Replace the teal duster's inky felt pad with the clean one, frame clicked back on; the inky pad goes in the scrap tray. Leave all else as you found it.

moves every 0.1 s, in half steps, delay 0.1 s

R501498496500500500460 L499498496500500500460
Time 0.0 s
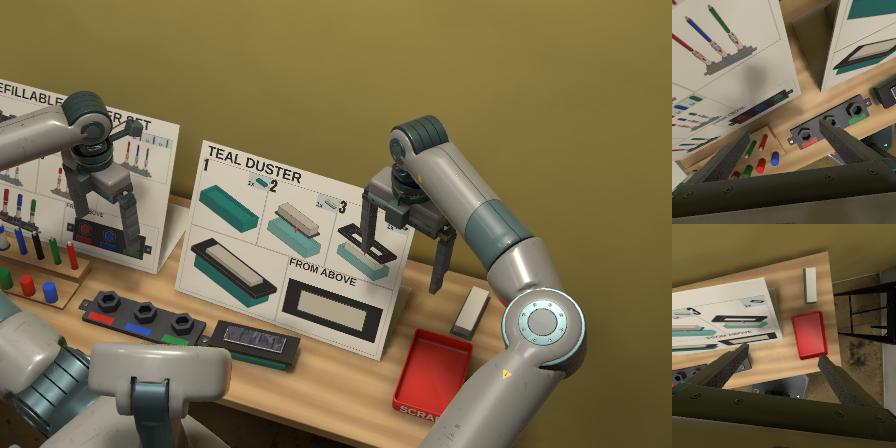C545 R541780499500600500577500436128e577725423 L411807541500600500577500437128e338750497

R491504496498508501460 L511500490502508499460
R475514492494518507460 L528502480505520495474
R450528487488534513460 L555504465508540492500
R428542483484550521460 L579508448512556487500
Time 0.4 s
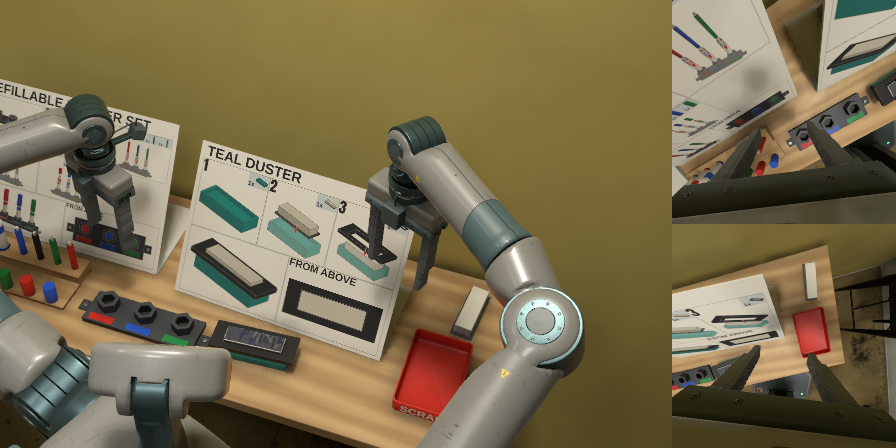C545 R539781499498600498573500432071e577726423 L413807539502600502573500431084e339751498

R411550483481560524460 L597508436513568483500
R405554484482564528460 L607510431511574480500
R401554485486566531483e512536509 L609508429508576477500
R402554487487568534500 L610508425506576477500
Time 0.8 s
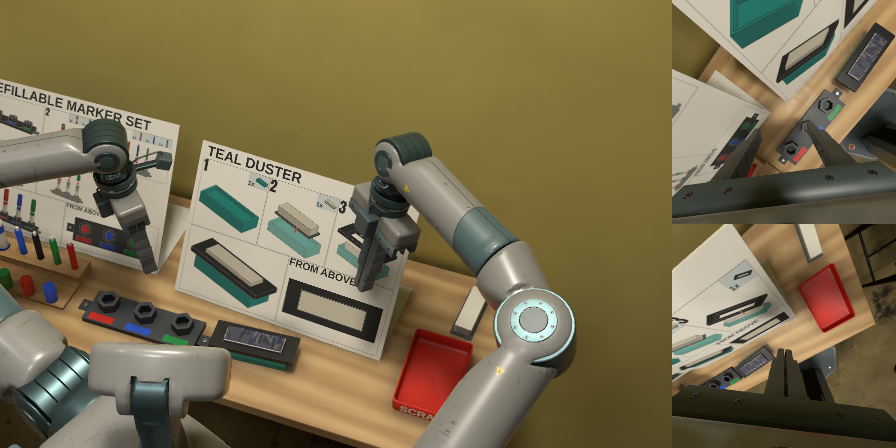C545 R524790496482598491545500411000e576731427 L430809529512599506540501409084e340751500

R402552489491568535500 L610508425503576474500
R401552491495568536500 L611508423501576473500
R403552493499568537500 L611510421500568477500
R403552498503566536500 L612508419499556481500
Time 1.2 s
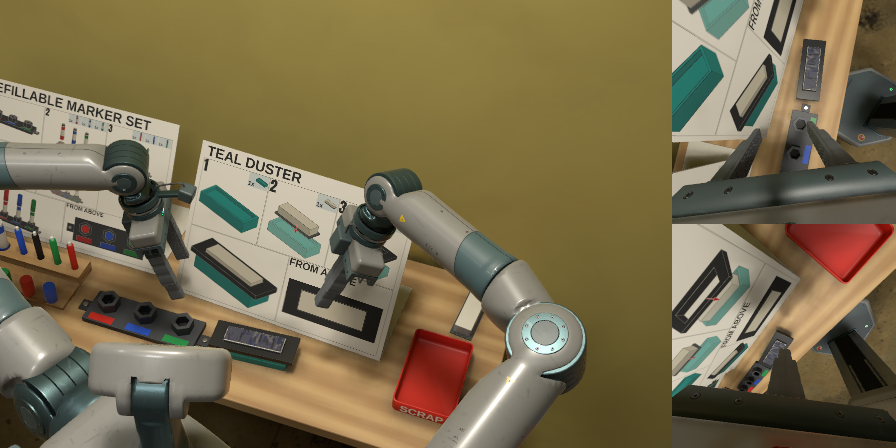C545 R507800495460592498506500400000e580737426 L449811517527596499496500400084e346743503

R409550501505554530500 L614510418497538487500
R418550506505536520500e497516510 L618514421
R432544507 L609526429
R449534505 L598538441
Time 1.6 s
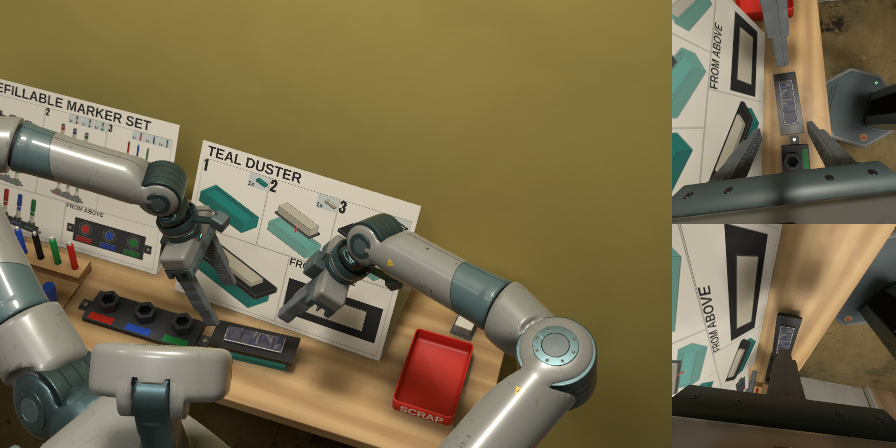C545 R492809495448585513476500403000e585742424 L468813504532595492475500403084e362727509

R470520505 L575542457
L553538472e582484527
R496502499 L531526485
hold
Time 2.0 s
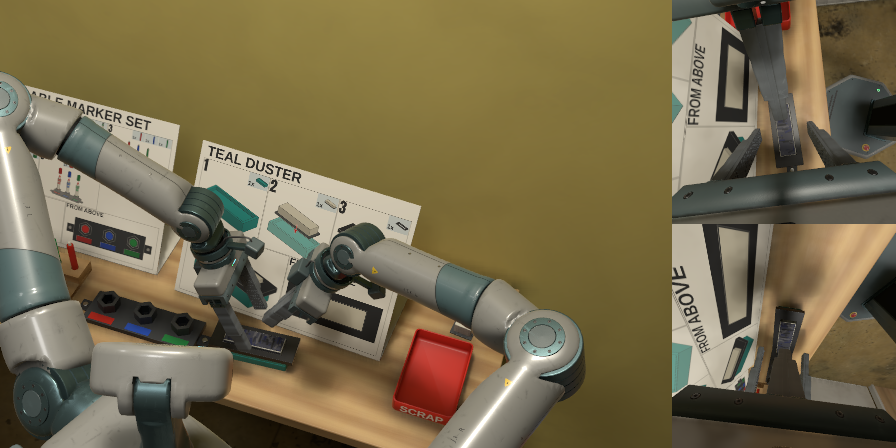C545 R487813496448584514475500403000e581743428 L481821498532594491475500403084e384716514

L503504497501500498500
L501498498
hold
hold
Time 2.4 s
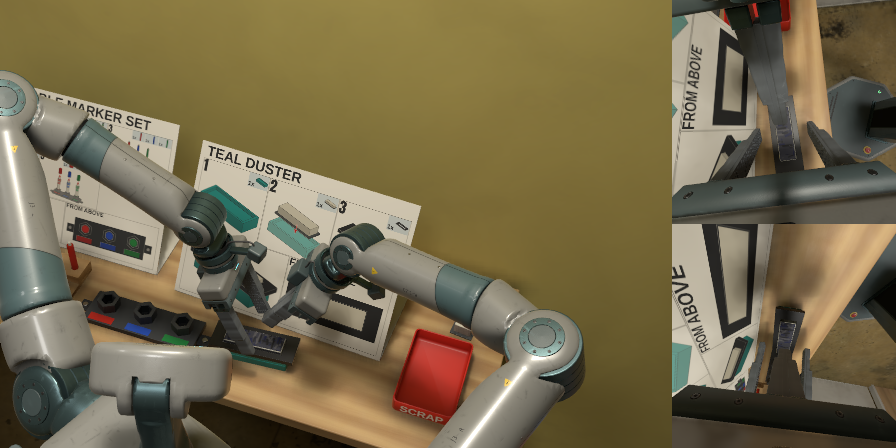C545 R486813496448584514475500403000e581743428 L481822497533594491475500403084e386717515

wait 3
R499496496 L501496496
hold
hold
L499498496
hold
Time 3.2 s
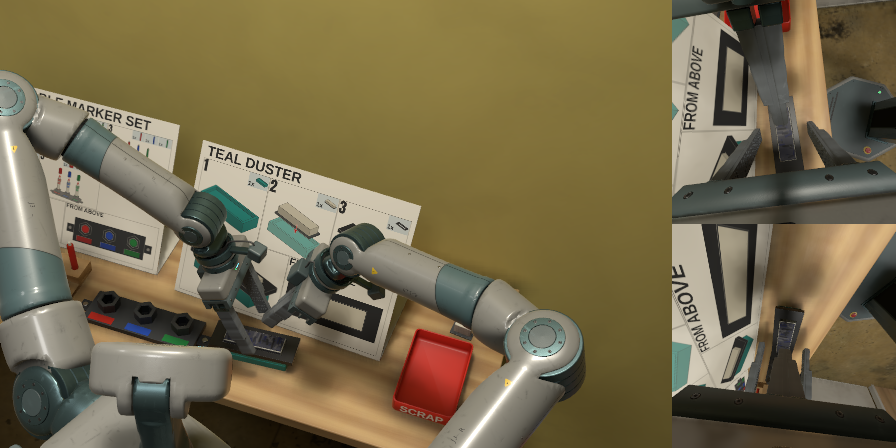C545 R486812496447584514475500403000e581742427 L482821497533594491475500403084e386717515

hold
R499500498 L501500498
R490514499 L501512498
R479532503 L501526498500500500492
R468552504499500502500 L499540498
R463560507 L499546498
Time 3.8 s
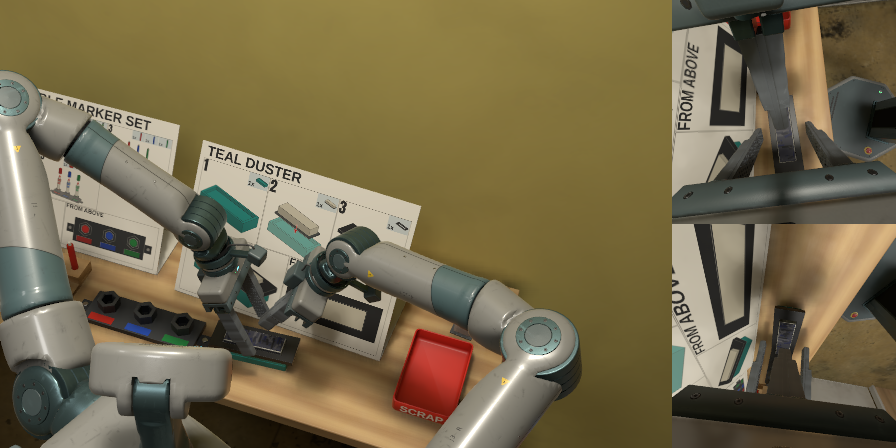C545 R484816496448584514476500403000e581743429 L482824497533594491475500403076e387717516

R470554505 L499540496
R479540503 L499528496
L501514496
L501504498
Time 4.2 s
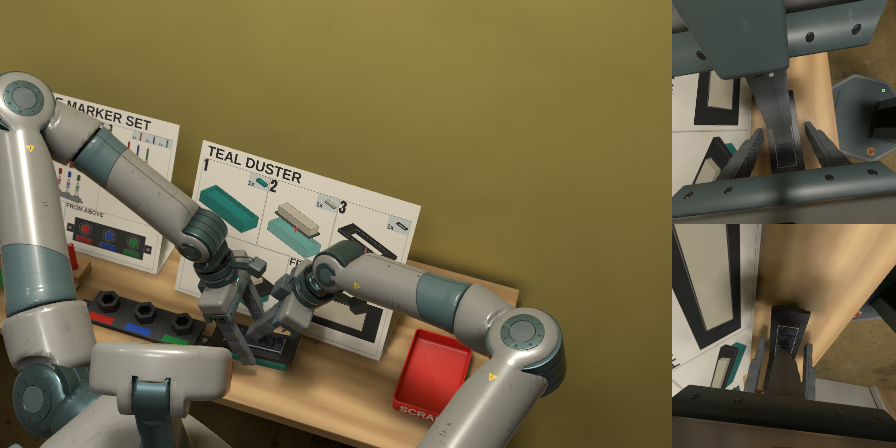C545 R479825498447584513476500403000e577749433 L481831497533594491475500403076e391719518

R499500498
L501498498500500500464
hold
hold
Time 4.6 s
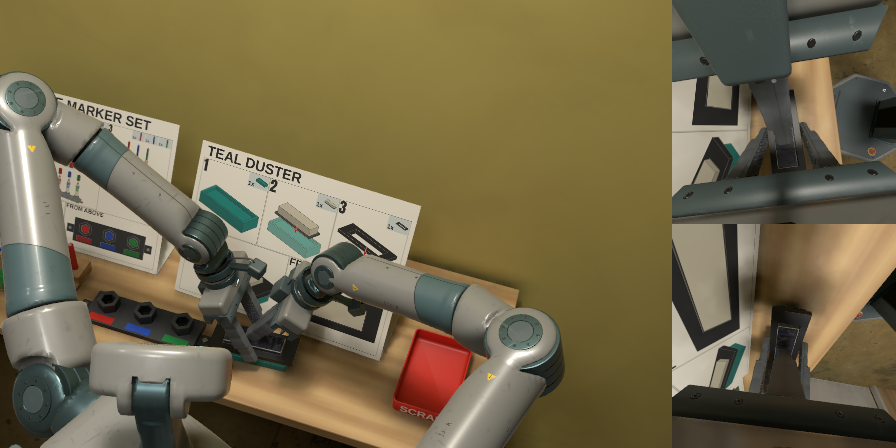C545 R479825498447584514475500403000e577749434 L482831497533594491475500403057e391720519

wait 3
R501504498
R501510498
R501514498 L501494498
R501514496 L501490498
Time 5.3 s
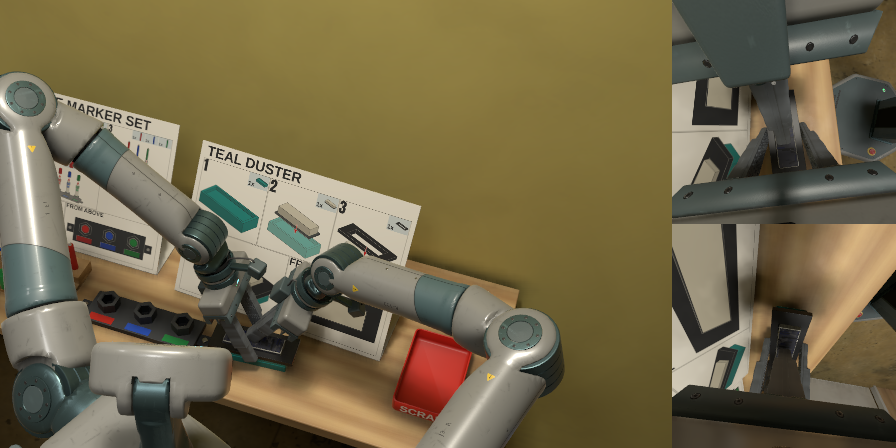C545 R479826498447583514475500403000e577750434 L481831497533594491475500403057e391720519

R501518496 L501486498
R501522496 L501482498
L501478498
R499524496 L501482498
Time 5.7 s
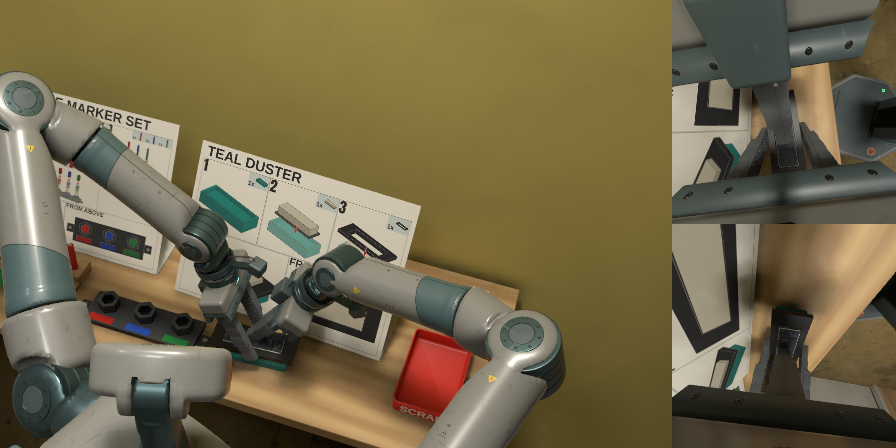C545 R479826498446583514475501403000e577750434 L482829497533594491475500403057e391719518

L500492500
L500494500
hold
hold
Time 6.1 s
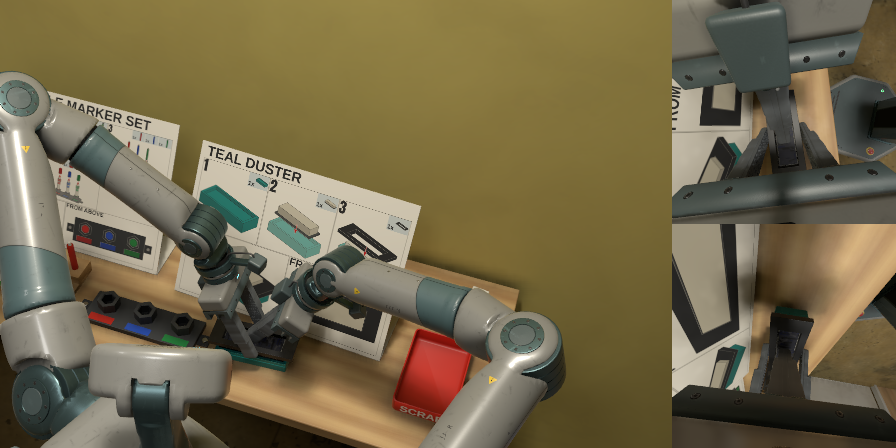C545 R479826498446583514475501403000e578751434 L482828497533594491475500403057e390719517

hold
R499508496 L501496498
R501488496 L501492498
R503466495e495472497 L501482498
R508444494e501462488 L496472499
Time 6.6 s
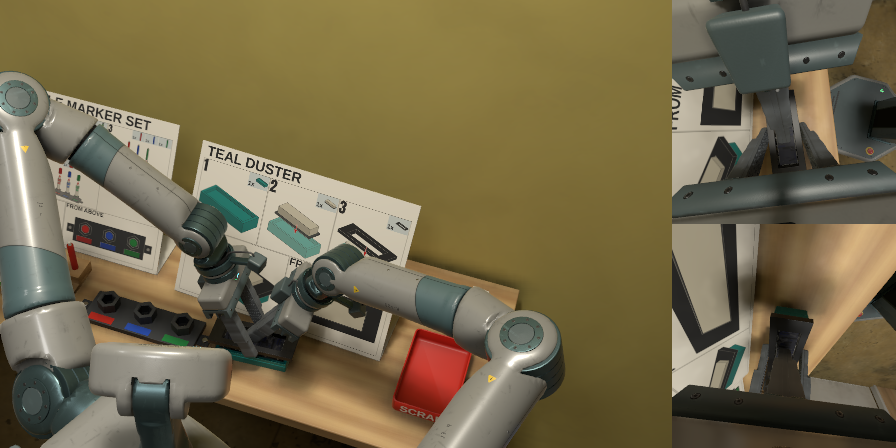C545 R479826498446583513475500403000e577750434 L482828497533594491475500403057e389719517

R512436493e504462485 L477472502
R514444493501500498540e505474487 L452478508
R509466496498500493540 L421486519
R502486499497500487540 L398488527
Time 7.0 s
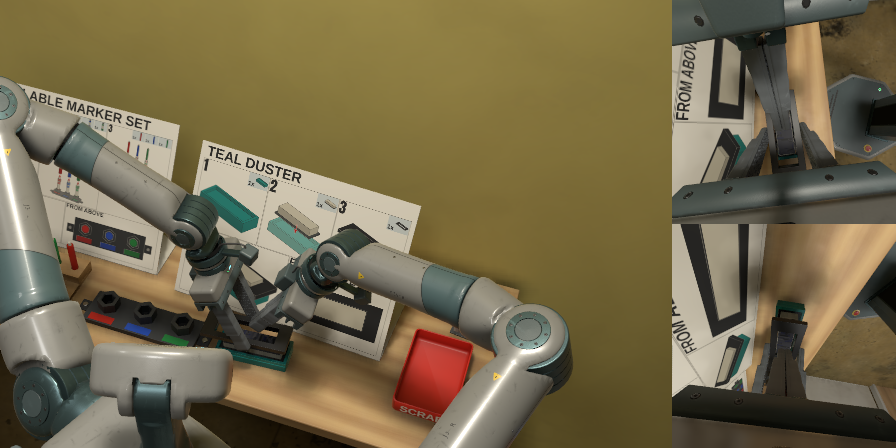C545 R481816497447584514475500403015e578744431 L477823498533594491475500403057e382719515

R499502498493500480527 L389486529
R499506498492500473500 L389484529501498502500
R501508498493500471500 L405480525
R501506496495500472500 L420478523501500502500e404628465
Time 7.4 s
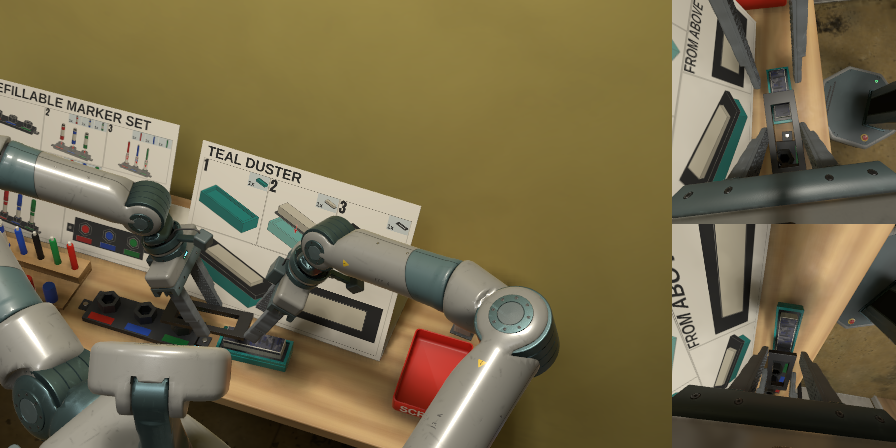C545 R481816497458590510475500403058e572738433 L458821504534594491475500403057e356734508

R501506498494500474500 L432476522e427652477
R501506498494500476500 L436476523e453688490
R501506498492500473500e461488517 L433472526e477702494
R499506498493500471500e428470525 L428466529
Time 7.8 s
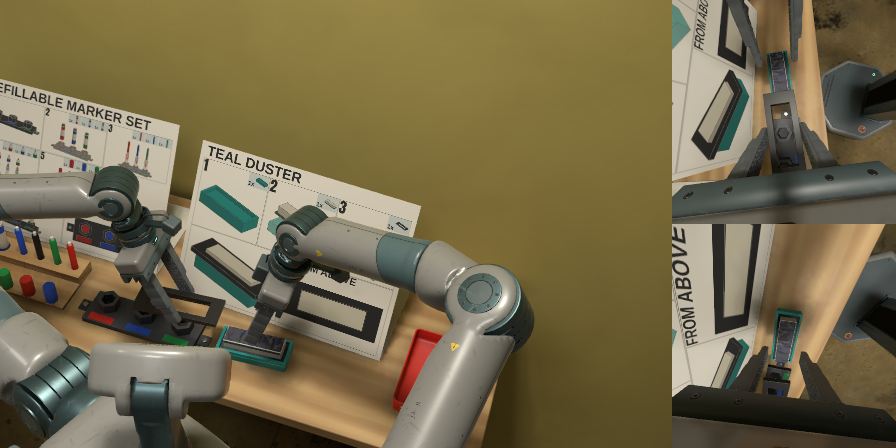C545 R481817497472596507475500403058e562731437 L446817508534594492475500403057e341761503

R499506498492500469500 L419460533
R499504498492500467500 L412454535
R499504498492500469500 L415454534e498556483
R501504498494500476500 L433462528e488518482
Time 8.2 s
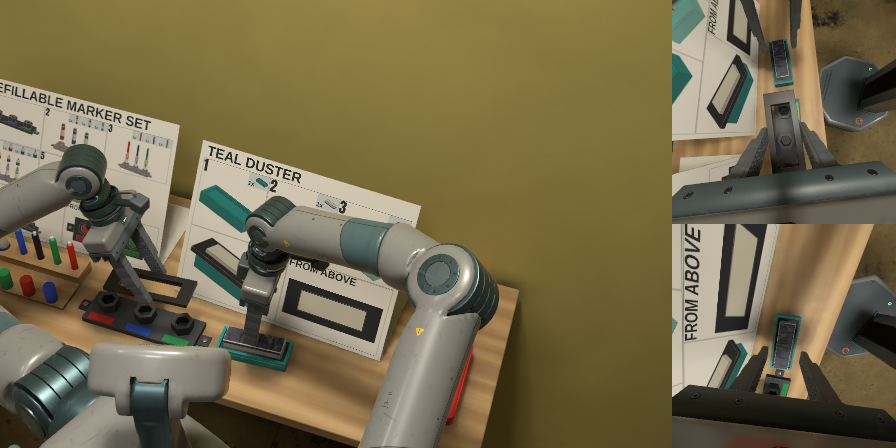C545 R481819497490600502475500403058e550726441 L433810513534594491475500403057e341791501

R502502499496500483500 L454474519e482494483
R503500497 L475484508
hold
hold
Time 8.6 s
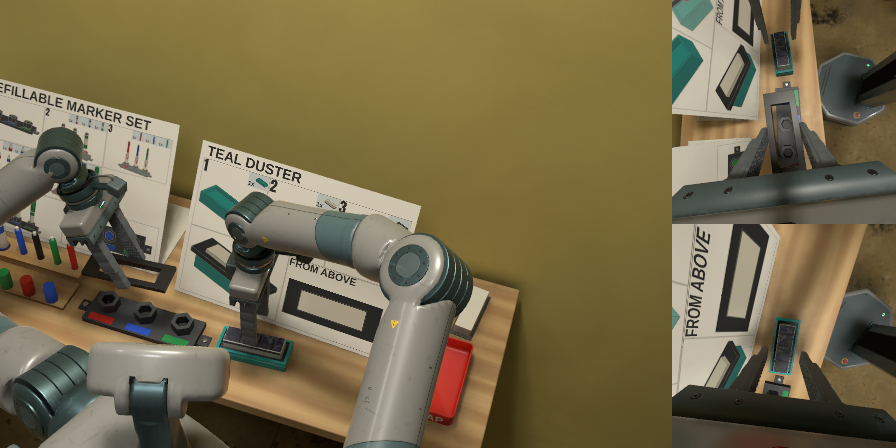C545 R481819497500600500475500403058e541724443 L425806517533594491475500403057e339793498

hold
R499514498
R499530498500500500494
R499548498
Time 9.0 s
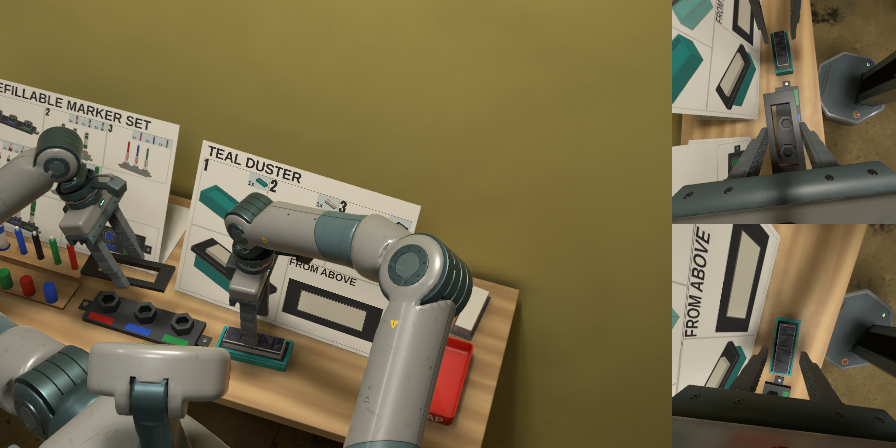C545 R481820497500600500475500403055e541724443 L425806517533594492475500403057e339792498

R499552498
R499546498 L501498498
R501532498
R501518496
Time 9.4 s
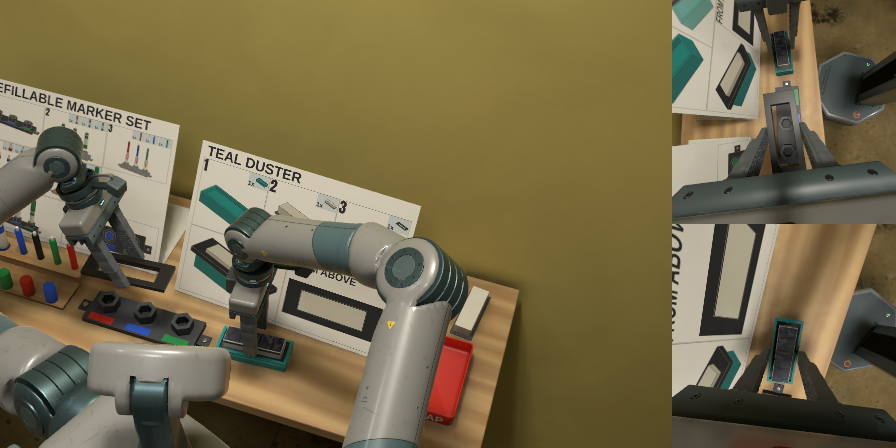C545 R481829497500600500475500403052e540728446 L425806517533594492475500403057e339792498

hold
hold
R501498498500500500473
hold
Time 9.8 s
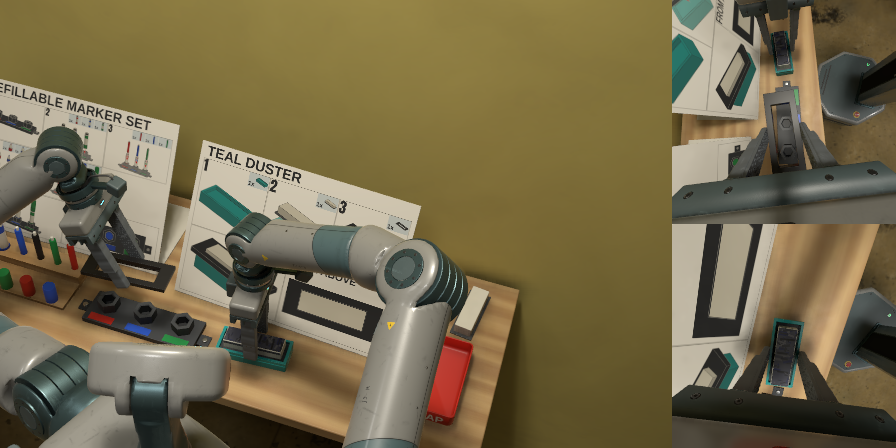C545 R481831497500600500475500403051e541730446 L425806517533594492475500403057e339792498

hold
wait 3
R499476498502500501490
R505456495
R531440485
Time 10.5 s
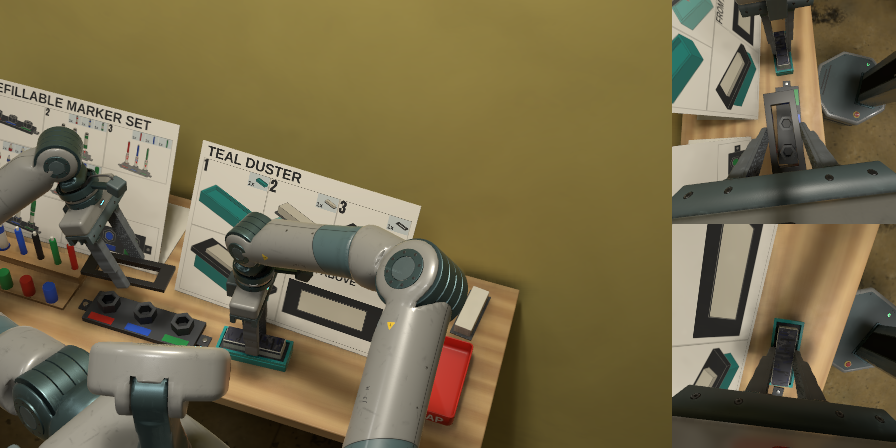C545 R481830497500600500475500403032e541729446 L425806517533594492475500403057e339793498

R563444471
R595462461e577470452
R615482453498498499500e591480445
R622496451498482499500e597496445
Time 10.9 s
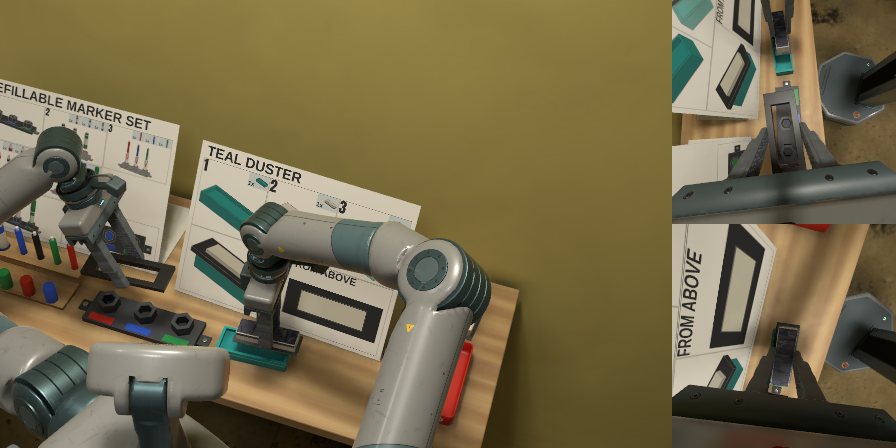C545 R489821494500600501475501403032e549723440 L425806517533594492475500403057e339793498

R621498455498464499500e601508444
R618498460498446499500
R616496466498434499500
R617498472501426498500
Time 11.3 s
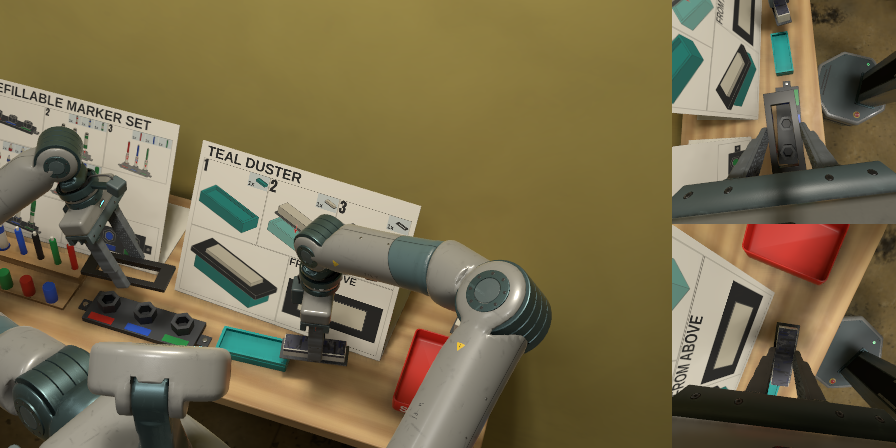C545 R510820487500600500492500400031e567723430 L425806517533594492475500403057e339793498

R617500481501424498500
R617504487501424498500e573540449
R617506493501424498500e564540453
R617508495501424498500e560542453
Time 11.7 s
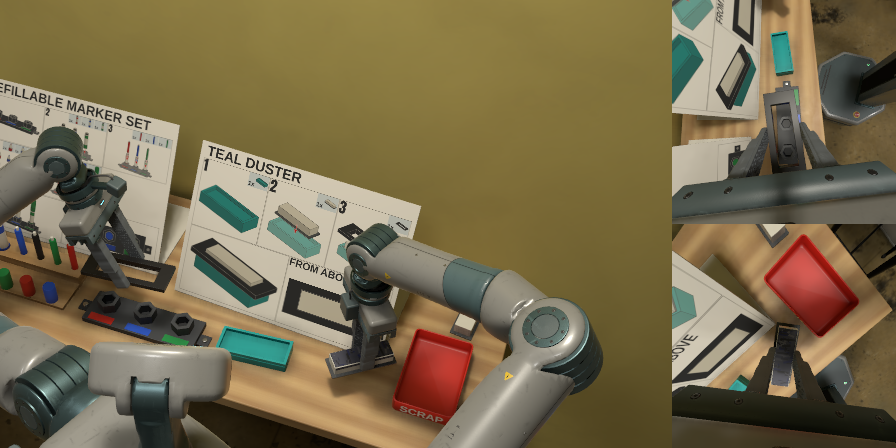C545 R531821484500600500536500407031e583730420 L425806517533594492475500403057e339793498

R615510497501424498500e555542456
R606510498500432500500e547542463
R593508499500440500500e534532472
R570506500501454498500e524526479
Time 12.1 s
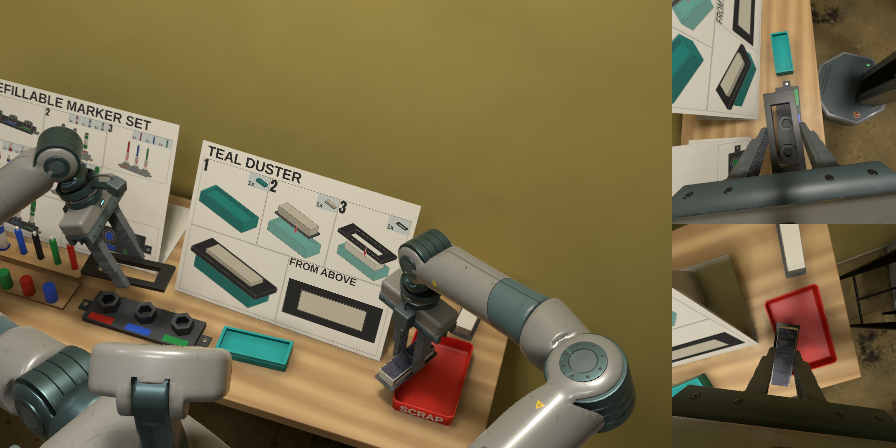C545 R550823483500600500573500431031e593737412 L425806517533594492475500403057e339793498

R548504498501468498500
R525502498501482498500
hold
hold
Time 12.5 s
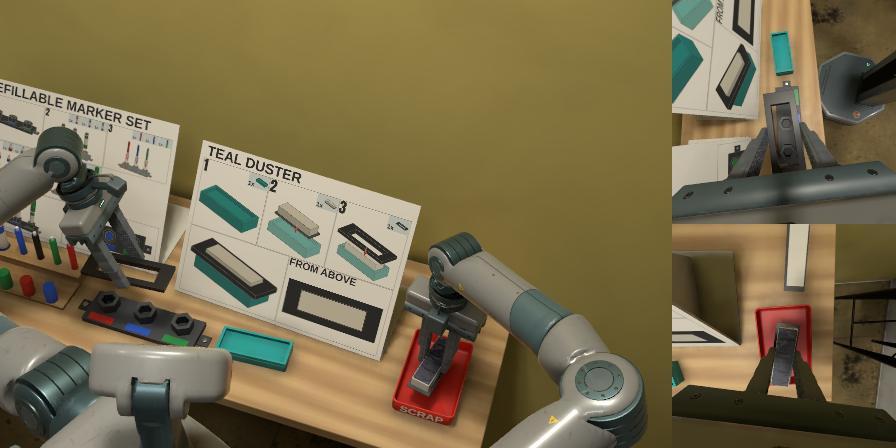C545 R560824484500600500586500449031e597740408 L425806517533594492475500403057e339793498

hold
R504514501
R508530502498500501500
R508546502
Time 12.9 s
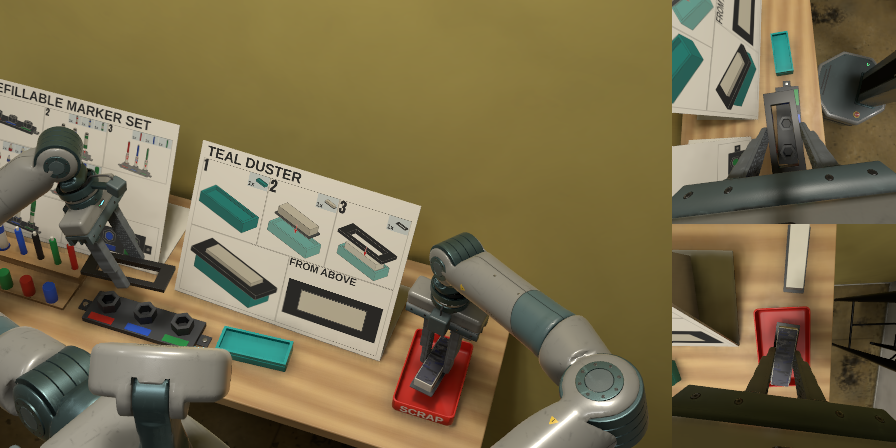C545 R561825484500600500587500450031e597740408 L425806517533594492475500403057e339793498

R504548499
R501540498
R499526498502500499518
R499514498
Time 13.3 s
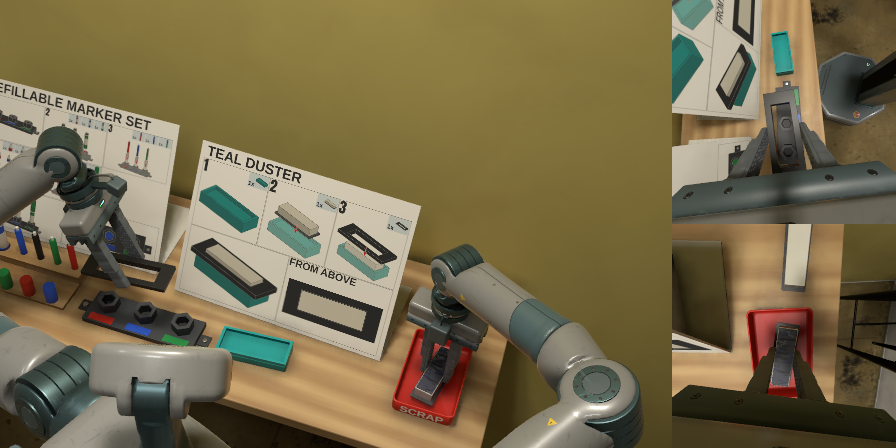C545 R562833484500600499587500450031e597746410 L425806517533594492475500403057e339793498

hold
R501500498500500500500
hold
hold
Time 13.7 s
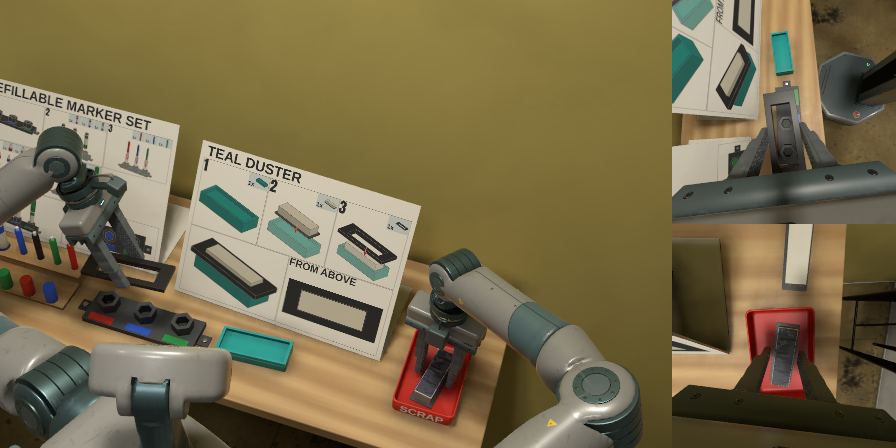C545 R562834484500600499587500450049e597747410 L425806517533594492475500403057e339793498

hold
R501480498
R501458498500500500510
R506428508500498500500e490464497
R511414519e483456504
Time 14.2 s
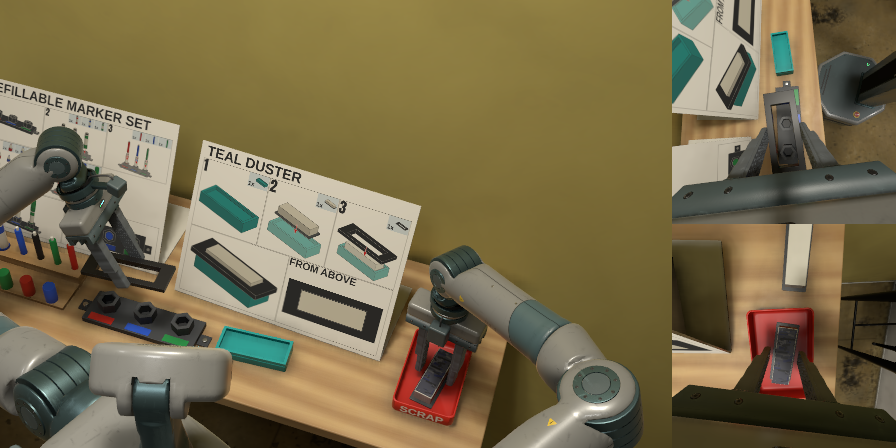C545 R562832485500600499587499450059e597745410 L425806517533594492475500403057e339793498

R529424549500496500500
R544450576500496500500
R555480597502494501500
R562498603
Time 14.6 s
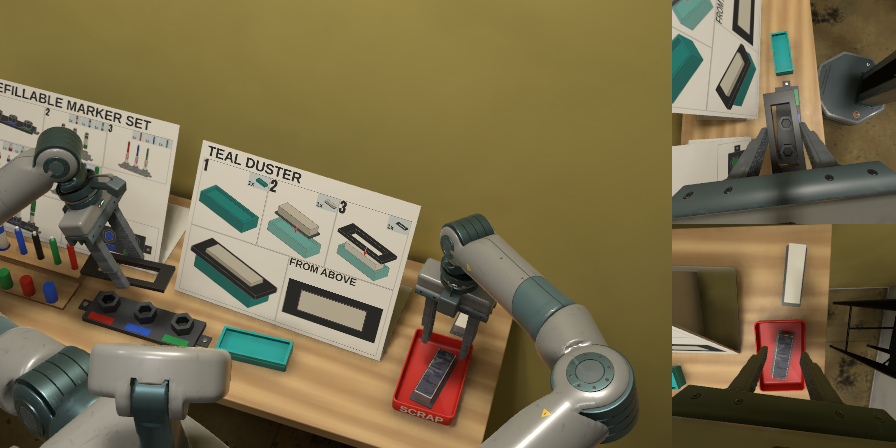C545 R565819492500600499588500452059e593740413 L425806517533594492475500403057e339793498

R562510603502494499500
R559516600
R551520590502496499500
R544520577502496499500
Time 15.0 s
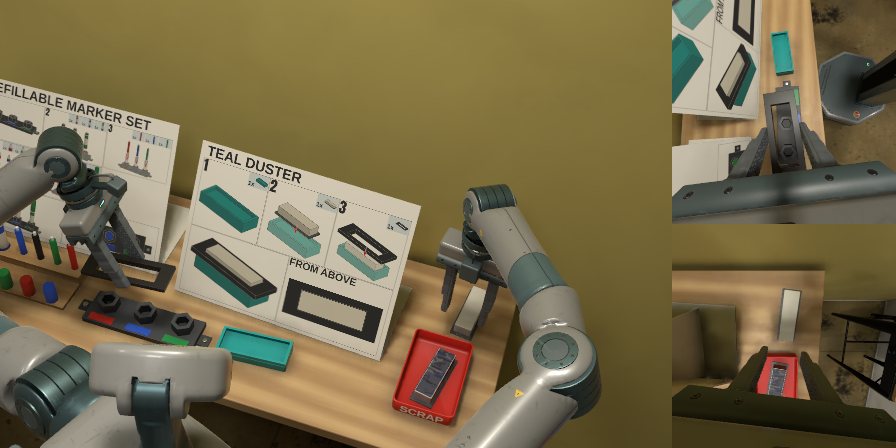C545 R576820510499600499589500455059e585747426 L425806517533594492475500403057e339793498

R535516557
R525512538
R513506520
hold
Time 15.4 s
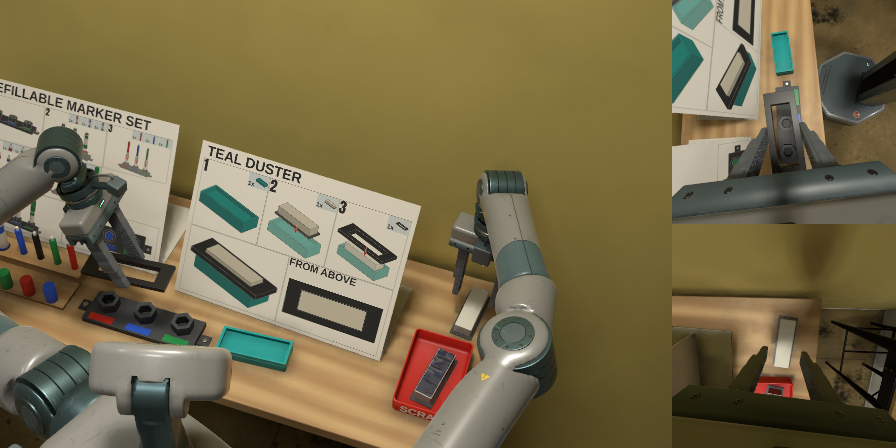C545 R582823522499600500590501456059e575754436 L425806517533594492475500403057e339793498

hold
hold
R501498496
R501500496
R499514496
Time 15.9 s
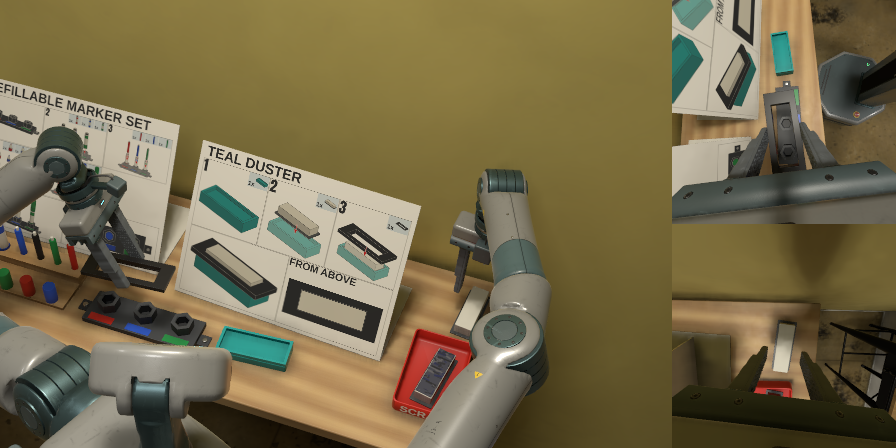C545 R583823523500600500590500456059e574755438 L425806517533594492475500403057e339793498

R497532495500500500492
R497548495
R499554496
R499546496
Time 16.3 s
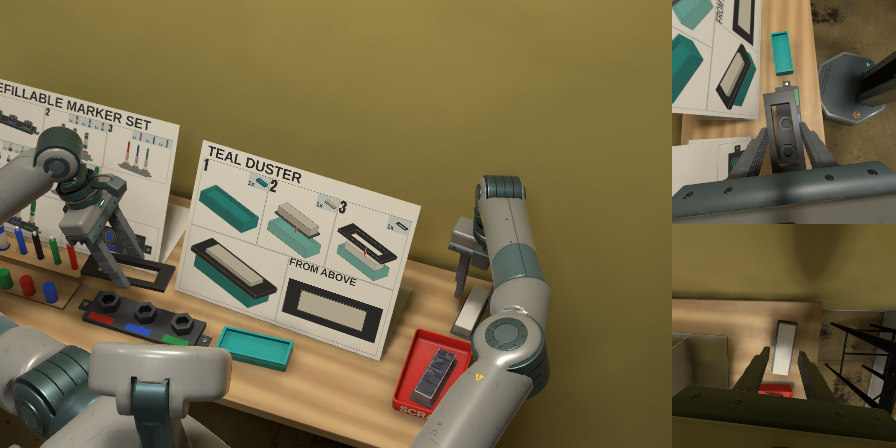C545 R583828523500600500590500456051e574757438 L425806517533594492475500403057e339793498

R499534496
hold
R499508498
hold
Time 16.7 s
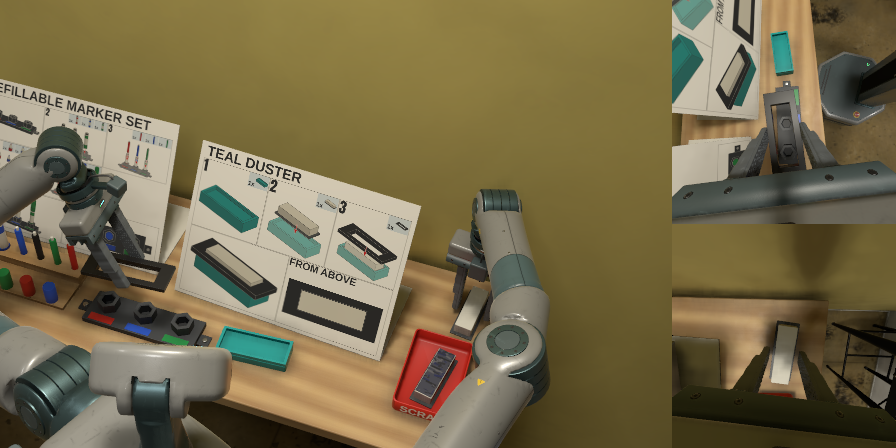C545 R582835522500600500590500456051e575761437 L425806517533594492475500403057e339793498

R499498498500500500473
hold
hold
hold
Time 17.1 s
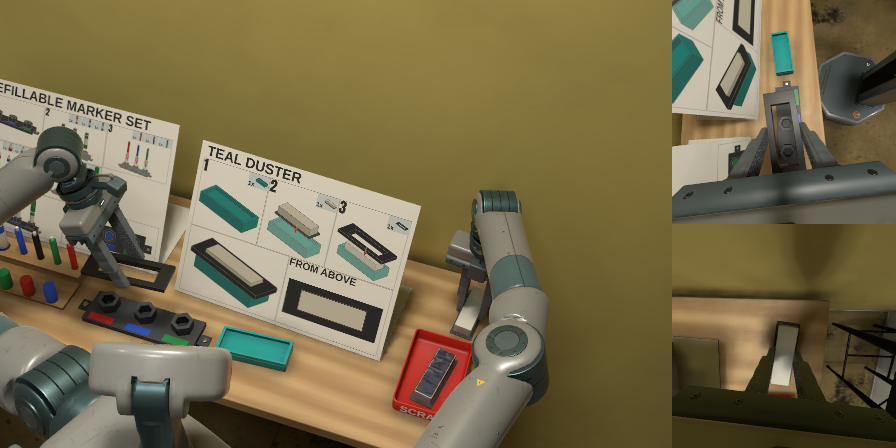C545 R582835523500600500590500456032e575761438 L425806517533594492475500403057e339793498

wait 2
R501476496500500500490
R498452493500502500500
R484428475501516498500e514444479
R467422452501532496500
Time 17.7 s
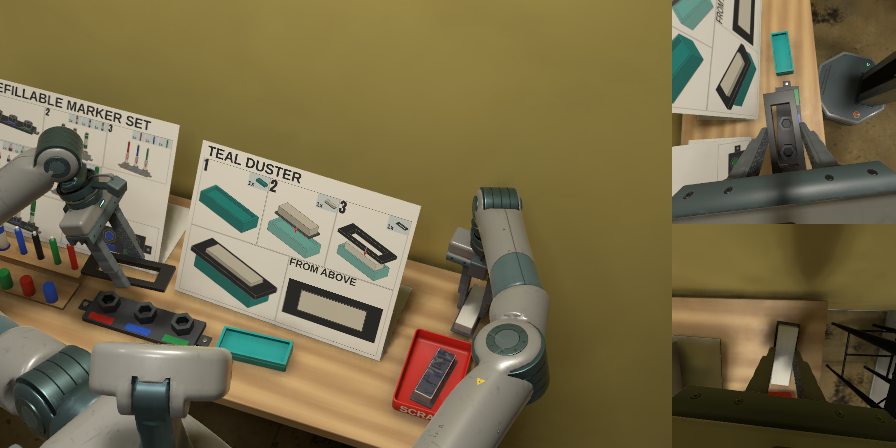C545 R582832522500600500590500456031e575759437 L425806517533594492475500403057e339793498

R449438425499542496500
R432464404499544498500
R418486394498544499500
R410492392498544499500e536448439
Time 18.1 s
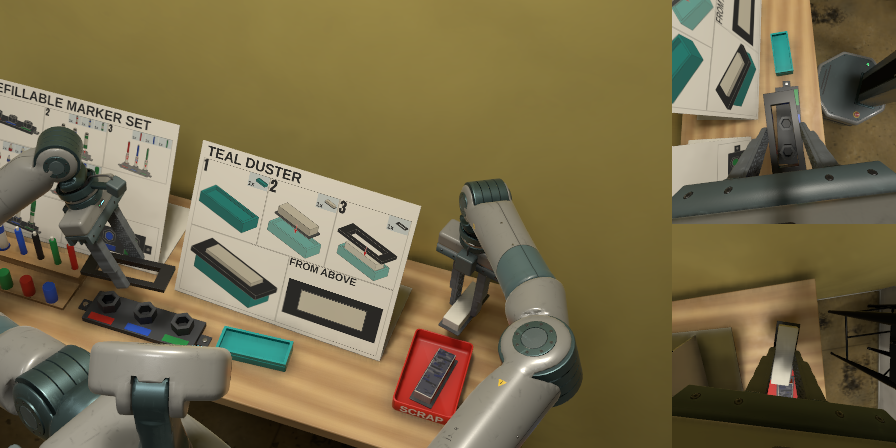C545 R575822512503600500579498438031e583746428 L425806517533594492475500403057e339793498

R401494396496546499500e517448457
R396494401496546499500e501448471
R386494415494548498500
R380494430494548498500
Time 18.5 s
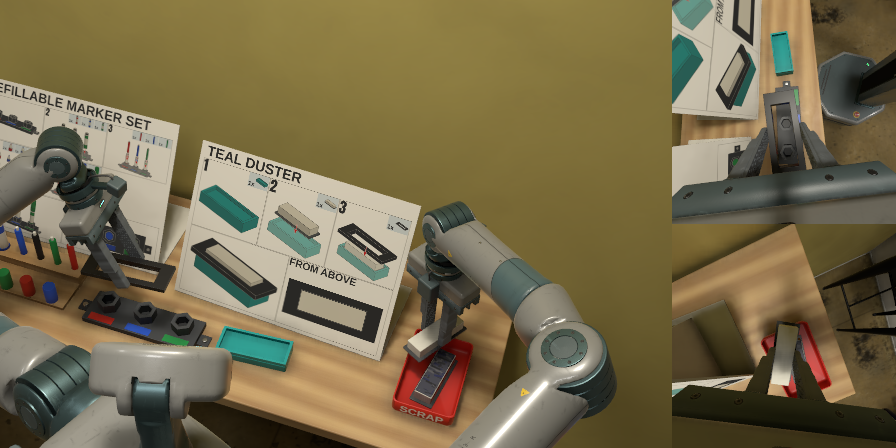C545 R559821495505600498560496420031e588737418 L425806517533594492475500403057e339793498

R369496454496548499500
R363498477496546499500
R361500495496544499500e421476564
R359500509496544499500e409480572
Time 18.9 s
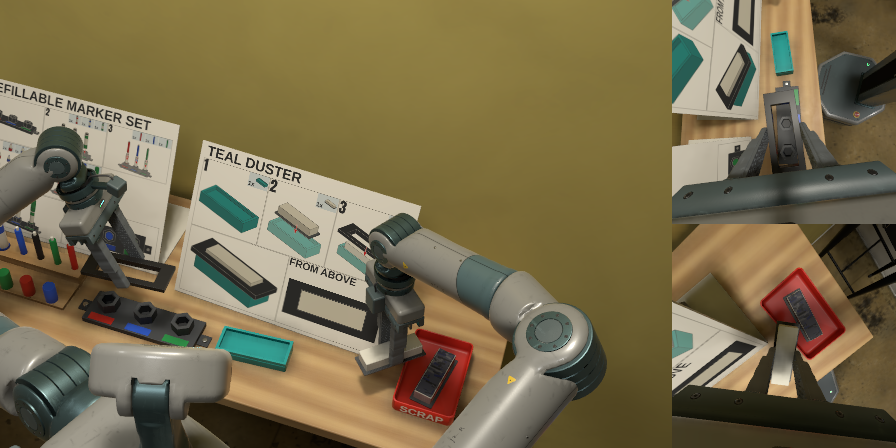C545 R537820486505600495535493406031e581730422 L425806517533594492475500403057e339793498

R361502518496544499500e401486571
R362502524498544501500e397496572
R366502531498542499500e394502568
R366504538498542499500e390508567
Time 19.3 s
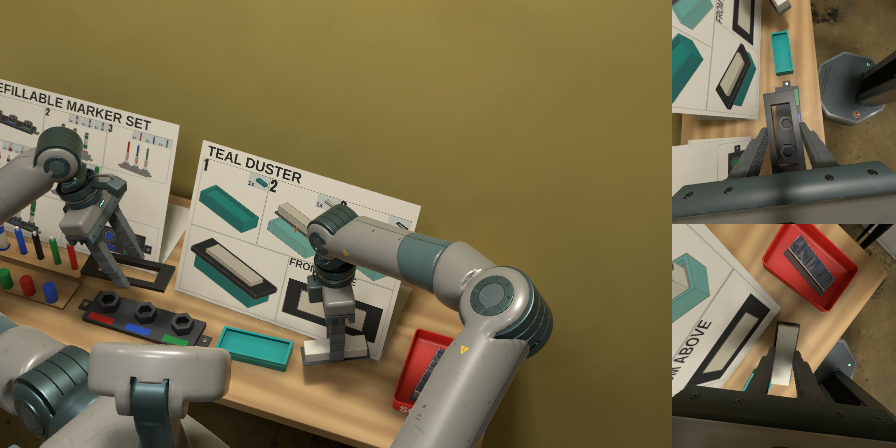C545 R513821488504599491509490401031e564727434 L425806517533594492475500403057e339793498

R366508540498542499500e386514564
R370512539498542501500e388520558
R401516530498532501500
R438520517499520502500
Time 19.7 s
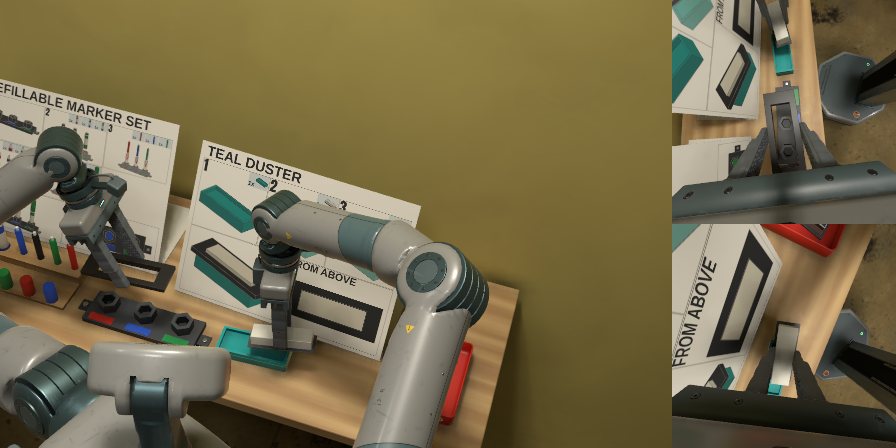C545 R490822495502599488483488402031e545728444 L425806517533594492475500403057e339792498

R473518508
R492514500
hold
R501502498
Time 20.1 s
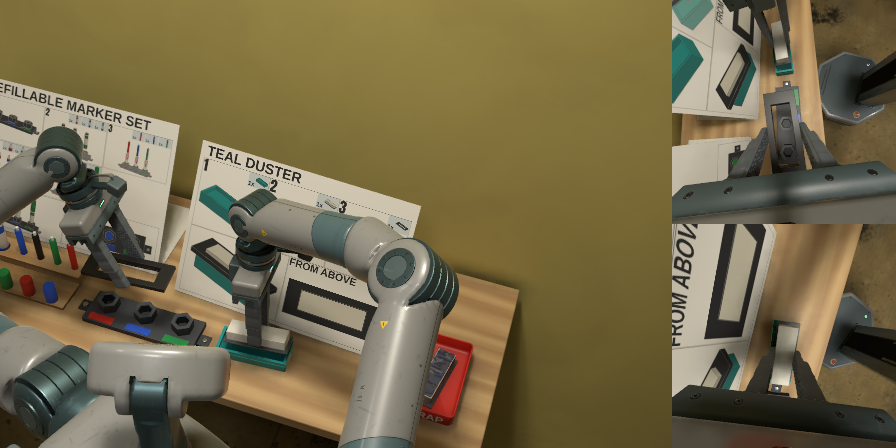C545 R482825498500599487475488404031e538731448 L425806517533594492475500403057e339792498

hold
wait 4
R499500496
R495504495
R493506494
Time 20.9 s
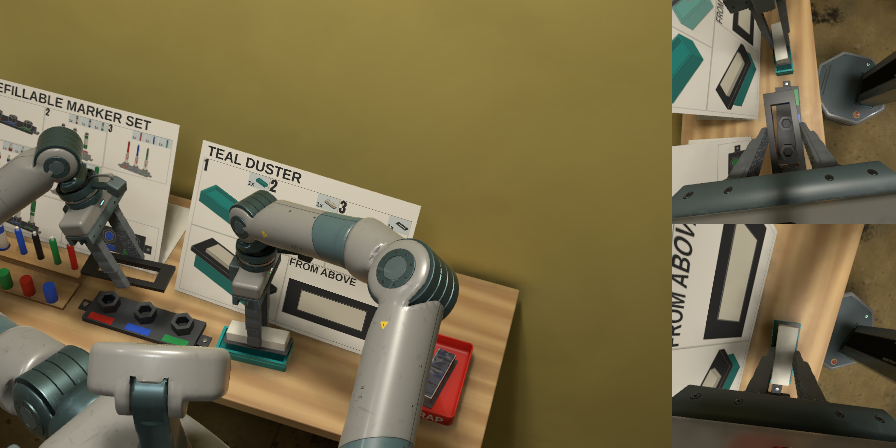C545 R482826498500599487475488404031e538731448 L425806517533594492475500403057e339792498

R493510494
R495510497
R494508498
R494504500
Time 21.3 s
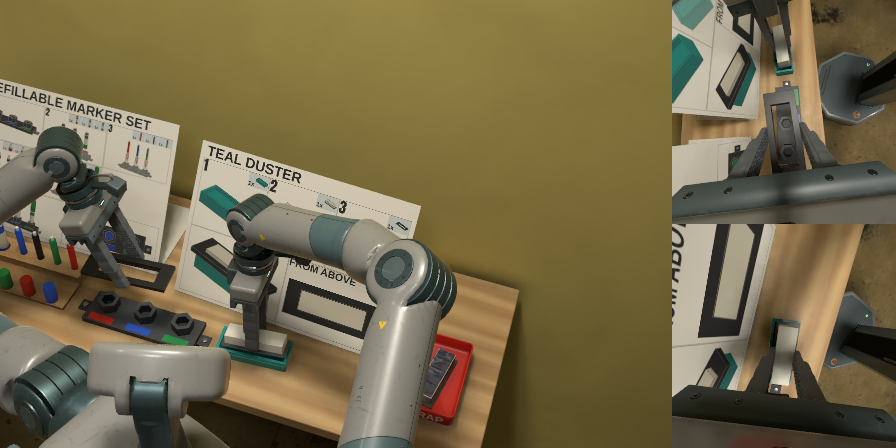C545 R481828497500599487475488404031e537732448 L425806517533594492475500403057e339792498

R494502500501500504500
R498502499502500507500
R501502502502500507500
R505502503503500505500
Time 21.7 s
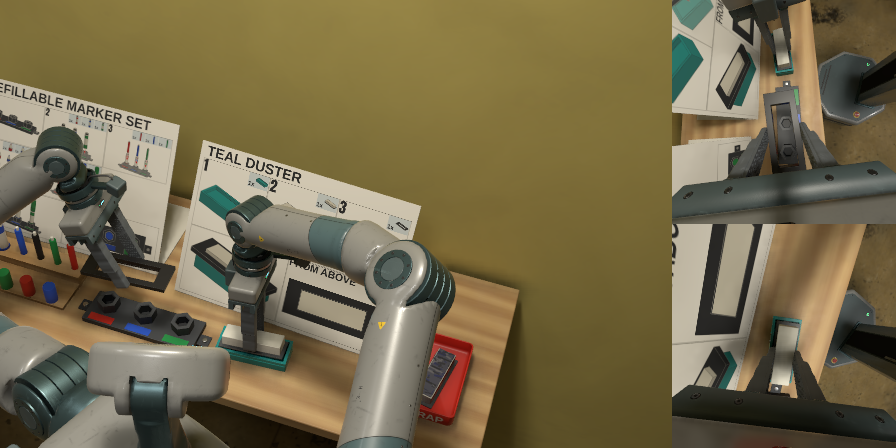C545 R480829497499599487475488404031e538733449 L425806517533594492475500403057e339792498

R503502503505500503500
R502504501510500501500
R501506496515500498500
R500506494517500496500
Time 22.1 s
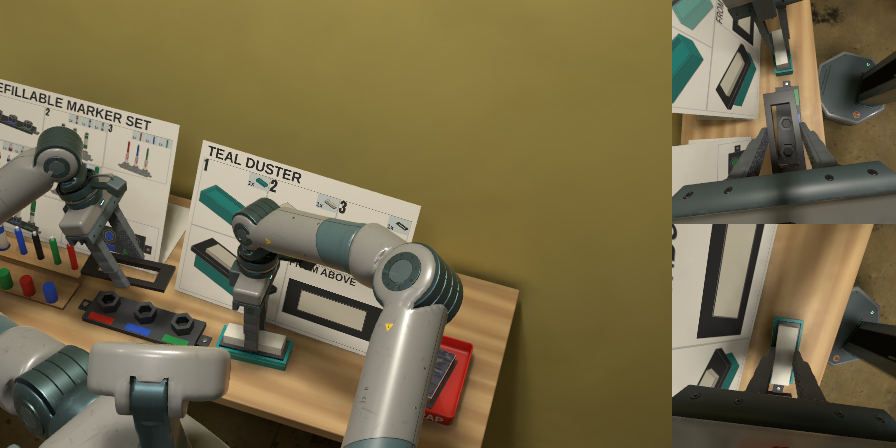C545 R480829498496599490476490404031e540733448 L425806517533594492475500403057e339793498

R500506494516500496500
R499504496511500497500
hold
R499500498
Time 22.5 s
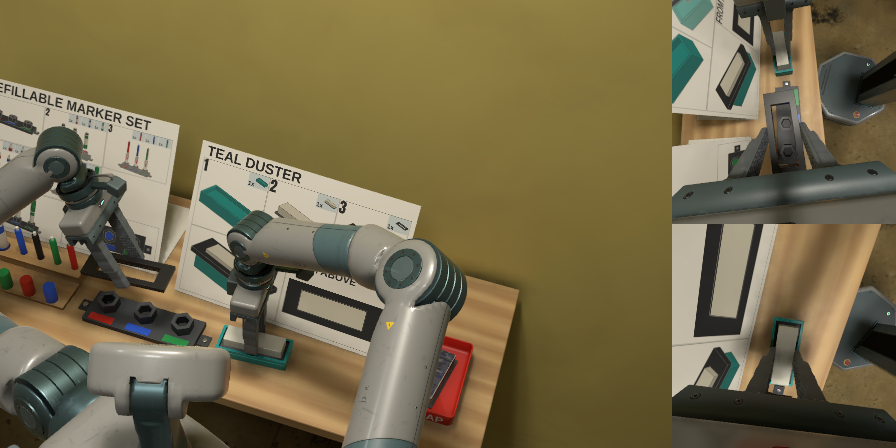C545 R480831498499600500475499403031e540729446 L425806517533594492475500403057e339793498

hold
hold
R499500498499498502524
hold
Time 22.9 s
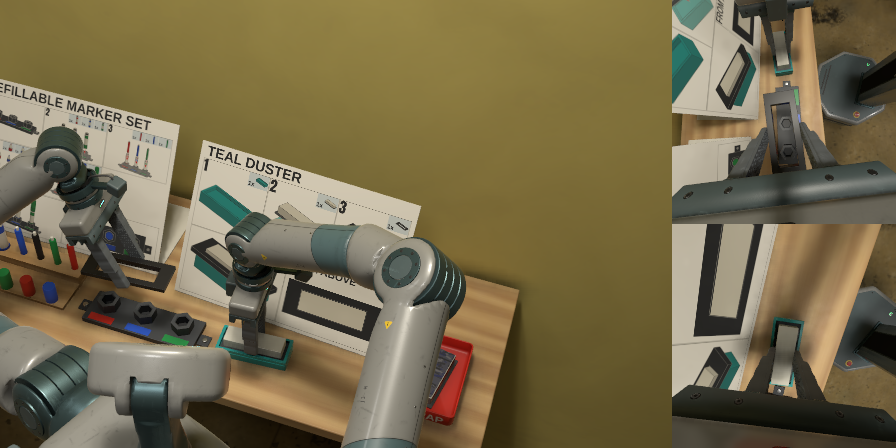C545 R480831498499600500475500403031e540729446 L425806517533594492475500403057e339792498

hold
hold
R501488496 L508498494
R501472496 L528500489502500501500
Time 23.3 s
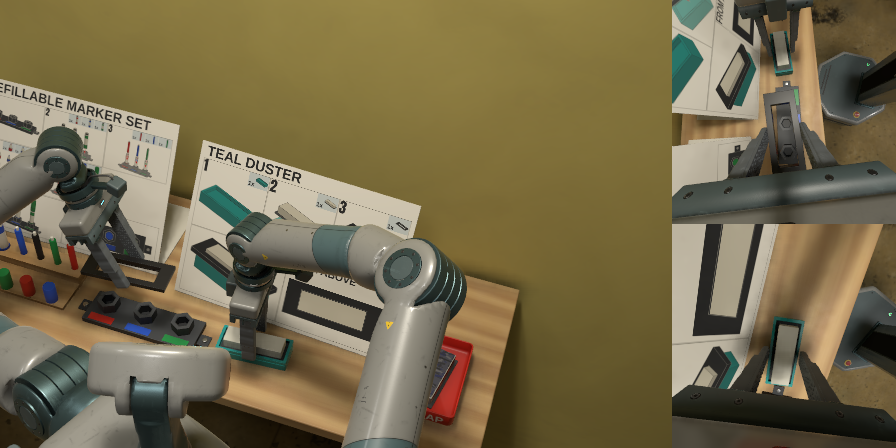C545 R480831498499600500476499403055e540729447 L425806517533594492475500403057e339793498

R510450494 L555502479504500501500
R533434484 L588506471508500500500
R561432470501502498500 L608508466508500500500
R585444458e567456447 L621512465509500498500
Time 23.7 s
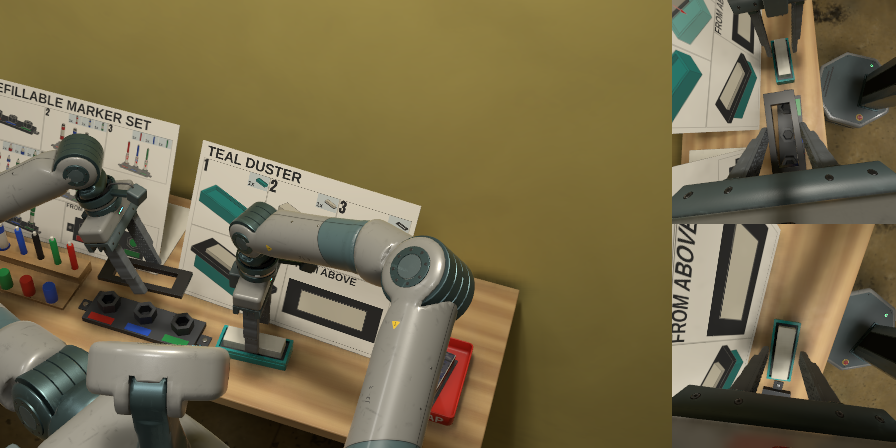C545 R483823497499600500476500403055e542726444 L435807514532595494475502403057e339783501

R599460451e577464443 L623514466509500498500e559288528
R609470446e586472438 L626520469509500498500e596298535
R612474444e590480432 L628524467509500498500
R616474443e589484428 L630526461509500498500
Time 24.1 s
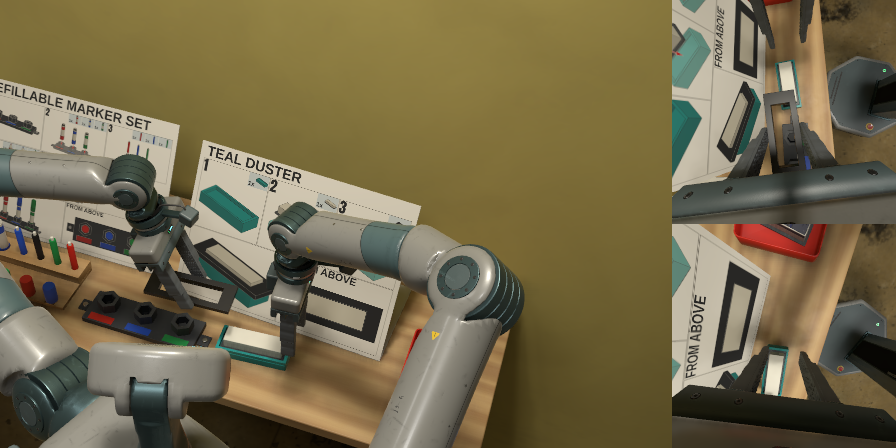C545 R500816489499600500475500403055e555719434 L456811509531595499475507403057e348746506

R613474445e586486425 L624530452509500496500
R602476450 L607536445509502496500
R586480456 L585540443507502498500
R562484468 L557536457
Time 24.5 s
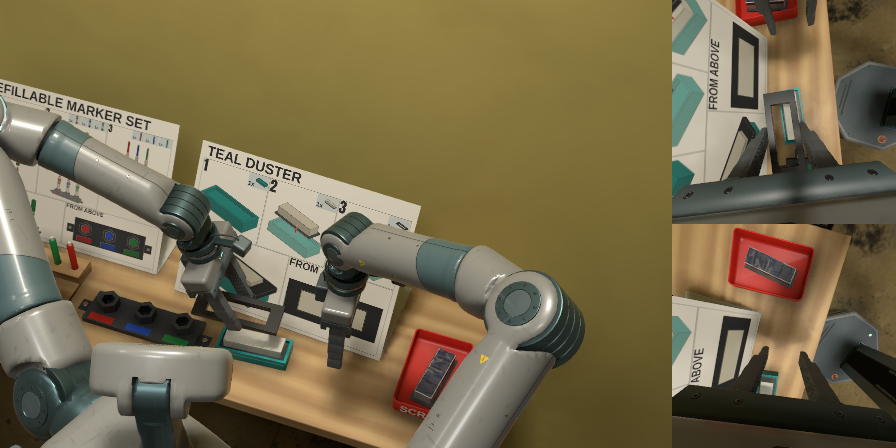C545 R519812480499600500475500403055e571716421 L476816502531595505475513404057e375721513

R541488478 L537530470
R522494487 L521520485
L512514493
R503498497 L507506496
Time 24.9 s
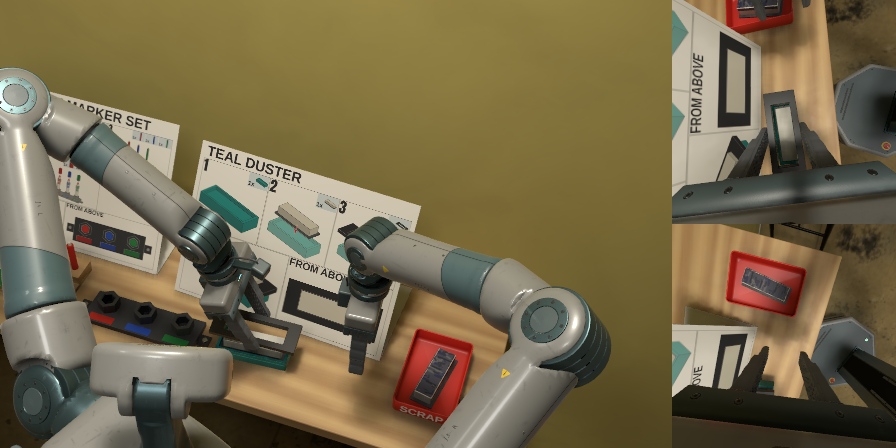C545 R526810477499600500475500403055e577715414 L483822497531595505475514404057e391716516

hold
hold
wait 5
L497502497
L493504496
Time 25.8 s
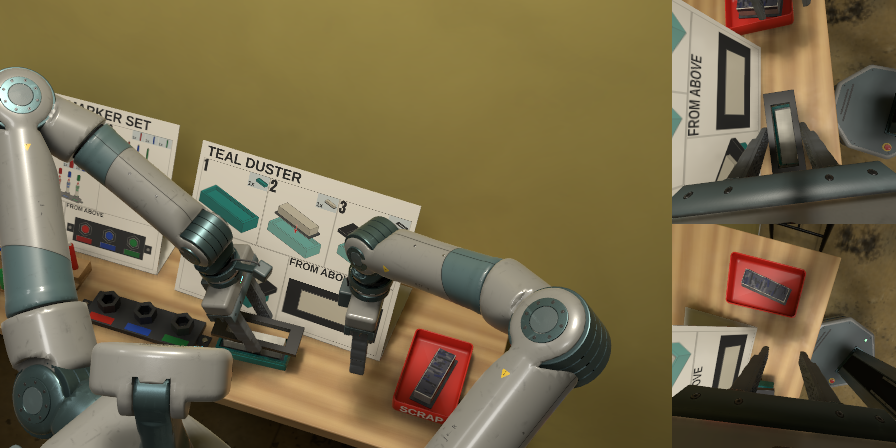C545 R526810477500600500475500403055e578715414 L483822497532595505475514404057e392716517

L491508496
L494508498
L496510499
L501510498
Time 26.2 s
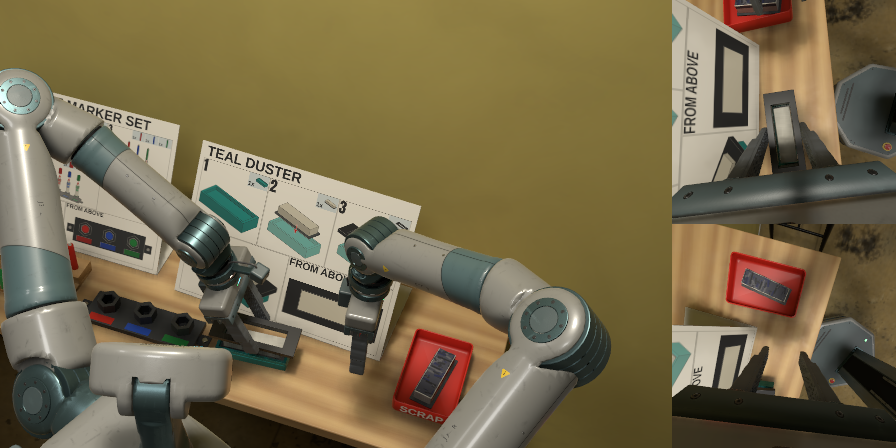C545 R526810477500600500475500403055e578715414 L482824497532595505475514404057e391717517

L501510498
L496506499
L491502502
hold
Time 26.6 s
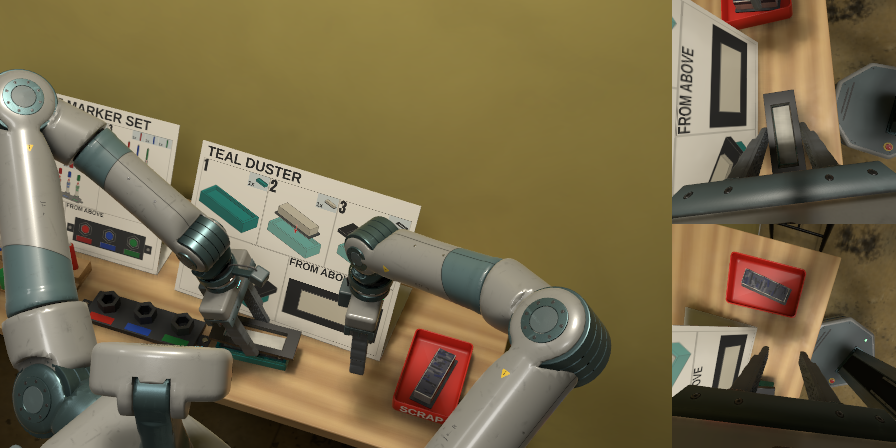C545 R526810477499600500475500403055e578715414 L482826497532595505475514404057e392718518

hold
L499498498500500500500
hold
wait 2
L501500498499500498500
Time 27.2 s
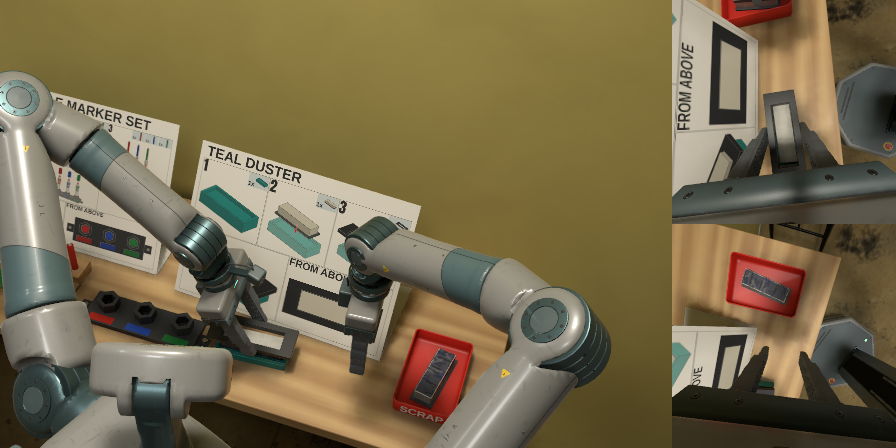C545 R526810477500600500475500403055e578715414 L481826498532595505475514404057e390719518

L499502498495502495500
L498504499496502493500
L499502502
L501502504499500498500
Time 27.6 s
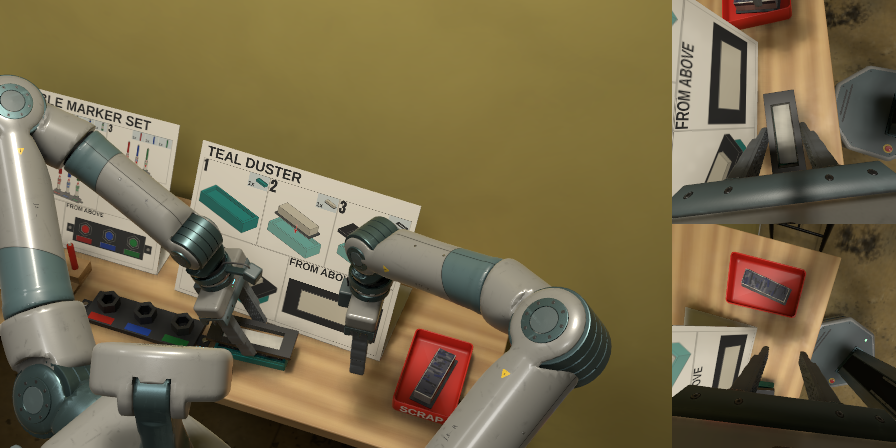C545 R526810477499600500475500403055e578715414 L481827498535594503475512404057e387721518

L503506503495500503500
L502510501
L502512499495500505500
L501510498
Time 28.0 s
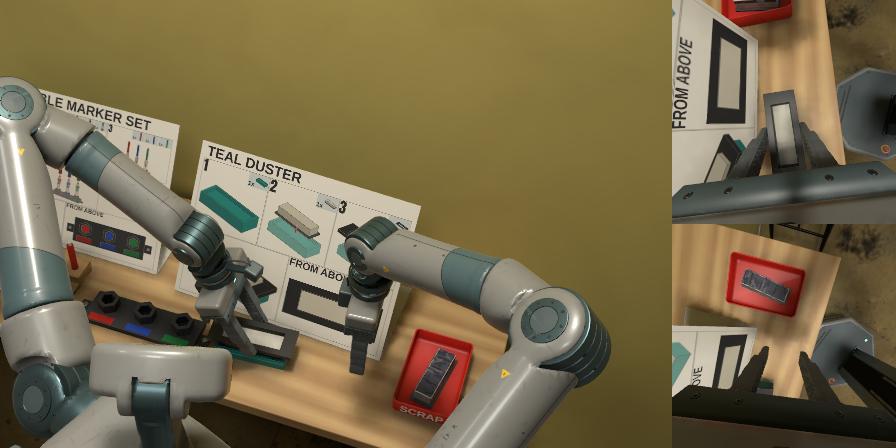C545 R526810477499600500475500403055e578715414 L481828498534594500474510404057e387722519

L501510496
L502508494e511508507
L502504492e511506505
L502502492498500501500e509508506
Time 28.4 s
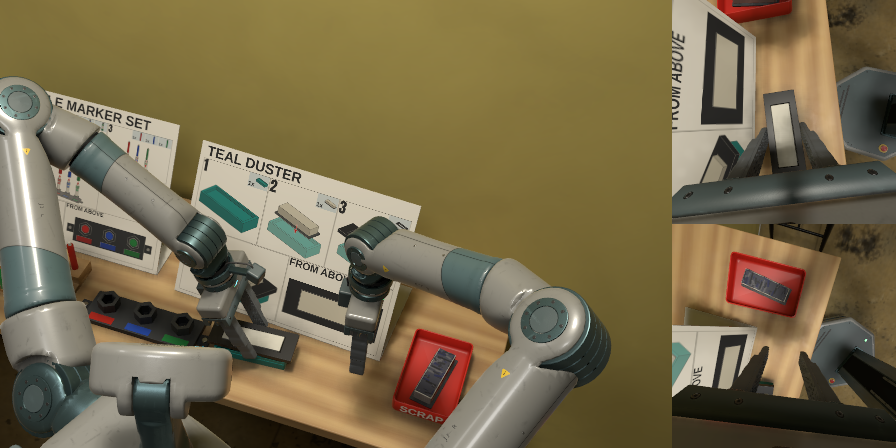C545 R526810477500600500475500403055e578715414 L481830498533594499474508404057e389723520

L502502494492500500500e497514505
L503506497488498499500
L501508498486498498500
L501508498488500497500
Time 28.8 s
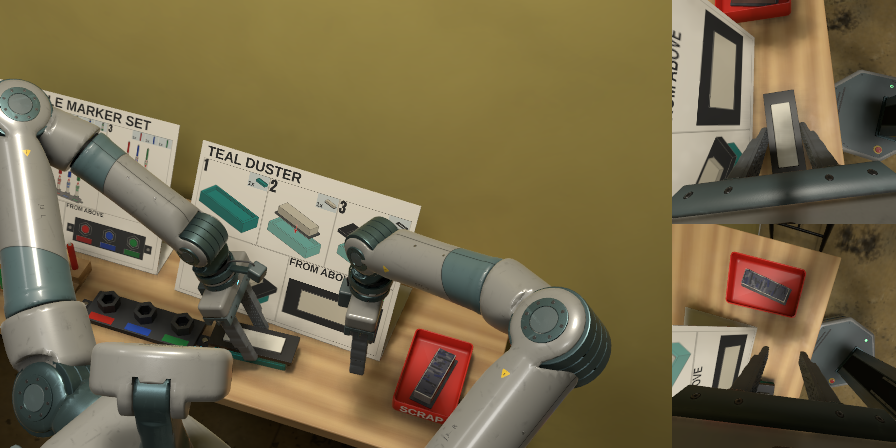C545 R526810477500600500475500403055e578715414 L482831498533594495475503403057e388725520

L501506498494500498500
hold
L501504498
hold
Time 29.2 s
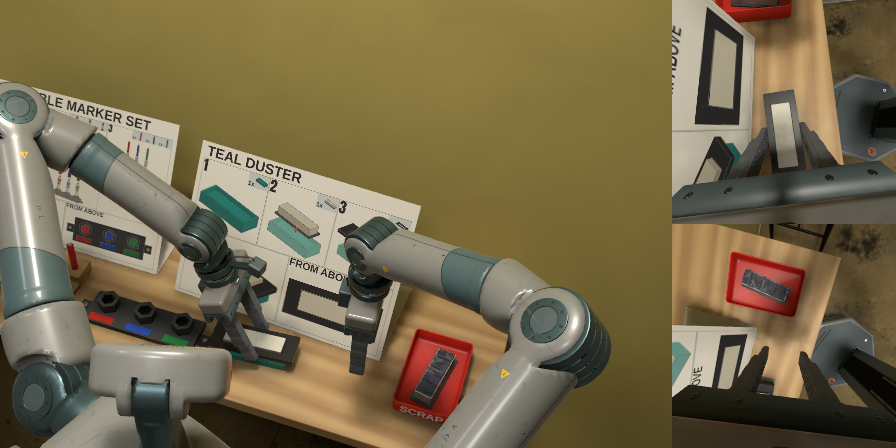C545 R526810477500600500475500403055e578715414 L482831498533594491475500403057e387726521

hold
L499508498
L499514498500500500500
L499518498
L499522498
L499524498
L499524498
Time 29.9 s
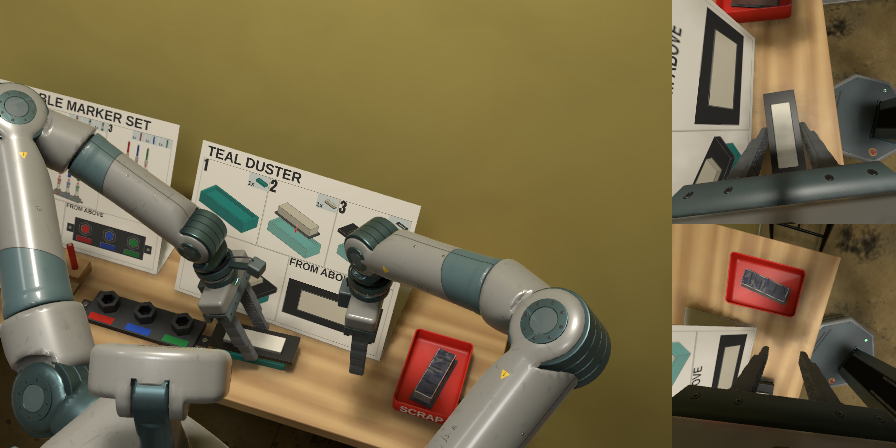C545 R526810477500600500475500403055e578715414 L481831498534594491475500403057e387727521

L499524498
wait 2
L499514498
L499504498
L499498498
L499492498
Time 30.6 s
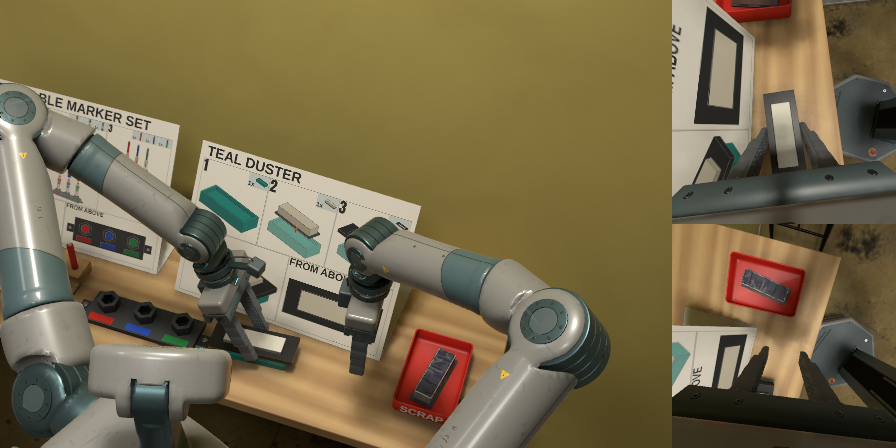C545 R526810477500600500475500403055e578716414 L482831498534594491475500403057e387727521

L501488498
L501488496
L501490496
hold
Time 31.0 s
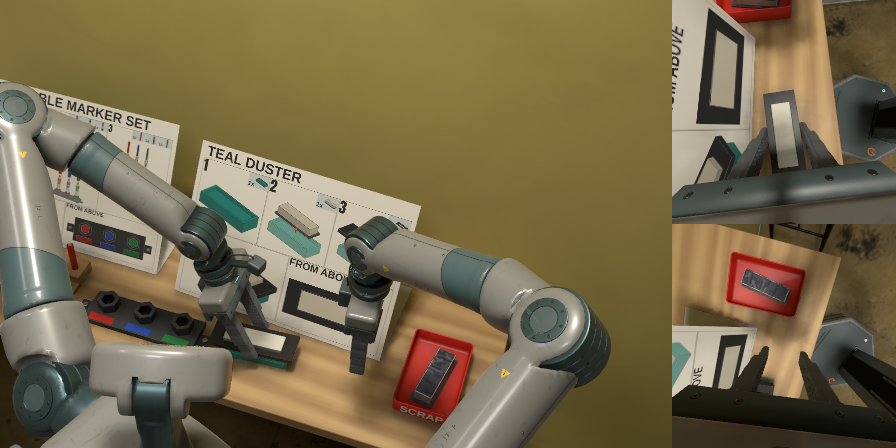C545 R526810477500600500475500403055e578715414 L482830498533594491475500403057e386726520

hold
hold
L501502498
L501506498
L499508498
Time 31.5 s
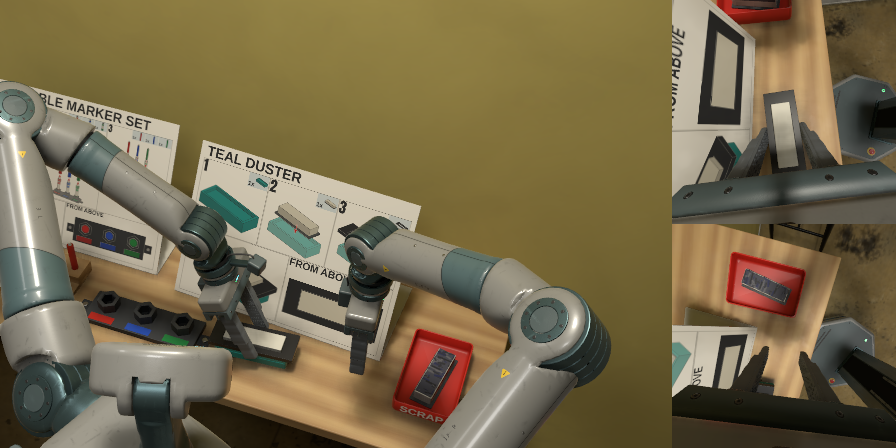C545 R526810477500600500475500403055e578715414 L482830498533594491475500403057e386726520

L499506498500500500527
hold
hold
hold
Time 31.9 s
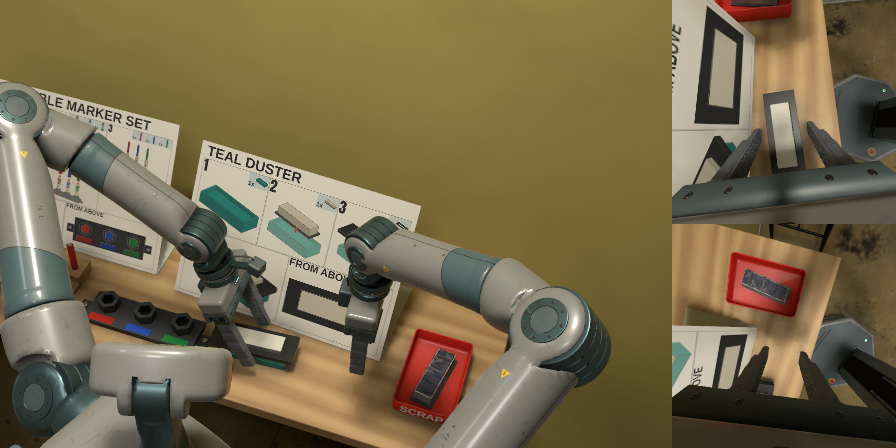C545 R526810477500600500475500403055e578715414 L481831498533594491475500403084e387726521

L501496498
L501482496
L501462498
L495432505
L486410513
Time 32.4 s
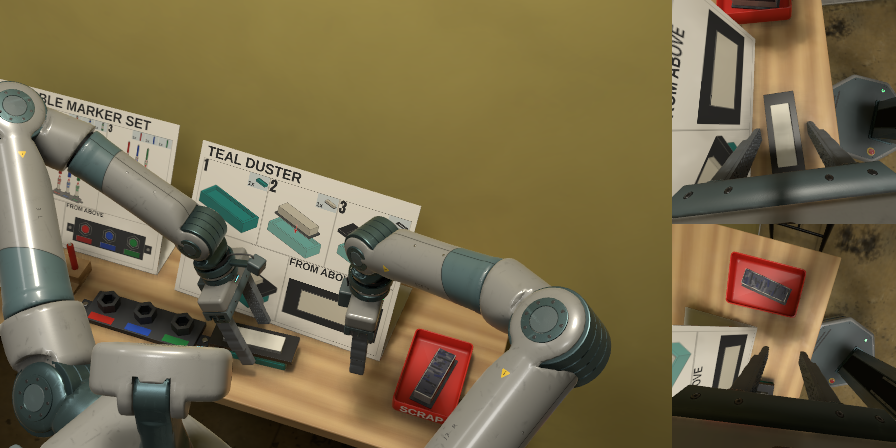C545 R526810477499600500475500403055e578715414 L481829498533594491475500403084e386725520

L470402527
L459404539e417514468
L456418542e422528476
L461430538
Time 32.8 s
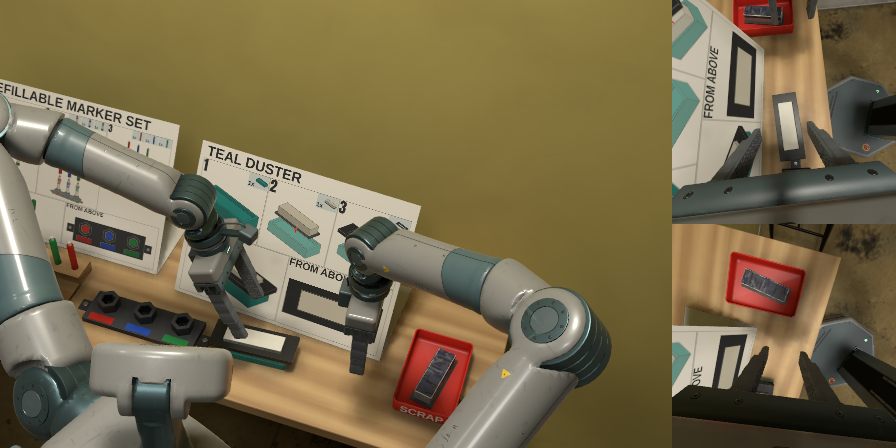C545 R526810477499600500475500403055e578715414 L477814502534594491475500403084e374724514

L472450528
L481464518
L490480508
hold
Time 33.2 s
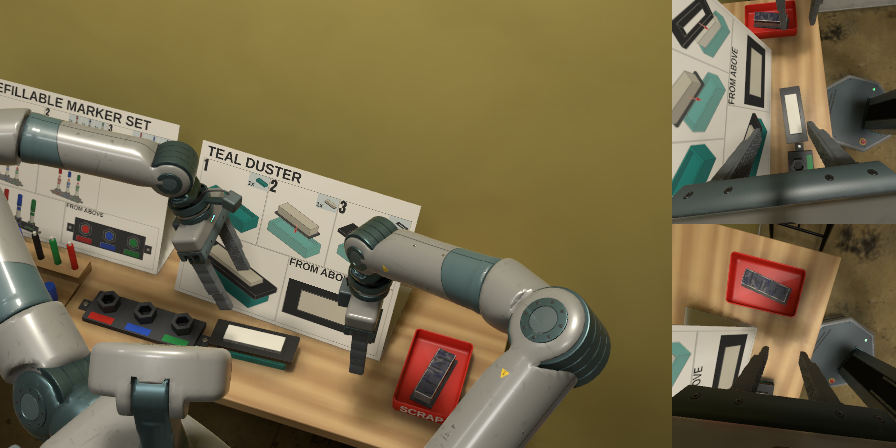C545 R526810477499600500475500403055e578715414 L472804508534594491475500403084e365728511

hold
hold
hold
hold
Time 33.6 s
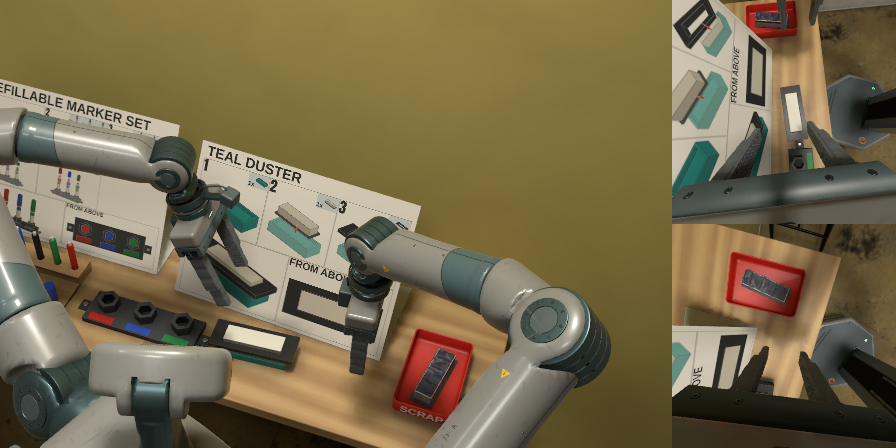C545 R526810477499600500475500403055e578715414 L471803508533594491475500403084e364728510

L501498498
hold
hold
hold
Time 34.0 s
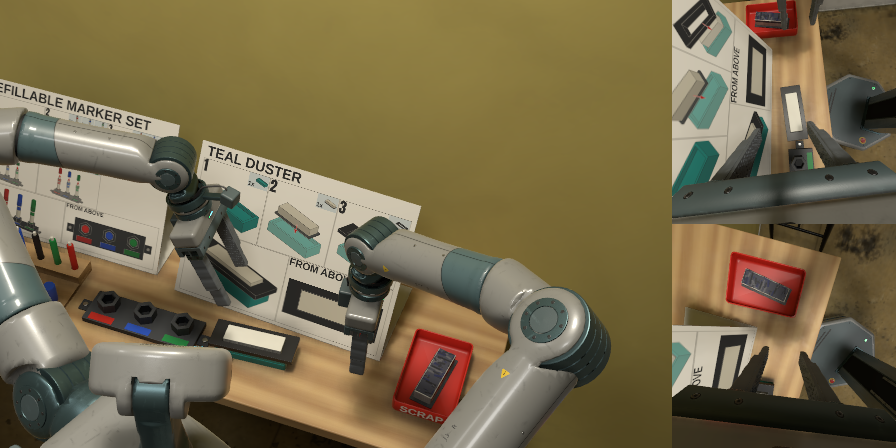C545 R526810477500600500475500403055e578715414 L471803508533594491475500403084e364728510

hold
hold
hold
hold
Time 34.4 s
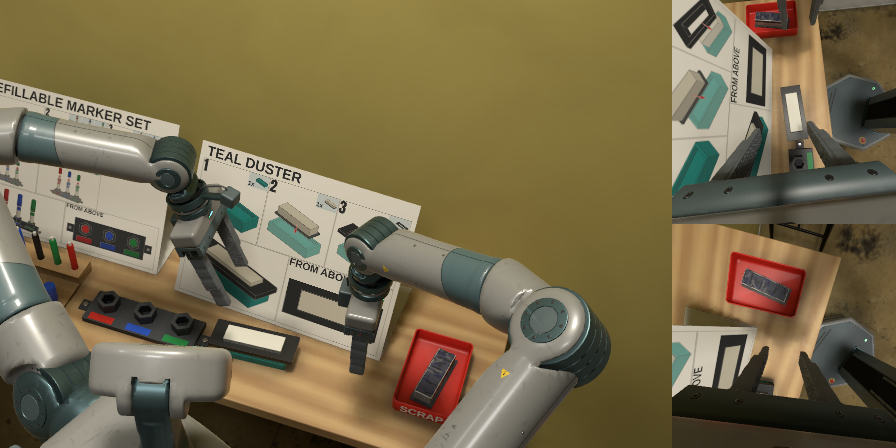C545 R526810477500600500475500403055e578715414 L471803508533594491475500403084e364728510

done
